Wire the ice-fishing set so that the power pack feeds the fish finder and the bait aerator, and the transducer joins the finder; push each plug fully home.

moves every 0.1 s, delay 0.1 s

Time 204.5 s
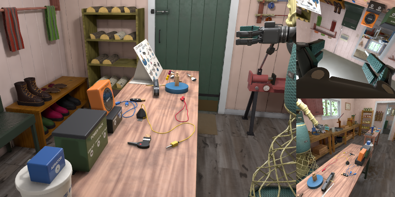C522 R591536503410507542458507409112e657440556

hold
B505500501
B516500502
B530500504
B543500506
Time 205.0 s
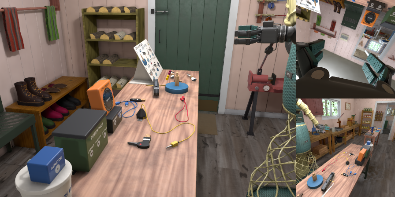C522 R587535502409507542459507409112e654440556

B552500508
B555500508
B554500508
B547500507
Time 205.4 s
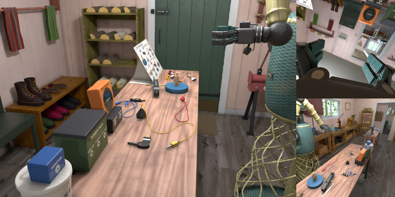C522 R564536501409507540460507408112e632440556

B536500506
B522500503
hold
hold
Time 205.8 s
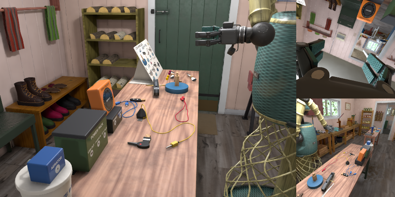C522 R550536500408508539462507408112e615440556

hold
hold
hold
hold
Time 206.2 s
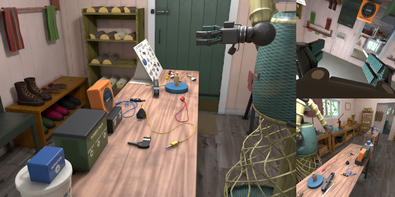C522 R551536500408507539462507408112e615440556

hold
hold
R498501499500499500500
R496502496500498499500
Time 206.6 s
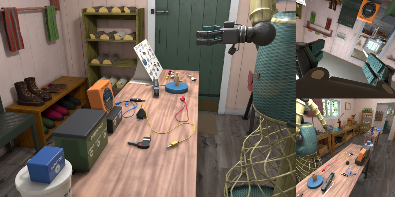C522 R551536500408507539462507408112e615440556

R495503492500496498500
R492505489500494498500
R489507485500492497500
R487508481501490496500e493503503
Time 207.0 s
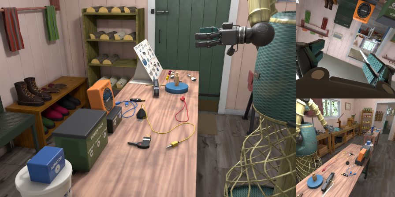C522 R548537497406510532468508405112e613440557

R486509478501487496500e492503503
R487510474501485496500e489504505
R486511471502484495500e486505506
R485513468503482495500e485507507
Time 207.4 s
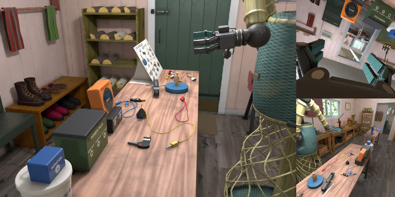C522 R543542486402515514488511401112e609442558

R487513464503480495500e483507507
R490514461504478495500e482508508
R492515459505476495500e481509509
R495517459506475496500e479511509
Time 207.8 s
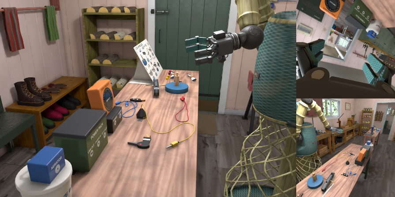C522 R538548470404523486518517403112e602445559

R499517459507474497500e478511510
R503518460508472497500e478512511
R507520461509471498500
R511521464510470500500
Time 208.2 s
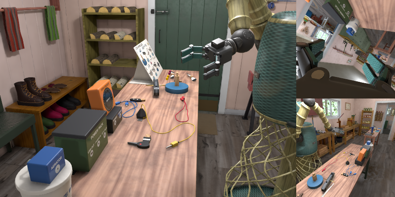C522 R538556452417530453554526420112e593450562

R515523468512469501500
R518525472513468502500e477516511
R522526477513468503500e478517511
R523528483514468505500e477518512
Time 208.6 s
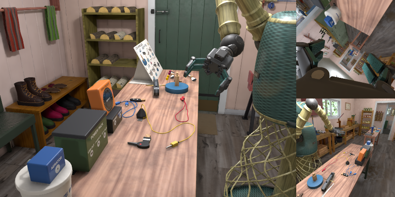C522 R545566438444539427582539458112e583457565

R523529489515467507500e477519512
R521528494516466510500e478518511
R519527500516466512500e481517511
R515526504517467514500e483516510
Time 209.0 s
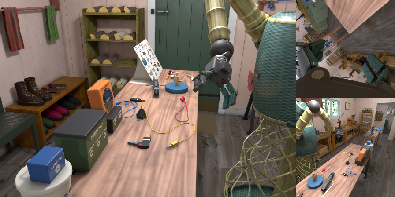C522 R555578434476552418583554511112e575464569

R509524509517468516500e485514509
R504521513516468517500
R499520516516469517500
R493519519516470518500e491510506
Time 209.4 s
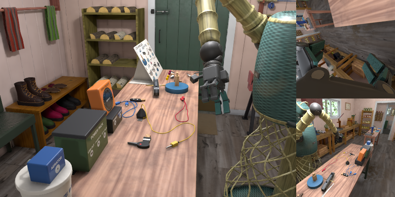C522 R558588439499569427550563559112e568470572

R489518522515472518500
R484517524515474517500
R482514524515475515500e494508503
R481513525516477514500e493508504
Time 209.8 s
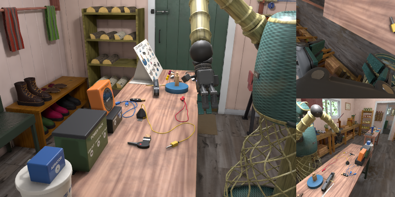C522 R552596449506584446502554584112e565474574

R478511526515479514500e495506502
R476509526514481513500e496504501
R476507525514482511500e496505501
R478506523513484510500e497505501
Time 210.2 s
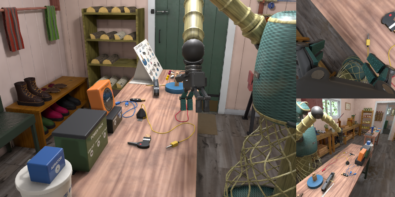C522 R542601460502594466465532588112e562477577

R478504521512486509500e498504500
R480502519511489508500e498503500
R483501516509491506500e498502499
R486501514508492505500e499501499
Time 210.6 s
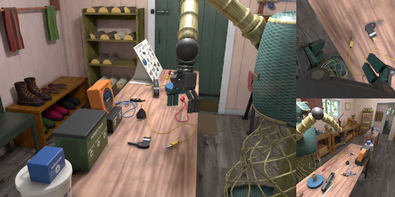C522 R532603469494598482445512582112e560480578

R488501511507494504500e499501499
R491500508505496503500e499501499
R494500505503497502500e500500499
R497500503502498502500e500500499
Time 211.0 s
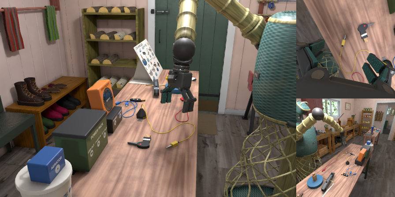C522 R527603474490599490437502578112e559481578

hold
hold
hold
hold
R501504499500501500460
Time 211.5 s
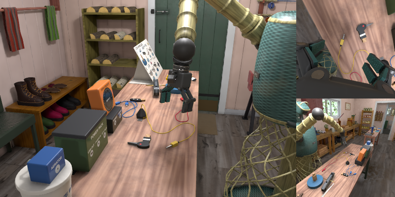C522 R527603474489599491436500577112e559481578

R503510497500501500460
R505518495500501500460
R506524494500501500460
R506527494500502500460e494512485
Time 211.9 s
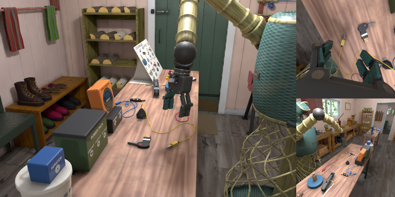C522 R528607473489599491437500578071e559482575

R504529495500502500473e493514486
R502530497
R502531499
R501530500500500500500
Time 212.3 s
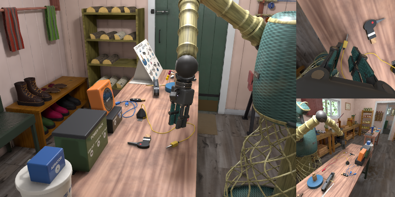C522 R530620471489599492439500579029e556487568

R501530500e492516488
R500530500
R500526500
R501520500
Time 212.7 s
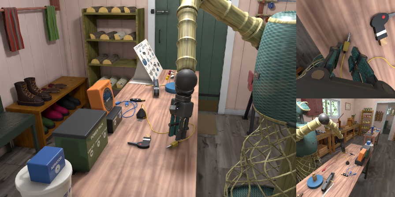C522 R530634471489599492439500579029e553493562

R500512500
R500506500
R500503500
hold
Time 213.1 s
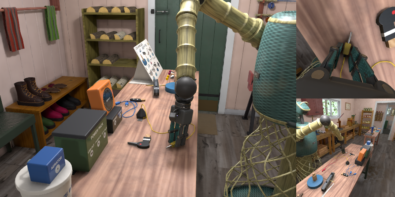C522 R530640471489599491439500579029e552496559

hold
hold
R500500500500500500471
hold
hold
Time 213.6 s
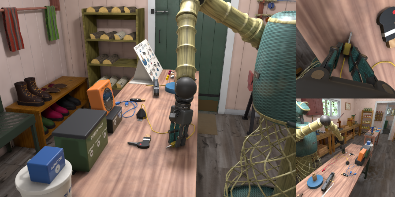C522 R530640471489599491439500579029e552496559

hold
hold
hold
R500498500
R500493500
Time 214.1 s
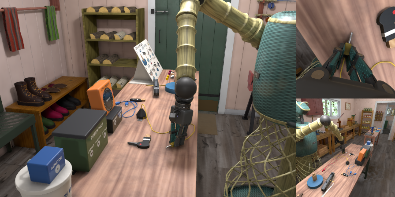C522 R530640471489599492439500579016e552496559

R500485501499502501500e505490505
R499477502498505504500e512477503
R496468506497508507500e521465500
R492461510496510509500e529456500
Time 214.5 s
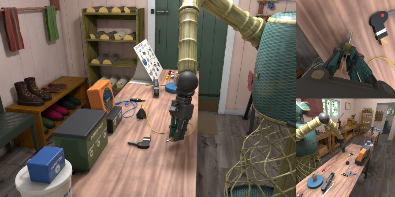C522 R530632471485598490443500582016e555491560

R487460516494512509500e531457505
R481463523494512507500e527463512
R477471529494512505500e518473520
R474479532495512503500
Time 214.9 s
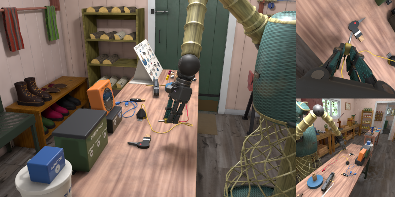C522 R523616480471595486458501591016e568473563

R472487535495512501500
R471494537496511499500
R471501537497511498500e492506531
R472510537497512498500e490510525
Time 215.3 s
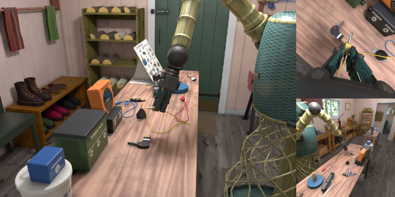C522 R510611495468593484475508596016e569469575

R473517535497512498500e488514520
R474521532498512497500e485518518
R475525530500512495500e481525518
R475529526502512493500
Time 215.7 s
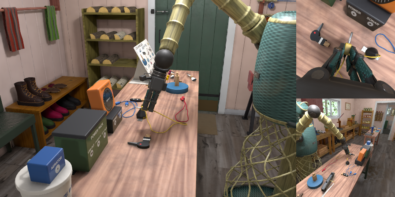C522 R498619510470594487493512599016e563475586

R476529519504513491500
R478524511506513490500
R483516505506511492500
R489508502505508494500
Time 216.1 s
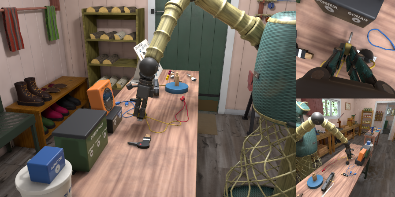C522 R488631517482598498514505599016e553490589

R493502501504505496500
hold
R498499501
hold
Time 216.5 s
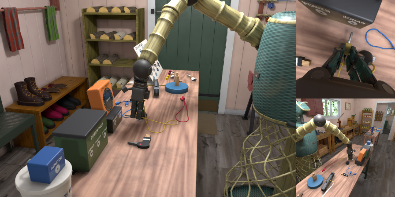C522 R485632518487599503520499598016e550495586

hold
hold
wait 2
R498499499
R496499498499499500500e497505505
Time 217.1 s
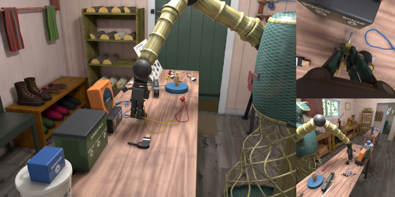C522 R485632518487599503520499598016e550495586

R494499498e497506505
R493500499e497505501
R494500499e498504500
R495499499e499502500
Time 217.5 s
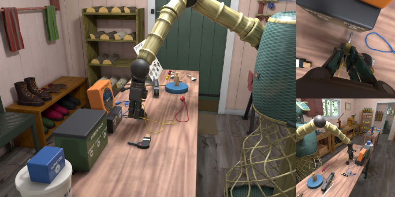C522 R482632517487599502519500598016e549497588

R496500500e499502500
R497501501e499502500
R497502501e498503500
R497502500e498503500
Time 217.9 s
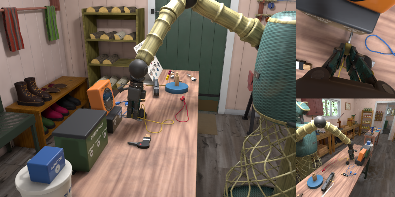C522 R481632517487599502519500598016e549498588

R497501500e499502500
R497500500e500502500
R497499500e500501501
R498499501e499501501
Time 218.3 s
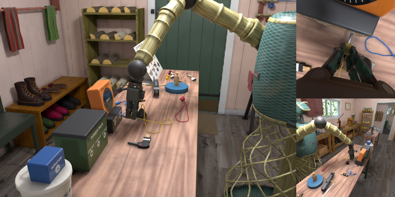C522 R479633517487599502519500598016e548499588

hold
hold
hold
R496499500
R493499501
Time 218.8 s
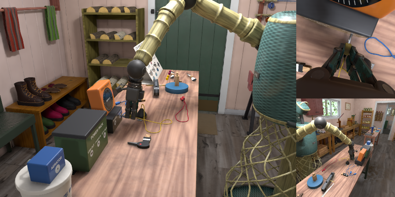C522 R479633518487599502519500598016e548499588

R490500502
R488500503
R486500503
R485500503
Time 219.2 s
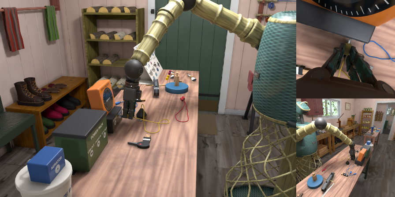C522 R475632518487599502519500598016e547501588

R485500503
R486500503
R488500502e498505502
Re499503502
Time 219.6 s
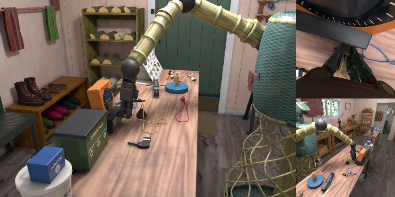C522 R472632519489599502519500598016e546504588

hold
hold
R494500501
R497500500
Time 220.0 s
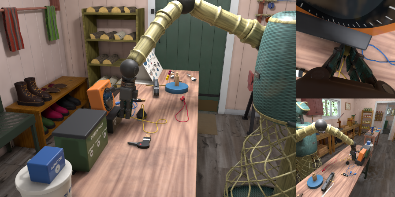C522 R472633519489599502519500598016e545505589

R500500500
R502500499
hold
R502499499
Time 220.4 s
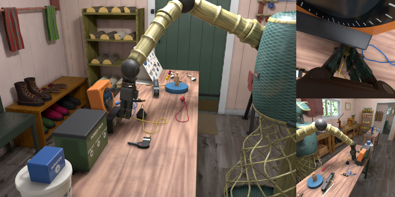C522 R472633519487599502519500598016e546503589

hold
hold
R502499499500500501510
R502499499500500501508
hold
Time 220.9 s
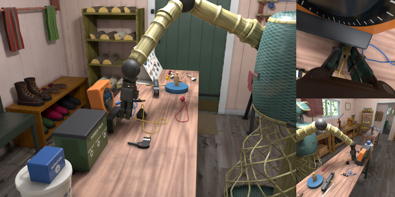C522 R472633519487599502519501598026e546503588

hold
R501498500
R503494500
R506486501500502501500
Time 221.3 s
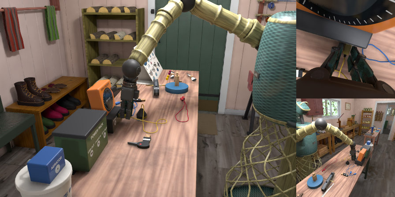C522 R473632519486599502519501598024e547502588

R510478503498505504500e512476505
R516472508496508507500e520463508
R523469515495512509500e529452507
R530471523494514510500
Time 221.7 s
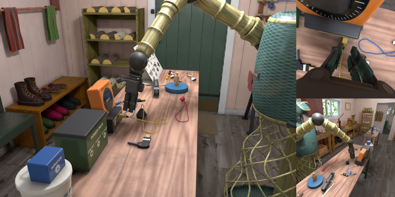C522 R478622521479598500528506596024e552492590

R534476530493513509500
R536482535493513508500
R535487537493514506500e541455485
R536491538493514504500e539462478
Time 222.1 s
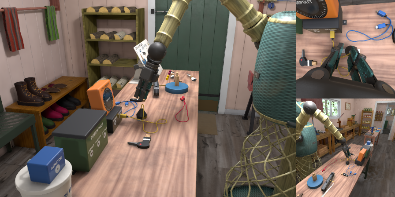C522 R493612536465594495545522587024e570468589

R535494538494513503500e536468471
R536496539495513501500e534474466
R536498539495513499500e529480469
R535500539495514499500e523486475
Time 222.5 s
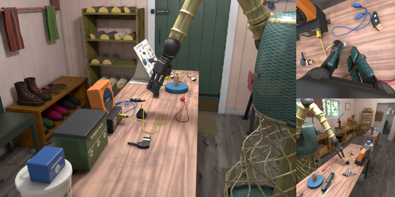C522 R508610553460592493560531574024e587453576

R536501540495514499500e519490478
R536503539495513498500e514493485
R536504538495513498500e510495494
R535506538495514497500e506495511
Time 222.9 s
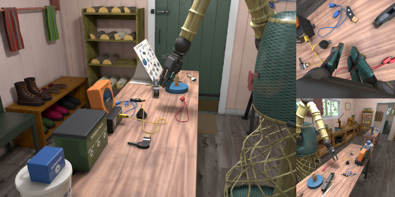C522 R524610570460592493574536557024e596448565

R536507540496514495500e503494531
R536508540497513492500e502493551
R536510539498514489500e503495569
R535513537499514488500
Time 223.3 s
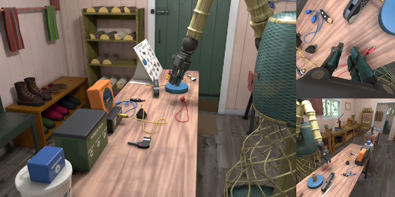C522 R539613588467594495587532538024e598445577

R532514535501513487500e505506586
R529516530502512486500e503512582
R523517524502512485500e496518566
R515516516503511486500e491519546
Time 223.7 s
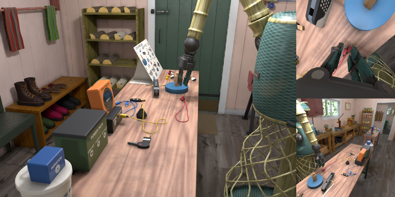C522 R553619603485599501597514519024e599447610

R507513507503508489500e489516526
R502508502502505493500e490511512
R501503500
R500501500
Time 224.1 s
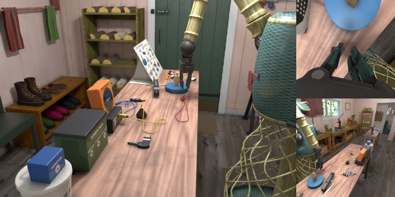C522 R556624606499600505600500509024e595453624

hold
hold
hold
hold
hold
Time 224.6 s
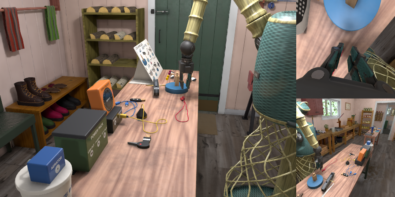C522 R556624606500600505600500509024e595454624

hold
R500500499
hold
R500500499
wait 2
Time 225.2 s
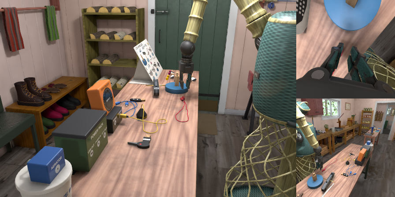C522 R556624606499600505600500509024e594454623

R498504500500501500500
R495509500499502500500
R494517500499502500500
R494523500499502500500
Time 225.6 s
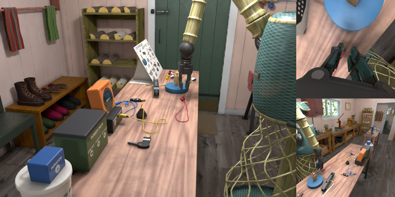C522 R554627606500600504600500507024e592455623

R496525500e473517487
R499524500500501500500
R501519500
R500512499
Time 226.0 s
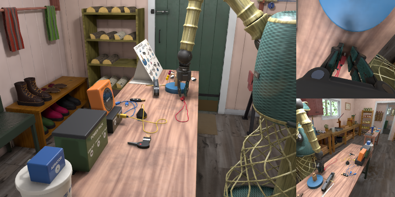C522 R553638606500600503600500505024e581462617

R500505499
R501502500
hold
R500500500
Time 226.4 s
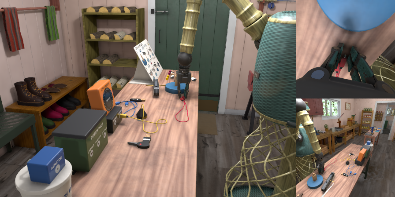C522 R553640606500600503600500505024e577464614

hold
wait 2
R500500500500500500476
hold
hold
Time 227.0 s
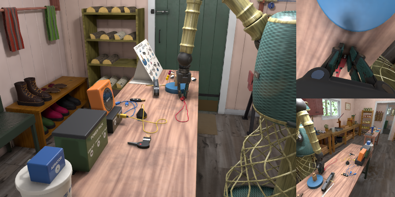C522 R553640606500600503600500505014e577464613

hold
R501499500500498500500
R502498500500496500500
R503498500500492500500
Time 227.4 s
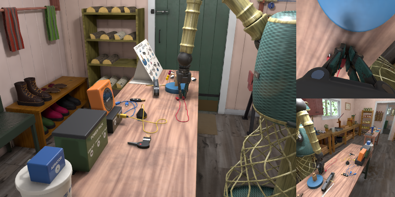C522 R553640606500600503600500507013e577464614

R505498501500487500500
R506499501500485500500
R505500501500484500500e501500502
R504501500500486500500e500501502
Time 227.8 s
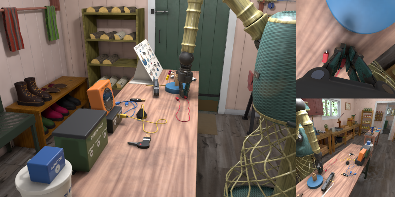C522 R555640607499600503597500526013e578464614

R504502500500490500500e499501500
R503502500500494500500e499501498
hold
hold
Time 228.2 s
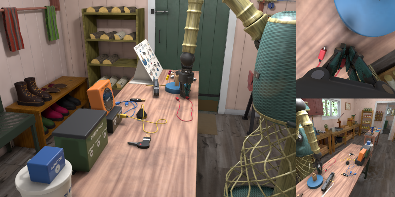C522 R556640607499600503592500539013e578464614

hold
R500500500500500500514
hold
hold
hold
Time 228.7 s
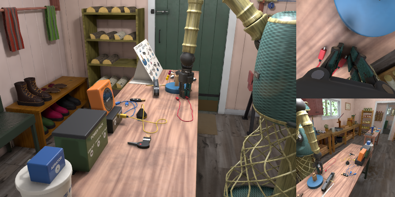C522 R556640607499600503592500539027e578464614

R501499498501500500500
R502498495503500501500
R503498491504500502500
R504498487504500502500
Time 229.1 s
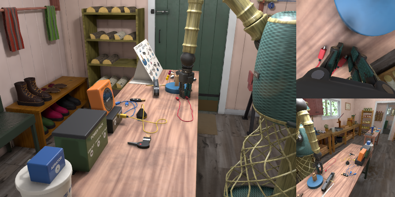C522 R557640606498600505592500539027e577463607

R505498486505500502500
R507499485504500501500
R507500484503500501500
R505500487502500501500e501505456
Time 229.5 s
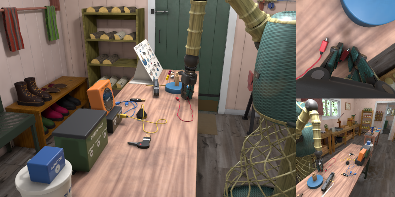C522 R559640600496599511592500539027e574464576

R504500491e501504475
R502500495
hold
hold
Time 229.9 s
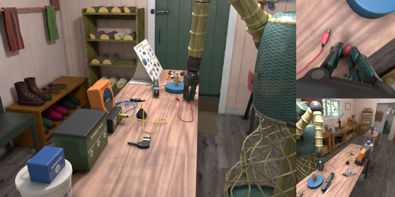C522 R561640596495599513592500539027e575465562

R500500499
hold
hold
hold
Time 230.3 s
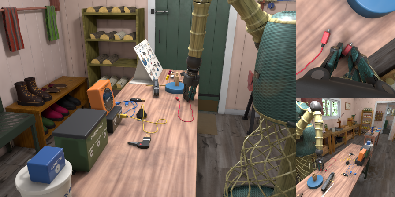C522 R561640596495599513592500539027e575465562

R500500499500505500500
R499500497500511500500
R499500496500514500500
R499500497500515500500
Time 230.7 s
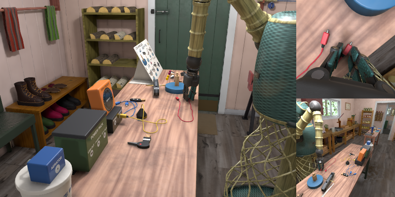C522 R561640595496599513595500532027e575464566

R500499497500515500500
R500499497500513500500
R500500498500507500500
hold
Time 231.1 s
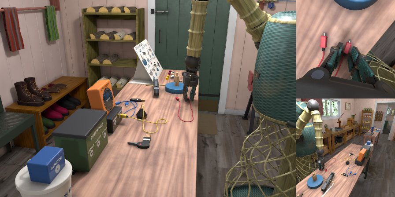C522 R561640594499599514599500510027e575463572

hold
hold
hold
R500500500500500500473
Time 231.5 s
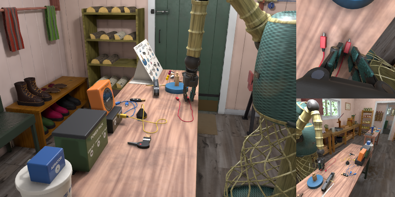C522 R561640594499599514600500509027e575463573

hold
hold
hold
R500497500
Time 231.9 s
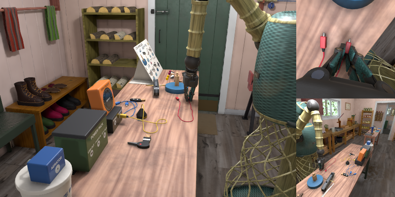C522 R561640594499599514600500509013e575463573

R500493499
R499486498498498502500
R498477497496496504500
R494468492494493507500
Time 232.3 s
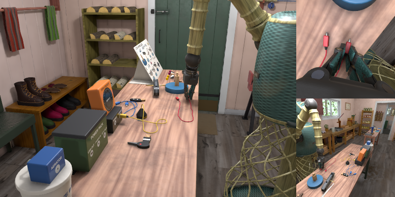C522 R560635593497599512599502511013e578460575

R489462486493490511500
R483462478492488512500
R477465470493487512500e535478499
R473471467494487512500e526485484
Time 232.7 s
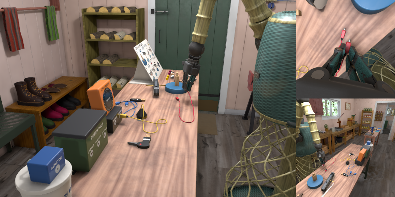C522 R554619586480598500595519525013e594447582

R471477464495488511500e517492475
R469482461496488510500e510497471
R468486461498488508500e505501470
R468489460500488507500e501503473
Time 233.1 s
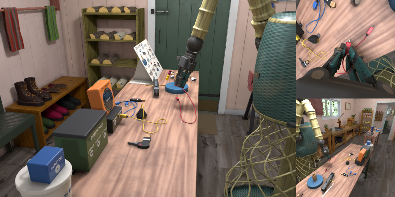C522 R542610569467594489585535540013e603443573

R468491460501488506500e497504482
R467494460502489504500e493506490
R467497460504489503500e487507500
R468499460504489502500e482509508
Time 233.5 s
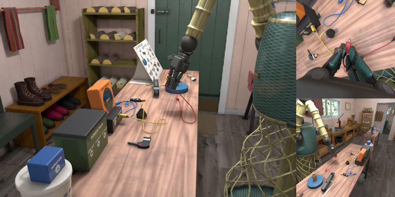C522 R528607552462591485574539555013e602444566

R468501460504489502500e477512511
R468504459504489502500e473516513
R468506459504489502500e471520507
R469508460505489502500e468523509
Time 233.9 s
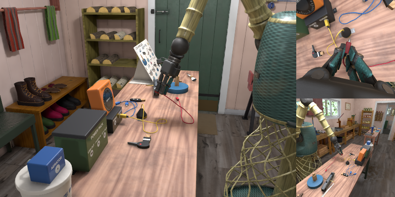C522 R514608534463592485562537569013e592450572

R469510460505489501500e464528512
R468513462505489500500e461534513
R469515462506488498500
R469516463507489497500
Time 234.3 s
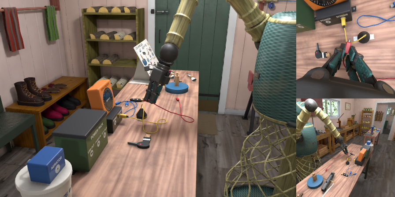C522 R501613516465593487549530581013e575462579

R469518464508489496500
R471522467508489495500
R473528474508489494500e465552492
R475530486508489493500e469550496
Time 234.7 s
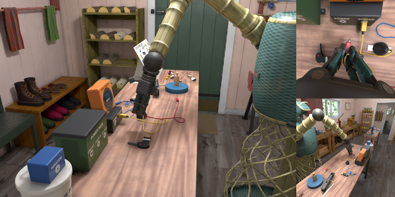C522 R488621501474596493536516592013e558483579

R477526498508488493500e475545499
R482517503507490493500
R489508503505493495500
R494501502503496498500
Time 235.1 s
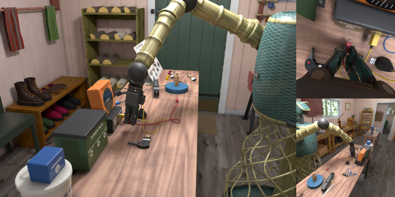C522 R479631500485599501522502597013e547503578

R497500501
hold
R499500500500500500500
hold
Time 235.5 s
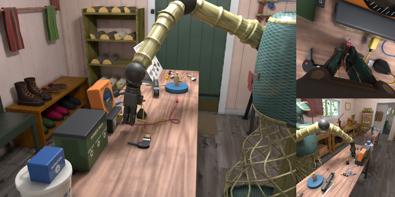C522 R477632500486599503520500598013e546505578

hold
hold
R498499500500499500500
R495499499
R493498498
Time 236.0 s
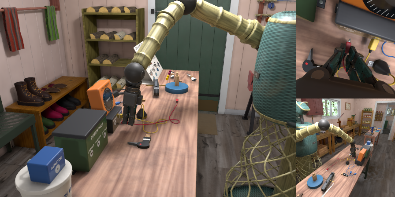C522 R477631500486599503519500598013e545505578

R493498497
R494499498
R495500500
R496501501
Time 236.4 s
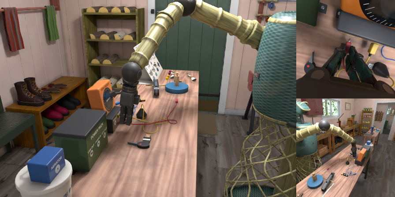C522 R474631499486599503519500598013e545507577

R497502500
R498502500
R498502500
R497501501
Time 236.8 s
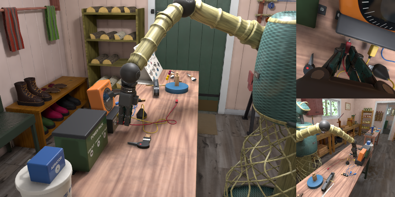C522 R472632499486599503519500598013e544508577

R497500501
R497499501
R497499500
R497499501
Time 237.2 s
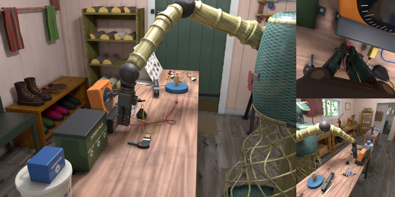C522 R471632500487599502519500598013e544509577

hold
hold
R497499501
R494499501
R491499502e498505502
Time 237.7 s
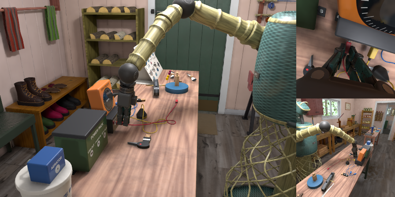C522 R471632500487599502519500598013e544510577

R489499503
R489500503500500501500
R488500503
hold
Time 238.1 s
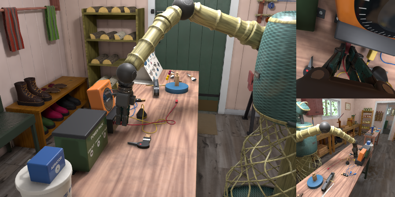C522 R470632500488599502519500598013e543512577

hold
hold
R493500502
R497500501
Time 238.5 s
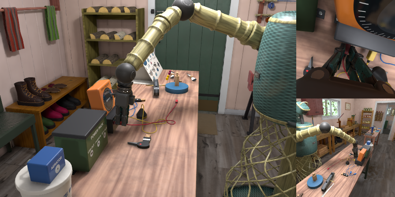C522 R469632500489599502519500598013e543513577

R500500500
R502500500
hold
R502499500
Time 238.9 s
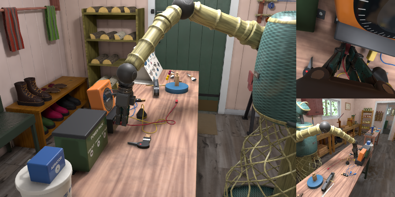C522 R469632500487599502519500598013e543511577

hold
hold
R502499500500500500513
hold
hold
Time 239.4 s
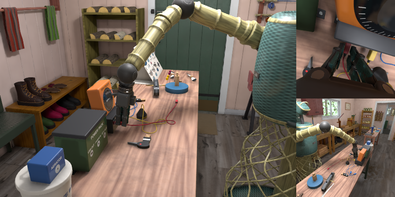C522 R470632500486599502519500598026e543510577

hold
R501498499
R502494499
R505486501500502500500
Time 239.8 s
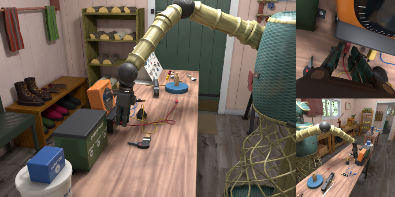C522 R470632500486599502519500598026e544510577

R509478503498507501500e508480508
R515472507496511503500e513469515
R522469515494515504500e520458520
R527470522493517505500e525454522
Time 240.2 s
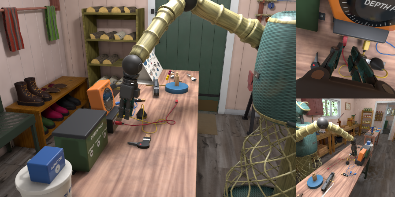C522 R475622502484599500531505595026e547501580

R530476528493517504500e527456523
R532483531493517503500e528459522
R531488534493517502500e528462519
R531492535494517502500e527466516
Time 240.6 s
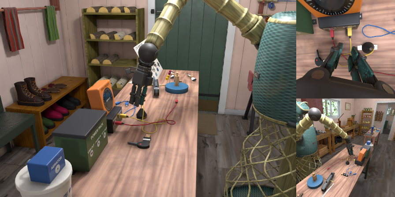C522 R488612515476597494553518583026e559481590

R531493536494517501500e527469514
R532496536495516499500e526472511
R532497537495517498500e526475509
R531498536495517498500e525477507
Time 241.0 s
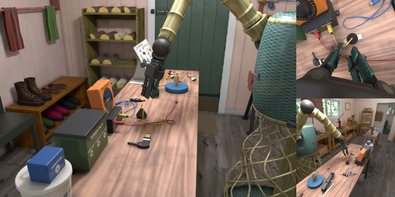C522 R501610531474596492572525565026e571467596

R531500536496517498500e524479505
R531501536497517498500e522481503
R531503536497517498500
R532504536497517497500
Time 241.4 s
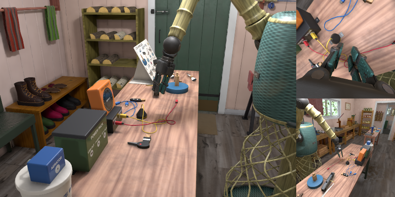C522 R515610548474596492587527542026e582457598

R532506536498517495500
R531507536500518494500e511493510
R530509536501517492500e508496512
R530511535503516491500e504499509
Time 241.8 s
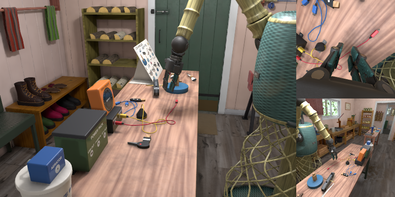C522 R528612564479598496596522517026e590451599

R530513534505516490500e500501507
R527515530506516490500e494504501
R521517524507515490500
R513516515507513491500
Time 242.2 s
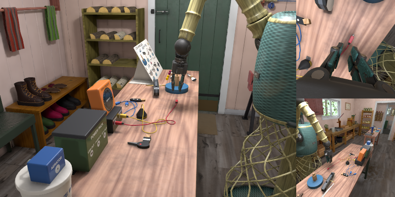C522 R541618578493600506599508493026e590451602

R506512506506510493500
R502507502504506495500
R501504501
hold
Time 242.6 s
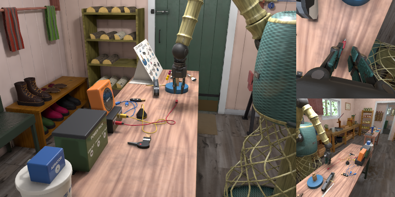C522 R543623581503599514598499481026e585455597

R500500500
hold
hold
hold
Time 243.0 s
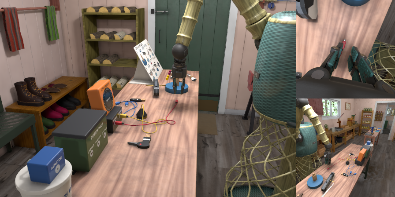C522 R543623581503599514598499481026e584455597

R498505499
R496510498
R494517498e485512493
R494524498500500501500e480516489
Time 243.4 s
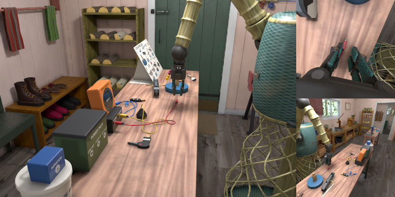C522 R542626581503599514598499481026e582457596

R497527498e479518485
R499526499e480517483
R500519499e486513486
R500512500e491508491
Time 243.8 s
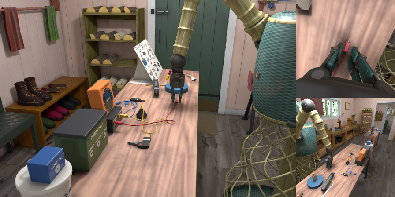C522 R541637580503599514598500481026e573464590

R500506500e496504495
R500502500e498501497
Re500500499
hold
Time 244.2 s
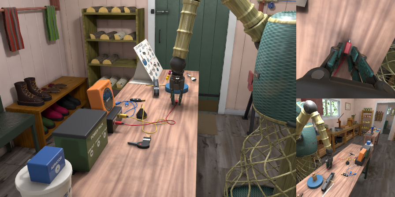C522 R541640581502599514598500481026e571467588

hold
hold
R500500500500500500474
hold
hold
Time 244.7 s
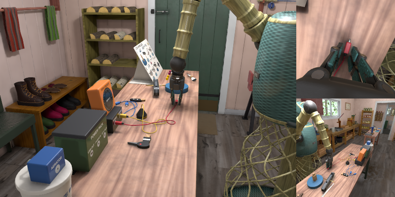C522 R541640581502599514598500481025e571467588

hold
hold
hold
R500497499
R500493499
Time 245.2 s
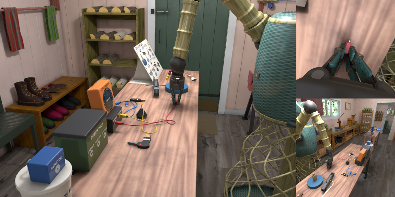C522 R541640581502599514598500481013e571467588

R500486498498499501500
R498477496496495504500
R495469491494491506500
R492462483492489508500
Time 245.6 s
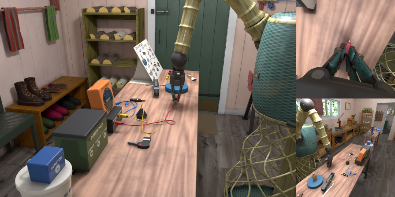C522 R540632579498599510599503486013e576462591

R487462475492487510500e530478522
R483465467492486510500
R480471462493486510500
R478476459494486510500
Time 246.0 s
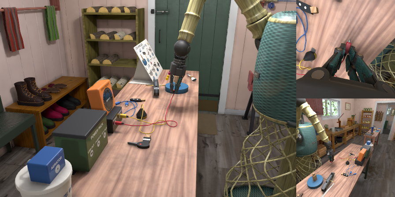C522 R534616567483599496598517505013e588452600

R478481457496486508500
R476484456497486507500e498500491
R476487456499487507500e494503489
R476489455500487506500e491506488
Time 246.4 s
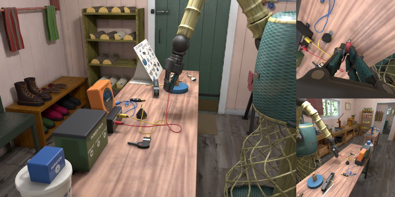C522 R524608548474596487593529524013e590450596

R477491455501487504500e487509488
R477493455502487503500e483512490
R476495454503487503500e480515489
R476497454504487503500e478518488
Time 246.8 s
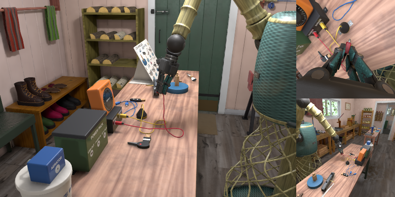C522 R514605528471594484584533542013e585454591

R476499455504487503500
R476501454503487503500
R476503454503487502500e476523482
R476505455504487502500e475526482
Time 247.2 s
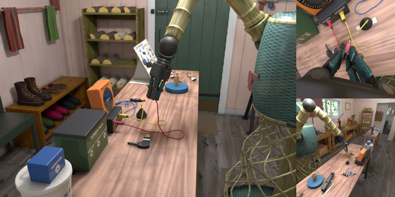C522 R504605508471594484573533560013e575463585

R476507456504487502500e475528480
R477509455505487502500e475530477
R477511455506487501500
R477512456506487500500
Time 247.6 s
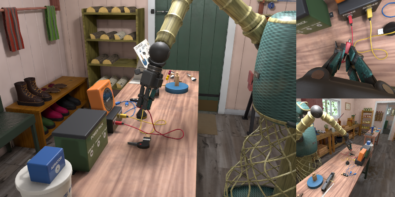C522 R494608488473595486559529576013e563475576

R476513457507487499500e477540472
R476515459507487498500e478544470
R476520464508487497500e480547468
R477526471508488497500e482548468
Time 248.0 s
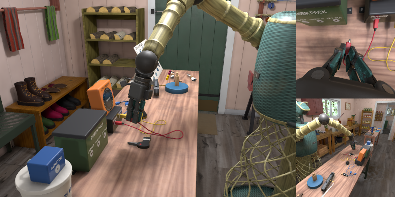C522 R484614469478597491543518589013e553493564

R477528482508488497500e485546474
R478525495508487497500
R482518503507488497500
R488508504505491498500
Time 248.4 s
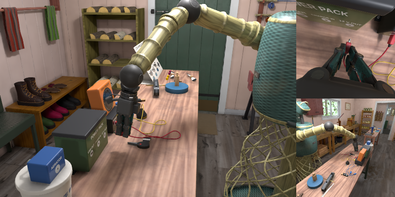C522 R474625463485599500526504597013e546514552

R493502502503495499500
hold
R499500501
R499500501
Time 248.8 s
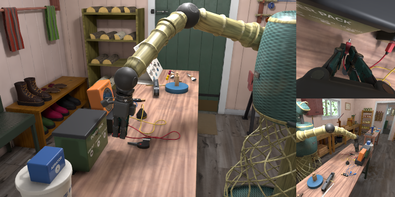C522 R471627463486599503519500598013e545519550

hold
hold
R498499500
R495499499500499500500
R493499499
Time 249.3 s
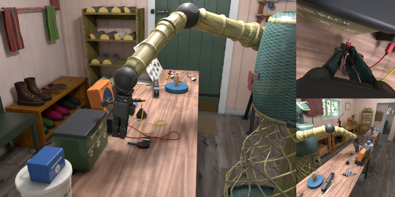C522 R471627464486599503519500598013e545519550

R493498499
R494498500
R495499500
R496501500
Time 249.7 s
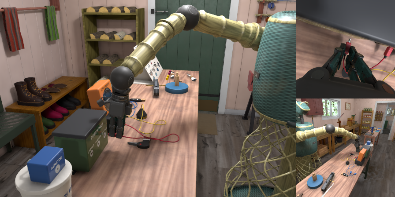C522 R468626463486599503519500598013e545521549

R496502500
R497502501
R498502501
R497501501
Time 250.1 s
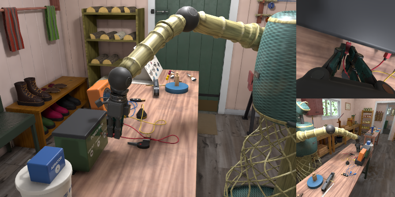C522 R466627463486599503519500598013e545523549

R497501501
R496500501
R496499501
hold
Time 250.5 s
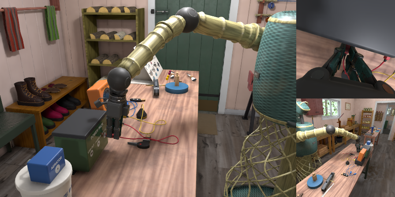C522 R465627463486599502518500598013e544524548

hold
hold
R496499502
R494499502
R491499502
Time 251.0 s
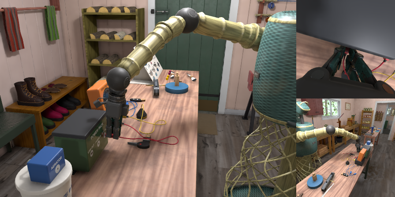C522 R465627464487599502518500598013e544525548

R490500502
R488500503e498508499
R486500503e498508502
hold
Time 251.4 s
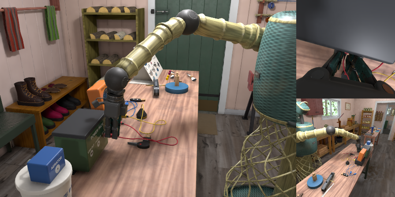C522 R464627464488599503519499598013e544527547

R490500502500500502500
hold
hold
R494500501
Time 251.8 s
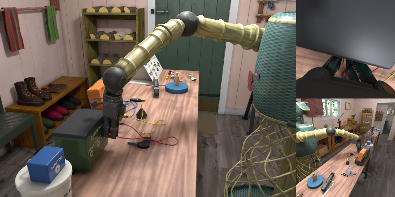C522 R462627464488599503519499598013e544529547

R497500501
R499500500
R501500500
R502500500
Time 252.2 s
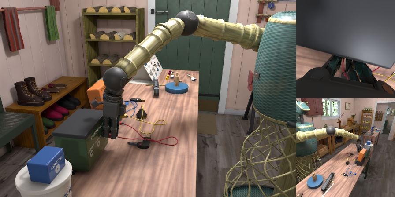C522 R462627464487599503519500598013e544527548

hold
hold
R502499499500500499515
R501499500
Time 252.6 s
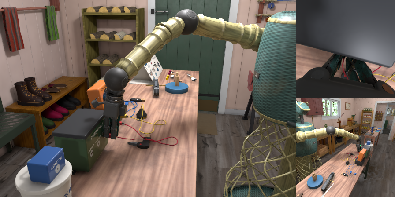C522 R462627464486599503519500598013e544526548

hold
hold
R501498500
R502494500
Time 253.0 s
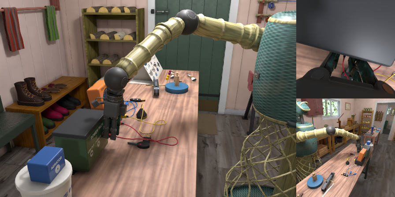C522 R463627464487599503519500598028e544526548

R504486501499498502500
R507477503498494504500
R510470510498489505500
R512467518498486507500e506459538
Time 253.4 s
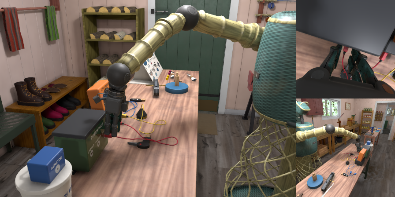C522 R464622464484599501514502599028e545519551

R514469526498484508500
R514475534498483509500
R514482539499484509500e512464547
R513488541501484508500e512471545
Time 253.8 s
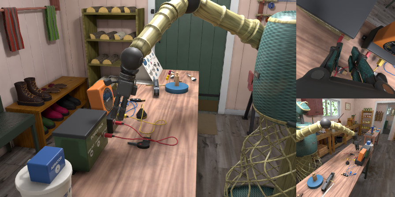C522 R470609475472596492490505599028e548501569

R512492543503483508500e512475543
R510495544504484507500e512480540
R509497545505484505500e511485539
R508499545506484504500e510489539
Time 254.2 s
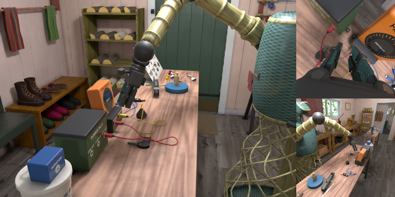C522 R475605494462592487466500594028e554489588

R506500544507485503500e508494538
R503501545507485503500e508498539
R501501545507485502500e508501540
R500503545507484502500e507504539
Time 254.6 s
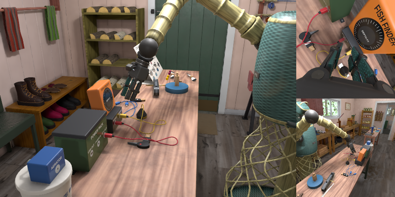C522 R477604514460591486445489582028e558485605

R498504546508484502500e507506538
R496505545508485502500e507508537
R494505544507485501500
R493506544507484499500
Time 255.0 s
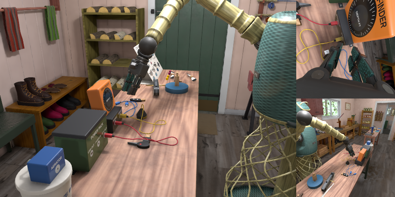C522 R476606534460591486427478565028e561488623

R492507544507484498500e505519537
R491508543507484496500e504523535
R490510543507484494500e502527533
R490510542506484493500
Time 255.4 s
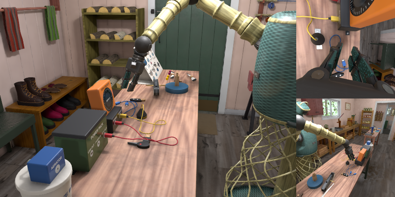C522 R472609554466593487413475543028e563496639

R491513542505483491500
R491516540503483490500
R492520535502484489500e495534516
R494521526502485489500e491533508
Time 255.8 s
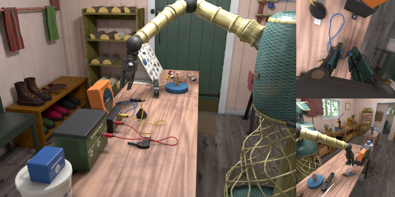C522 R468615572482597487403485518028e563508650

R497519516501487491500
R499513507500490493500
R500507501500494496500
hold
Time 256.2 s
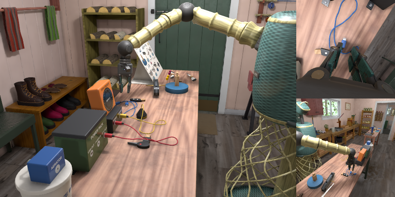C522 R466623580499599486400499498028e559520652

R500501500
hold
hold
hold
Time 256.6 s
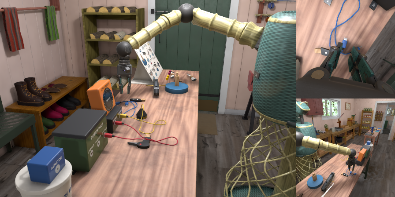C522 R466624580500599486400500497028e558521651

R501502496
R503505492
R504510488
R504514487
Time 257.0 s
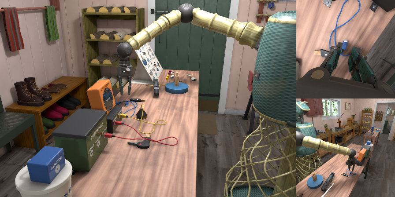C522 R466626578500599486400500497028e558521651

R503519488501500499500
R502522492
R501524496e495514498
R501522501
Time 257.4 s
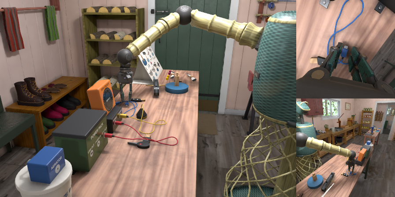C522 R468634574501599487400501497028e555524647

R501516509
R500508515
R500503515
R500500511
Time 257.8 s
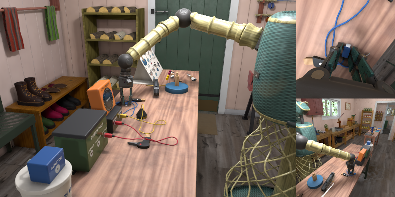C522 R468640578501599487400501497028e555528649

R500500506
R500500502
hold
R500500500
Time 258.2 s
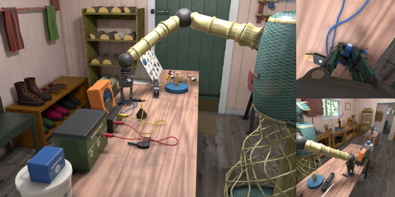C522 R468640581501599487400501497028e555528650

hold
hold
hold
R500501501500502500500
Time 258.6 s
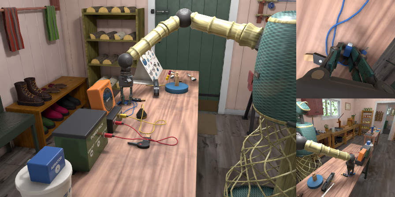C522 R468640581501599487400501497028e555528650

R499502502500503500500
R499502503500503501500
R499503503500503501500
hold
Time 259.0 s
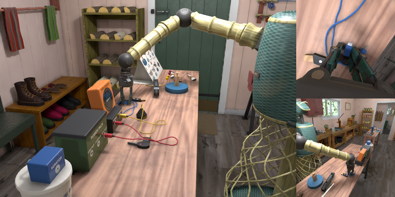C522 R467640582500599487400500501028e556528650

hold
hold
hold
hold
R500501501500502500500
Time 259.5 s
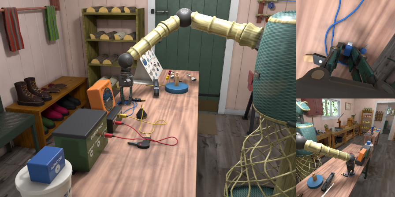C522 R467641582500599487400501502028e556528650

R500499502500503500500
R500499505
R500499507
hold
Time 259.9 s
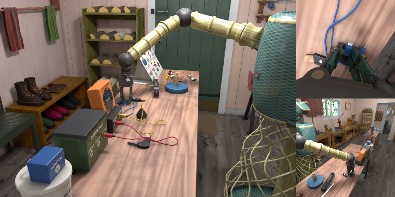C522 R467640583500599487400501505028e556527651

hold
hold
hold
hold
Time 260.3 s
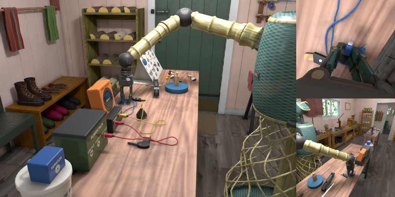C522 R467640584500599487400501505028e557527651

hold
R500500500500501500490
R500500500500501500490
R500499500500500500474
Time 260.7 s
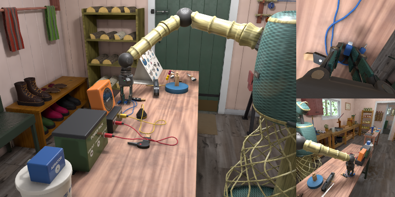C522 R467640584500599487400501505026e557527651

hold
hold
R500500499
hold
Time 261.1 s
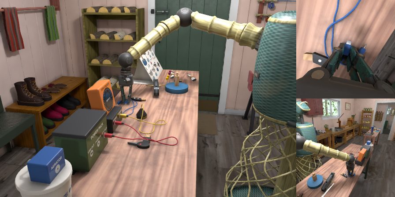C522 R467640584500599487400501505018e557527651

hold
R500498499
R501494498e502501503
R501489497500501501500e503496503
R502480494500505502500e504486500
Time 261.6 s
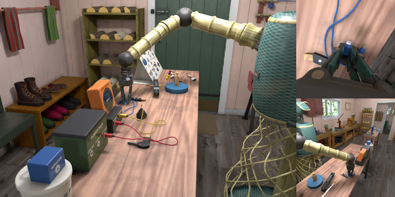C522 R467639584500599487400501506018e557527652

R503471491501510502500e506476498
R507466488502514503500e509469497
R511463486502516504500e511464496
R515463486501516504500e514461496
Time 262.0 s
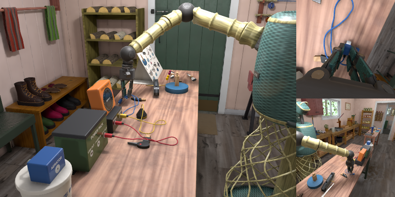C522 R468628580494599488402497519018e560518651

R518464486501517504500e515462496
R521467485500517504500
R524469484500516505500
R526471485500517505500
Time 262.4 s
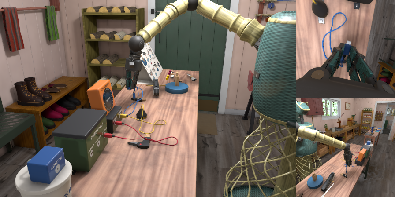C522 R476613574485598492410489543018e566501650

R528472485499517505500e520462490
R529474484499516505500e520465491
R529477486499516505500
R527480487498517505500
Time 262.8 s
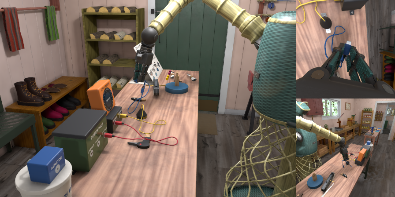C522 R488600568474597496425483564018e575484646

R523484489497516505500
R516489493498512504500
R509494497499508502500
R503498498
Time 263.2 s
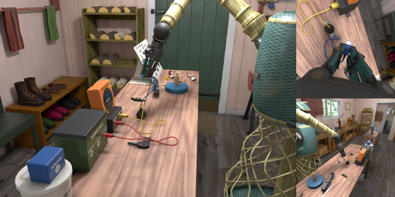C522 R498593564466594499443480580018e583470639

hold
hold
hold
hold
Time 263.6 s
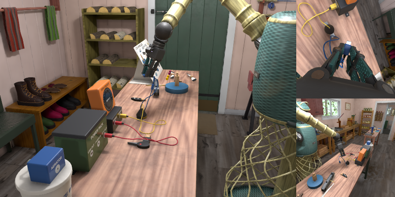C522 R499593563466594500445480581018e584469638

hold
hold
hold
R500500500500500501500
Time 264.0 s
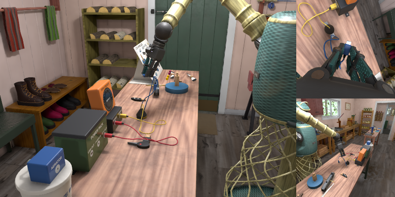C522 R499593563466594500445480581018e584469638

Re500502503
hold
hold
hold
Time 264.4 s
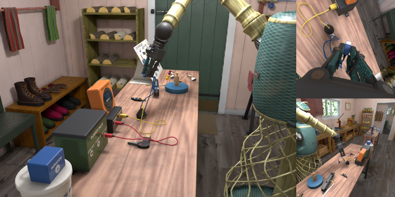C522 R499593563465594500446480581018e584470639

hold
hold
hold
hold
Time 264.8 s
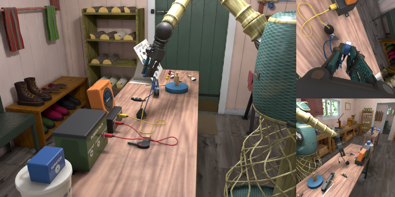C522 R499593563465594500446480581018e584470639

hold
hold
hold
hold
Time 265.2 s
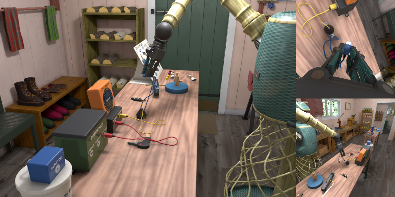C522 R499593563465594500446480581018e584470639

hold
hold
hold
R501495499498504500500
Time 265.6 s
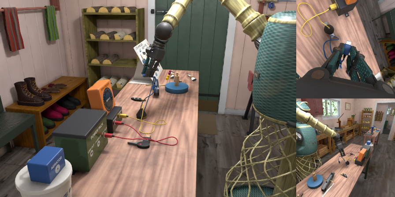C522 R499593563465594500446480581018e584470639

R502489498496508500500
R503481498495512499500
R504473497494515499500
R505469496493515499500e517489504
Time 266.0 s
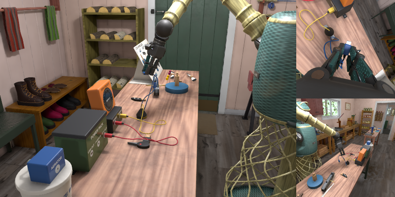C522 R500588563466594499455484588018e586468639

R506466496493515500500e518489506
R506465497493516500500e518489504
R505466497493516499500e518488502
R504468496493515499500e516489501
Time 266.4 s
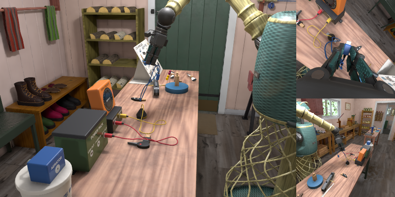C522 R502574561466594497477494597018e594462641

R504471496494515499500e514490500
R503478498495512499500e511492499
R502488499496508499500e507495499
R500494499498504500500e503498500
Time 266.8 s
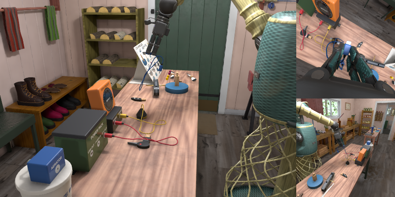C522 R504562560467594496498504600018e601458641

R500499499
hold
hold
hold
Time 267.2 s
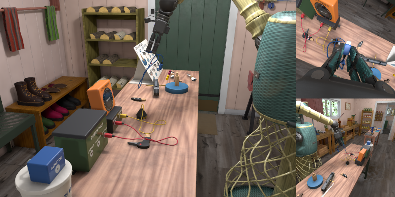C522 R504560560466594496502505600018e601457641

hold
hold
hold
hold
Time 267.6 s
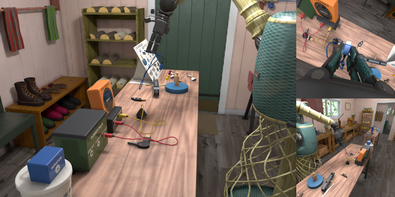C522 R504560560466594496502505600018e601457641

hold
hold
hold
hold
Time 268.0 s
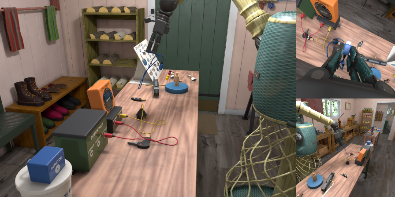C522 R504560560466594496502505600018e601457641

hold
hold
hold
hold
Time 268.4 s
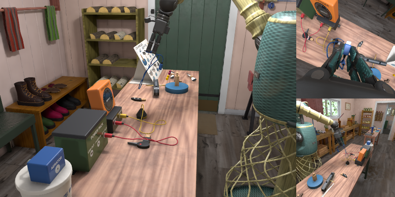C522 R504560560466594496502505600018e601457641

hold
hold
hold
B501500503
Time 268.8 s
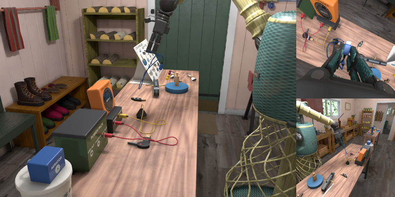C522 R504560560466594496502505600018e601457641

B502500510
B503500521
R499500498 B505500533
B506500544
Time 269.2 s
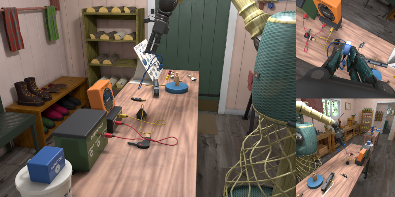C522 R502560555466594494499506600018e597457639

B508500553
R500500498 B509501562
B510501569
B511501573
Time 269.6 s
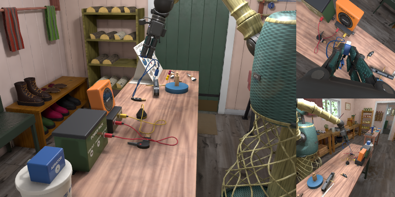C522 R497560526468594489483506598018e578457624

B512501577
B512501578
R501500499 B511501576
B511501574
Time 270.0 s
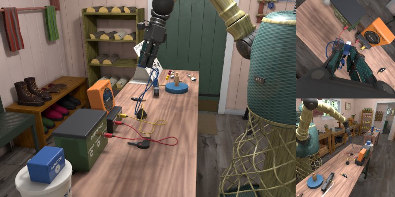C522 R497560484471594482461505592018e554457597

B511501569
B510501563
B508501555
R500499501 B507500546
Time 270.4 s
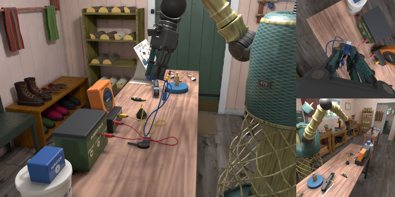C522 R507560445476594477443505582018e538457569

B505500536
R500499502 B504500526
B502500514
R500499502
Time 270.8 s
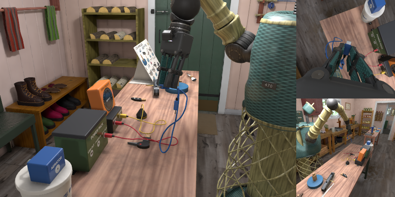C522 R515560426478594474433505574018e532457552

hold
hold
hold
hold
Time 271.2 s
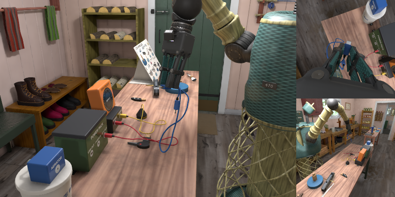C522 R516560426479594474433506574018e531457552

hold
hold
hold
hold
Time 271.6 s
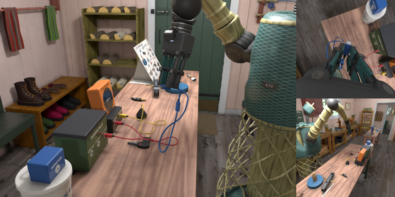C522 R516560426479594474433505574018e531457552

hold
hold
hold
hold
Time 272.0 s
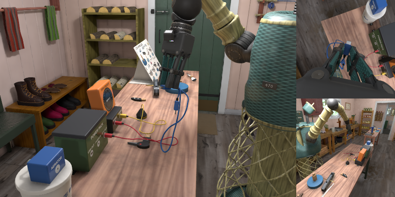C522 R516560426479594474433505574018e531457552

hold
hold
hold
hold
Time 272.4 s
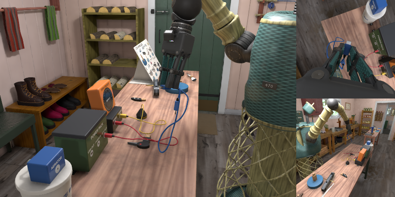C522 R516560426479594474433505574018e531457552

hold
hold
hold
hold
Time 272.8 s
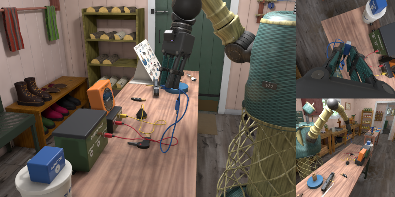C522 R516560426479594474433505574018e531457552

hold
hold
hold
hold
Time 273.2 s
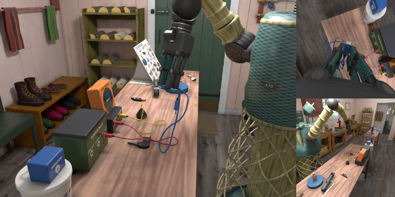C522 R516560426479594474433505574018e531457552

hold
hold
hold
hold
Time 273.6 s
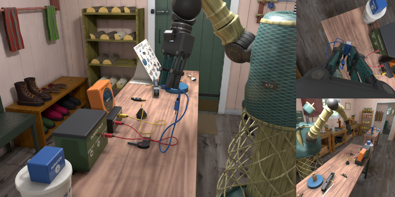C522 R516560426479594474433505574018e531457552

hold
hold
hold
R501501496499502500500
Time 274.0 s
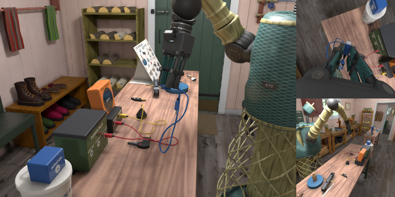C522 R516560426479594474433505574018e531457552

R501503490498504499500
R501506481498505498500
R501508473497506498500
R501511464496507499500e502502464
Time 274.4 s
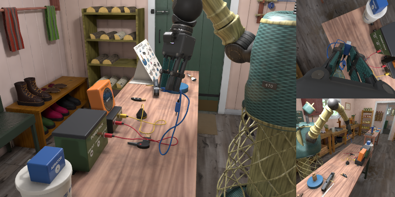C522 R516562421479594473437508577018e532457547

R503514458495507499500e502505458
R502517455495507499500
R501518455495506499500
R501519456495506499500
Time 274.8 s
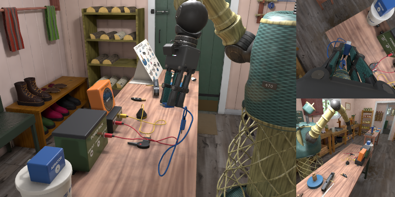C522 R517568404478593470446514583018e533459529

R500520457495507498500e503513457
R499523457495507498500e501517458
R497527460495506498500e502518459
R494533467496506498500e502519461
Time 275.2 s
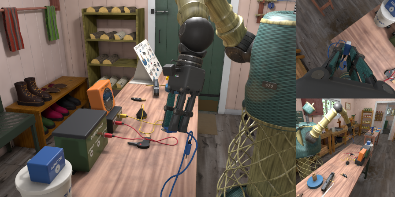C522 R517577385478592466455521587018e535464510

R491537475497507498500e500521466
R487541489497507498500e497519475
R483543503497507498500e495516484
R482539515497507498500e494511493
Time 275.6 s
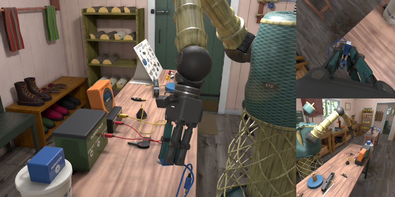C522 R514594374477591465465526590018e535473495

R481536524498507498500
R481533529498507498500
R480531532499507497500
R479527534499507497500e490504509
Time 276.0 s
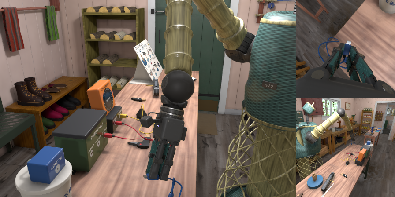C522 R505610383477590464475530592018e533477493

R478524536500507497500
R476520537501507497500
R475516537502507497500e483506519
R474513538503507497500e478508526
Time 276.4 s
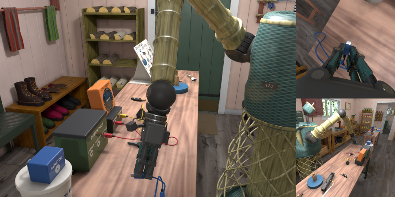C522 R495621398478591466486532594018e528479497

R473510539504507496500
R471506539506507496500
R470503538508508496500
R469502536509508496500e480513527
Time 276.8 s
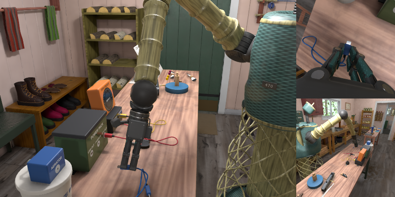C522 R483626415479594474498526596018e518483510

R469502532510508496500e482515522
R471501527511508496500
R475501520512508496500
R483500511510507497500
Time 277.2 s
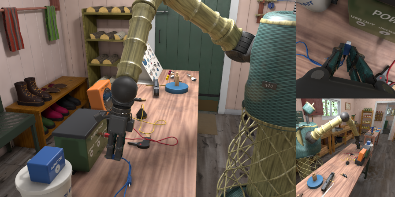C522 R469627430483598490511512599018e510488519

R491499505507505498500
R496499502
hold
R500499500501500500500
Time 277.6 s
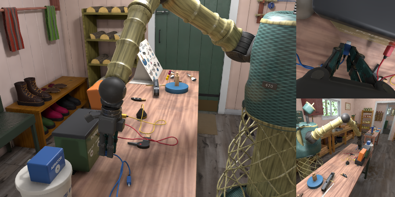C522 R463627433487599502519501598018e509491517

hold
hold
hold
hold
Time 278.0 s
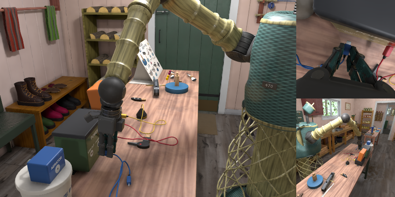C522 R463627433487599503519500598018e509492516

hold
R498499498
R495498497
R493498497
R493498497499500501500e496505502
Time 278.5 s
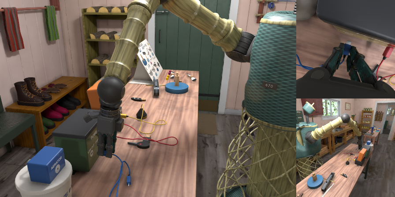C522 R462626433487599503519500598018e509492516

R494499498e497504502
R495500500
R496501500
R496502500
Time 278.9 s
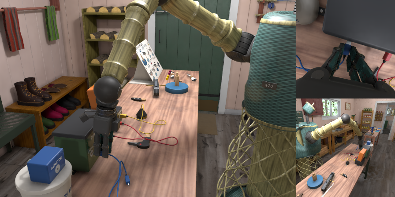C522 R459626432486599502519501598018e508494517

R497502501
R497502501
R498501501
R498500501
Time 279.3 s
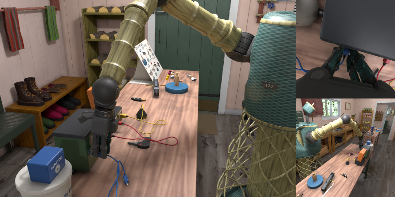C522 R458627432486599502519501598018e507495517

R497500501
R497500501
hold
R498500500
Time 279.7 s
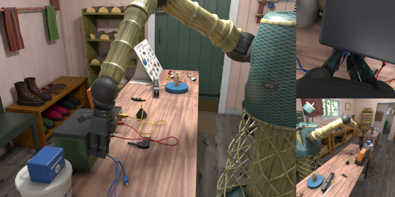C522 R457627432486599502519501598018e507495517

hold
hold
R496500501
R493500501
R491500502
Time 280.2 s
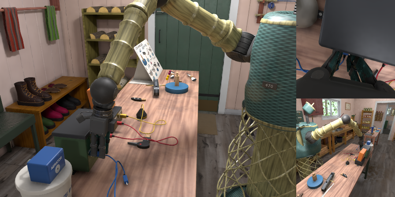C522 R456627432486599502519501598018e507495517

R491500502
hold
hold
R496500501
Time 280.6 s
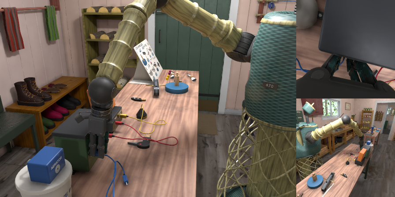C522 R456627432487599502519500598018e506496517

R499500500
R500500500
R501500500
hold
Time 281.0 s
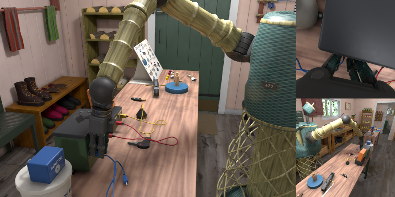C522 R456627432486599502519501598018e507495517

hold
R500500500501500500510
R501500499501500500509
R501499500
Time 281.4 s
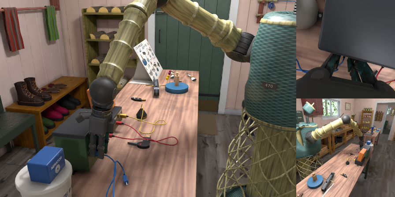C522 R456627432486599503519500598028e507495516

hold
R501499500
R502500499
R503501499
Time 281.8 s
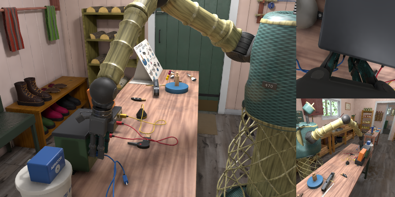C522 R456627432486599503519500598027e507495516

R505501499
R505500499
hold
hold
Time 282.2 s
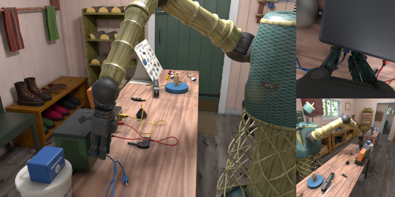C522 R458627432486599503519500598027e508494516

hold
hold
hold
R501500500
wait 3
R501500500500500500473
hold
hold
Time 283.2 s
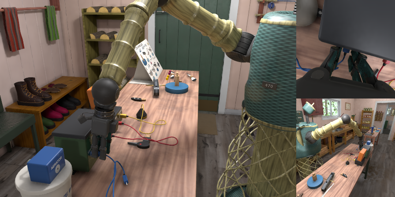C522 R458627432486599503519500598027e508494515

hold
hold
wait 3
R497499501
R494499502e495505505
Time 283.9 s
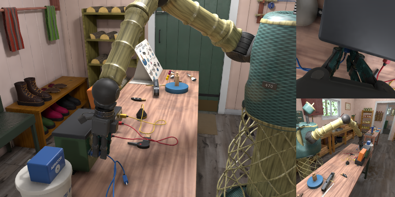C522 R458627432486599503519500598018e508494516

R491500502e495505505
R489500503e497503503
R488500503e499502501
hold
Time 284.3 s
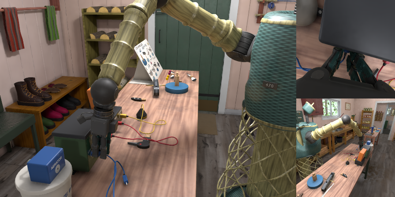C522 R458627432487599503519500598018e506496517

R489500502500500502500
R490500502
R491500502
R495500502
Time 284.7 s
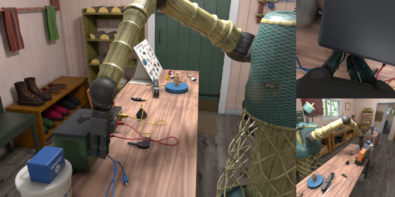C522 R457627432488599502519500598018e506497518

R498500501
R501500501
R503500500
hold
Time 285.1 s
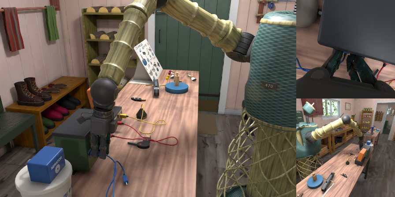C522 R457627432487599502519500598018e507496517

R503499500
hold
hold
R504499499500500500510
R504499499500500500508
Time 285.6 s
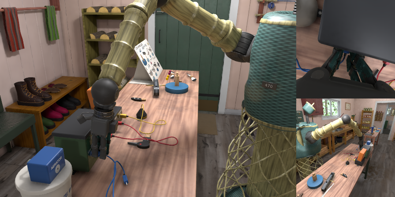C522 R457627432486599503519500598018e507495516

R503499500
hold
R499498501
R500495501
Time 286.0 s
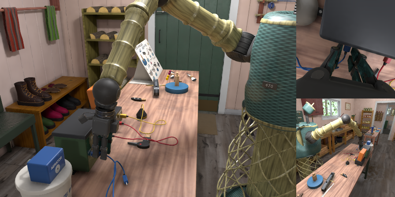C522 R458627432486599503519500598026e508495516

R502491500499498500500
R503490499499493500500
R502489499499488500500
R502489499498484501500
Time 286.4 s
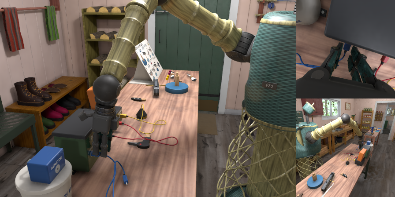C522 R459624432486599501514501599026e508493518

R503489498498481501500e495499519
R504489498499481501500e495500519
R503490498499481502500e496500516
R504490497499481502500e497499514
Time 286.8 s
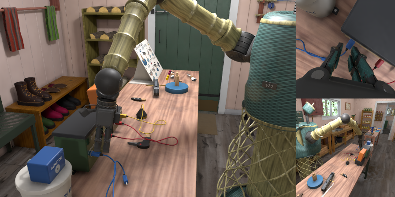C522 R460619431485599495487503599026e506492526

R506491497500482502500e497500513
R506491496500482502500
R507493496501481502500
R508494495501481502500
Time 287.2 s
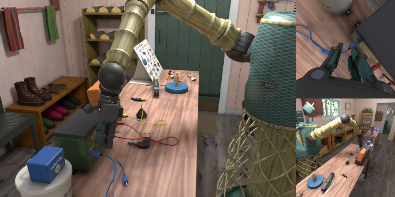C522 R462615430484598490460503592026e505492531

R509495494502482501500
R509497494502482501500
R509499493502481501500e495507505
R509501493501481501500e494509505
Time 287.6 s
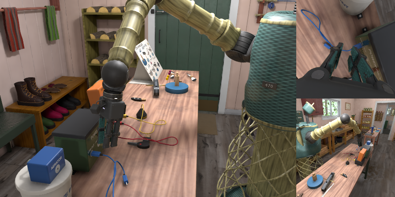C522 R465613428485598488436500577026e504492533

R509502494501482501500e496507503
R509502494502481502500e496507501
R509503494502481502500
R509504494502482501500
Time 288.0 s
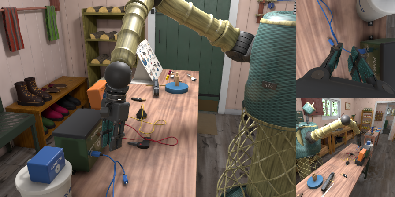C522 R469614425487598486416496555026e502496534

R508506494502482501500
R508506494501481500500
R508506495501481499500e493514503
R507506496502482499500e493515502
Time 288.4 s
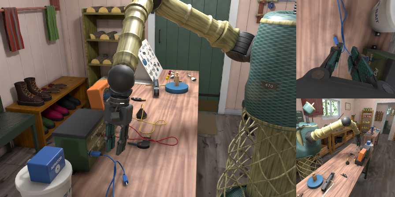C522 R473617422490598485404494528026e500499534

R507507496502482499500e493515501
R507507494501481498500
R507508495501481498500
R506508496501481498500
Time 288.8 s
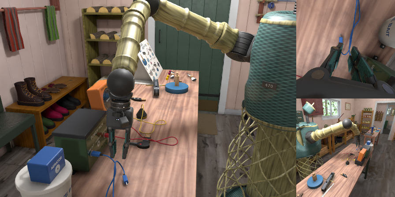C522 R476620421496599486400496500026e497506534

R505508497500484498500
R503507498500488498500
R502505499500493498500
R501502499500497499500
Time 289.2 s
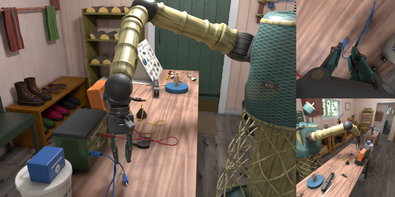C522 R478623419502599487403499476026e495512534

R501501499
hold
R501500500
hold
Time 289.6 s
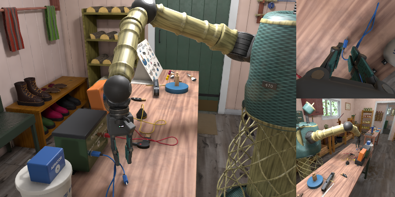C522 R478624419504599487404500474026e495513534

hold
hold
R502502497e499504497
R504505494502501501500e500504491
R506511491503502501500e502503483
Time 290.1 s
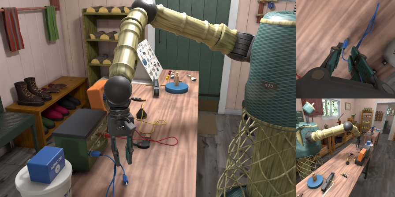C522 R479625418503599487403500474026e494513533

R507516490503502501500
R505521493
R500522498501501500500
R498522505
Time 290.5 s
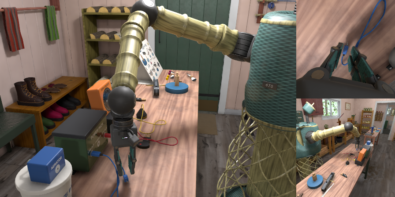C522 R481632415502600491403500476026e495515526

R496519509
R497512509e496508505
R499507507e497506505
R499508505
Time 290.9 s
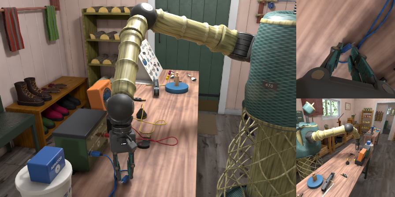C522 R480638418502600490403500477026e494519526

hold
hold
hold
R499508502
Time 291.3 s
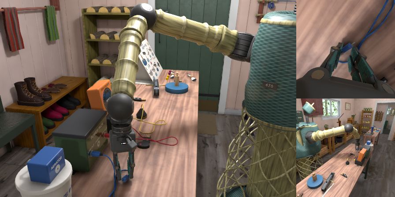C522 R480638418503599490403500477026e494519527

hold
hold
R500501501
R500494500501501501500
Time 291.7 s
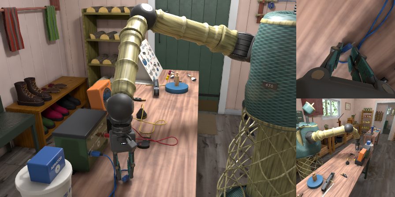C522 R480638419503599490403500477027e494519527

R501489499500507501500
R501485499499513500500
R501486499498516500500e503488503
R500492500498517500500e503490503
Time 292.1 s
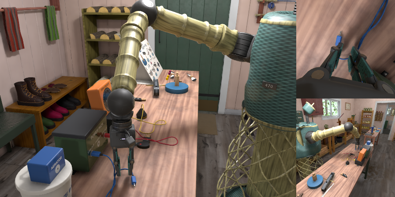C522 R479633419501599489400500490026e495515528

R500496500498517500500e503491501
R500497500498516500500
R501497500499509500500
hold
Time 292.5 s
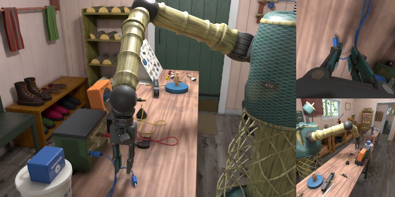C522 R479632419498599486401500514026e496511528

hold
R500501500500500500500
hold
hold
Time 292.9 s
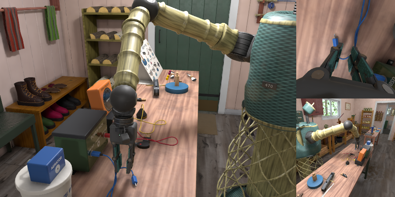C522 R479632419498599486401500515026e496511528

hold
hold
R500498499500497500504
R501497499501494500500
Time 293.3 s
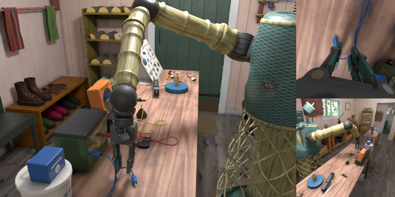C522 R479632419498599486401500514026e496511528

R501496500502490501500
R501495500502486501500
R502494500502484500500
R504494499502483500500
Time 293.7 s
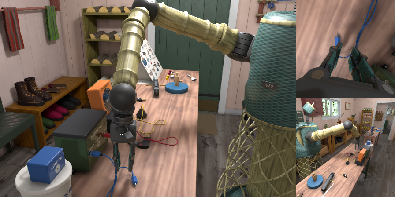C522 R480630419500599488400499497030e496511528

R509495498502485500500e499503500
R513497497502489500500e499503498
R512500498
R509503498500498500500
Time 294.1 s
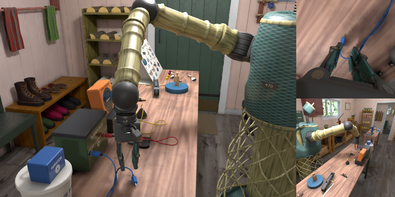C522 R484628418502600491403500477030e496512528

R505503499
R503501499
hold
R501500500
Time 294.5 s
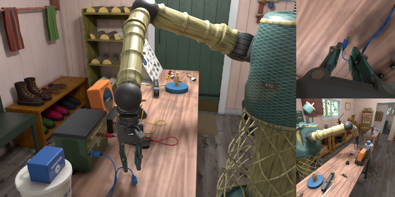C522 R486629417502600491403500476030e496512528

hold
R500500500
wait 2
R502503500
R502507500
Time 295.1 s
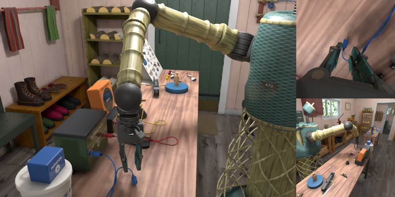C522 R486629417502600491403500476030e496512528

R503513500
R503516500501500500500
R501518500
R499517499e497512497
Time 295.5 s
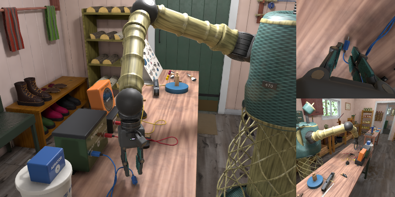C522 R487634418502600492403500476030e496514525

R499513499e497511498
R498507500e499505499
R498503500
hold
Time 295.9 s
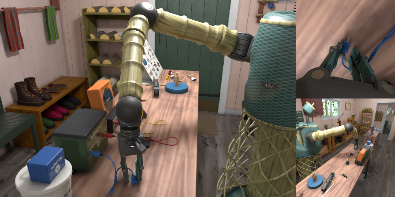C522 R486640417502600492403500476030e495518524

hold
hold
hold
R500500500500500500470
hold
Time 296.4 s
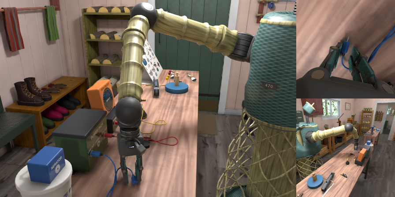C522 R486640417502600492403500476030e495518524

hold
hold
R501497499
R501493499
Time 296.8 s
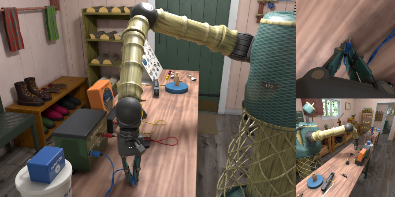C522 R486640417502600492403500476013e495518524

R500488499499503501500
R499483499498507502500
R498480498497511503500
R498481497497515504500
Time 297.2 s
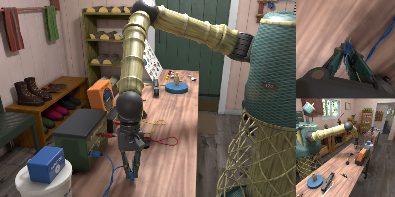C522 R485635417500599490401498483013e496514525

R497481495496517505500e509478499
R496481494495517505500
R495482494495517503500
R495482493494517502500
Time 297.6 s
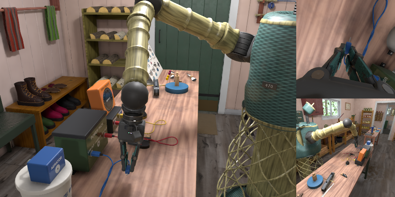C522 R484627415490598484401491509013e500505525

R494483492494518502500
R494483491495517501500e508486496
R493483491496517500500e506490496
R493485491496517499500
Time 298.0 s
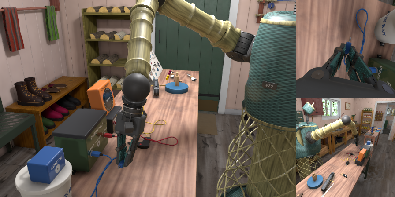C522 R481619411483597480407491535013e504497523

R492486490496517498500
R492485489496516498500
R492485489497516497500
R492487489497517497500
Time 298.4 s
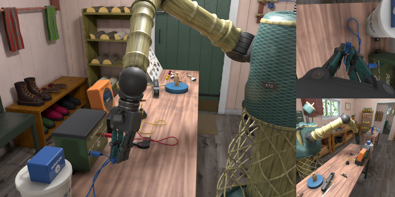C522 R477613407481596479419497558013e507494520

R491488488497517497500e503499492
R491489487497516497500e503500492
R490490487496516497500e504500490
R489491487496517497500e504500488
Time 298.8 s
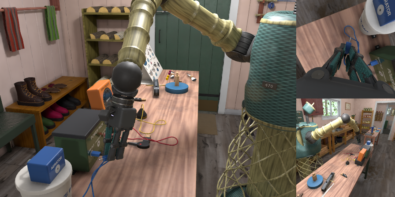C522 R473608401481596480436503577013e508493516

R489492486497517497500e504502486
R489494485498517496500
R489497485499516496500
R489498485500516496500
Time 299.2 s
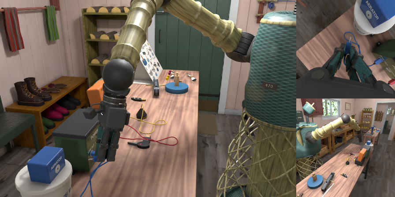C522 R468605395481596481458510590013e510494510

R488500486501517495500
R487501486502517495500
R487503487503517495500e502518476
R487506489503517496500e501521476
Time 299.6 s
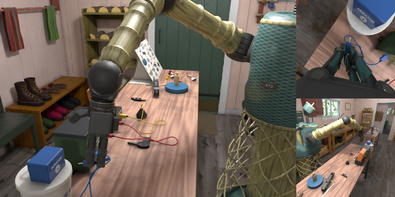C522 R463605389485598488483509598013e512499501

R486507493504518496500
R485508499505518496500
R486507502504515497500
R490504503503511498500
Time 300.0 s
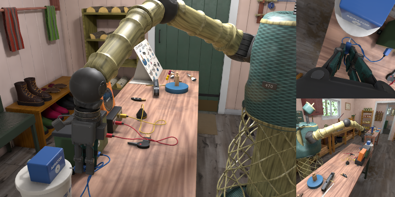C522 R457608387490599498511503599013e513508491

R493500503502507499500
R497499501
R499500500501500500500
hold
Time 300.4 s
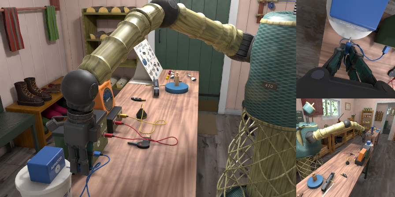C522 R454609387491600501519500598013e513512487

hold
hold
hold
R498499499500500499500
R495500498
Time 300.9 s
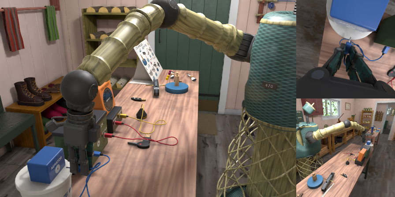C522 R454609387491600502519500598013e513512487

R492500498
R492499498
R493499499
R494500500
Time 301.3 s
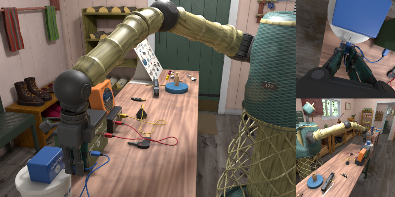C522 R451609386492600502519499598013e513515485

R495501501
R496502501
R497502501
R497502501
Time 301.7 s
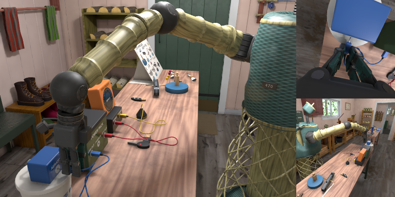C522 R448610387492600502519500598013e513517485

R497501501
R497500501
R496500501
R495500501
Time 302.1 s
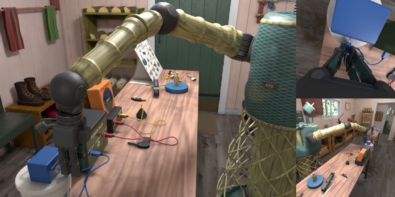C522 R448610387492600502519500598013e513518485

hold
hold
hold
R497500501
R495500501
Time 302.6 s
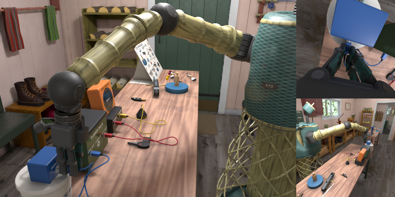C522 R447610387492600502519500598013e513518485

R492500502
R489500503
R489500503
R489500502
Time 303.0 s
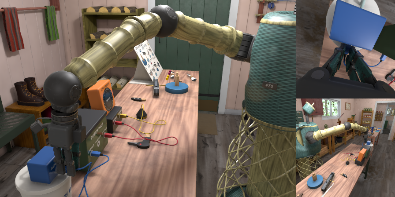C522 R445610387493600502519499598013e512520484

R488500502
R489500502
hold
hold
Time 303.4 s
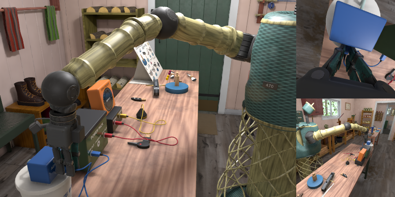C522 R444610387494600502519499598013e512522483

R494500501
R498500501
R500499500
R502499500
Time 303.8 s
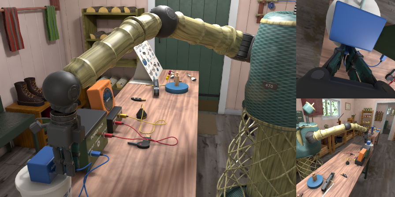C522 R444610387493600502519500598013e512521484

R502499500500500501500
R503499500
R503499499
Re498502502
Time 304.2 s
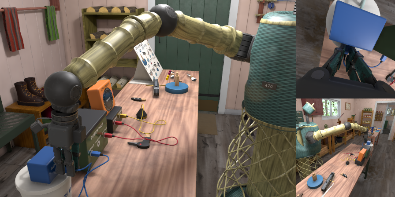C522 R444610387492600501519500598013e512519485

hold
hold
R503499499500500500540
R503499499500500500540
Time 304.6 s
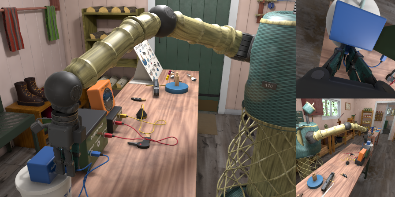C522 R445610387492600502519500598013e512520485

R502499499500500500540
R500499501500500500540
R499500502500500499540
R500499501500500500540
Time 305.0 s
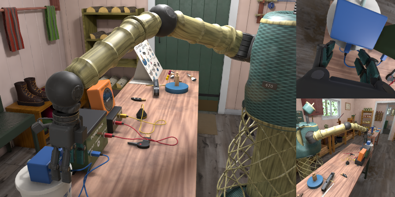C522 R445610387492600502519500598081e512520485

R501499499500500500520
R501499499
hold
R501496500
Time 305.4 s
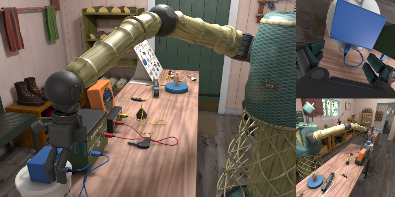C522 R445610387492600502519500598112e512520485

R503490500
R507481499500500502500
R511473498501500505500
R517464496501500507500
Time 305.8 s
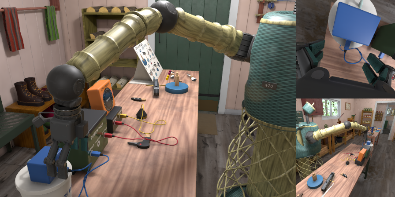C522 R447604387490599502519500598112e513516486

R522459495502500508500
R527457495502500508500e521459502
R530459494502500508500e523461502
R532462494502500508500e526461499
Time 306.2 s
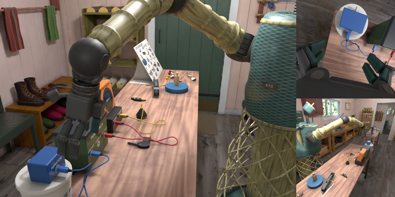C522 R457587385478598504519500598112e520499487

R533465494502500508500e528464497
R529471494502500508500e527470496
R523478495502500508500e524477495
R516486496502500506500
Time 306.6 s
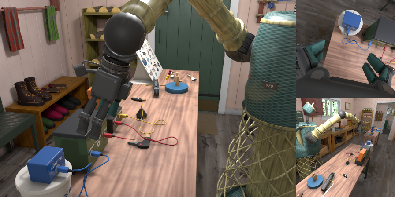C522 R470573383466594506518501598112e532483486

R510492498502500504500
R504496499501500502500
R501499500
hold
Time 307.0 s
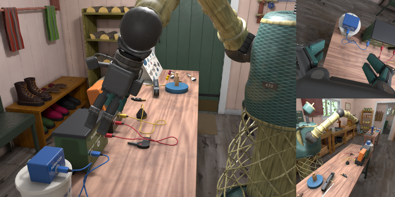C522 R474569382460592508518500598112e538478485

hold
hold
hold
hold
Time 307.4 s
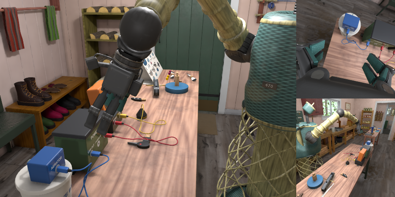C522 R474569382461592508518500598112e538478485

hold
hold
hold
hold
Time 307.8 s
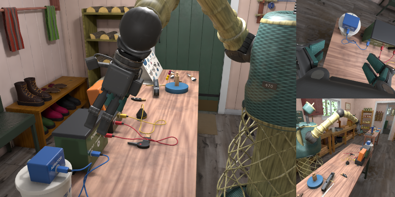C522 R474569382461592508518500598112e538478485

done
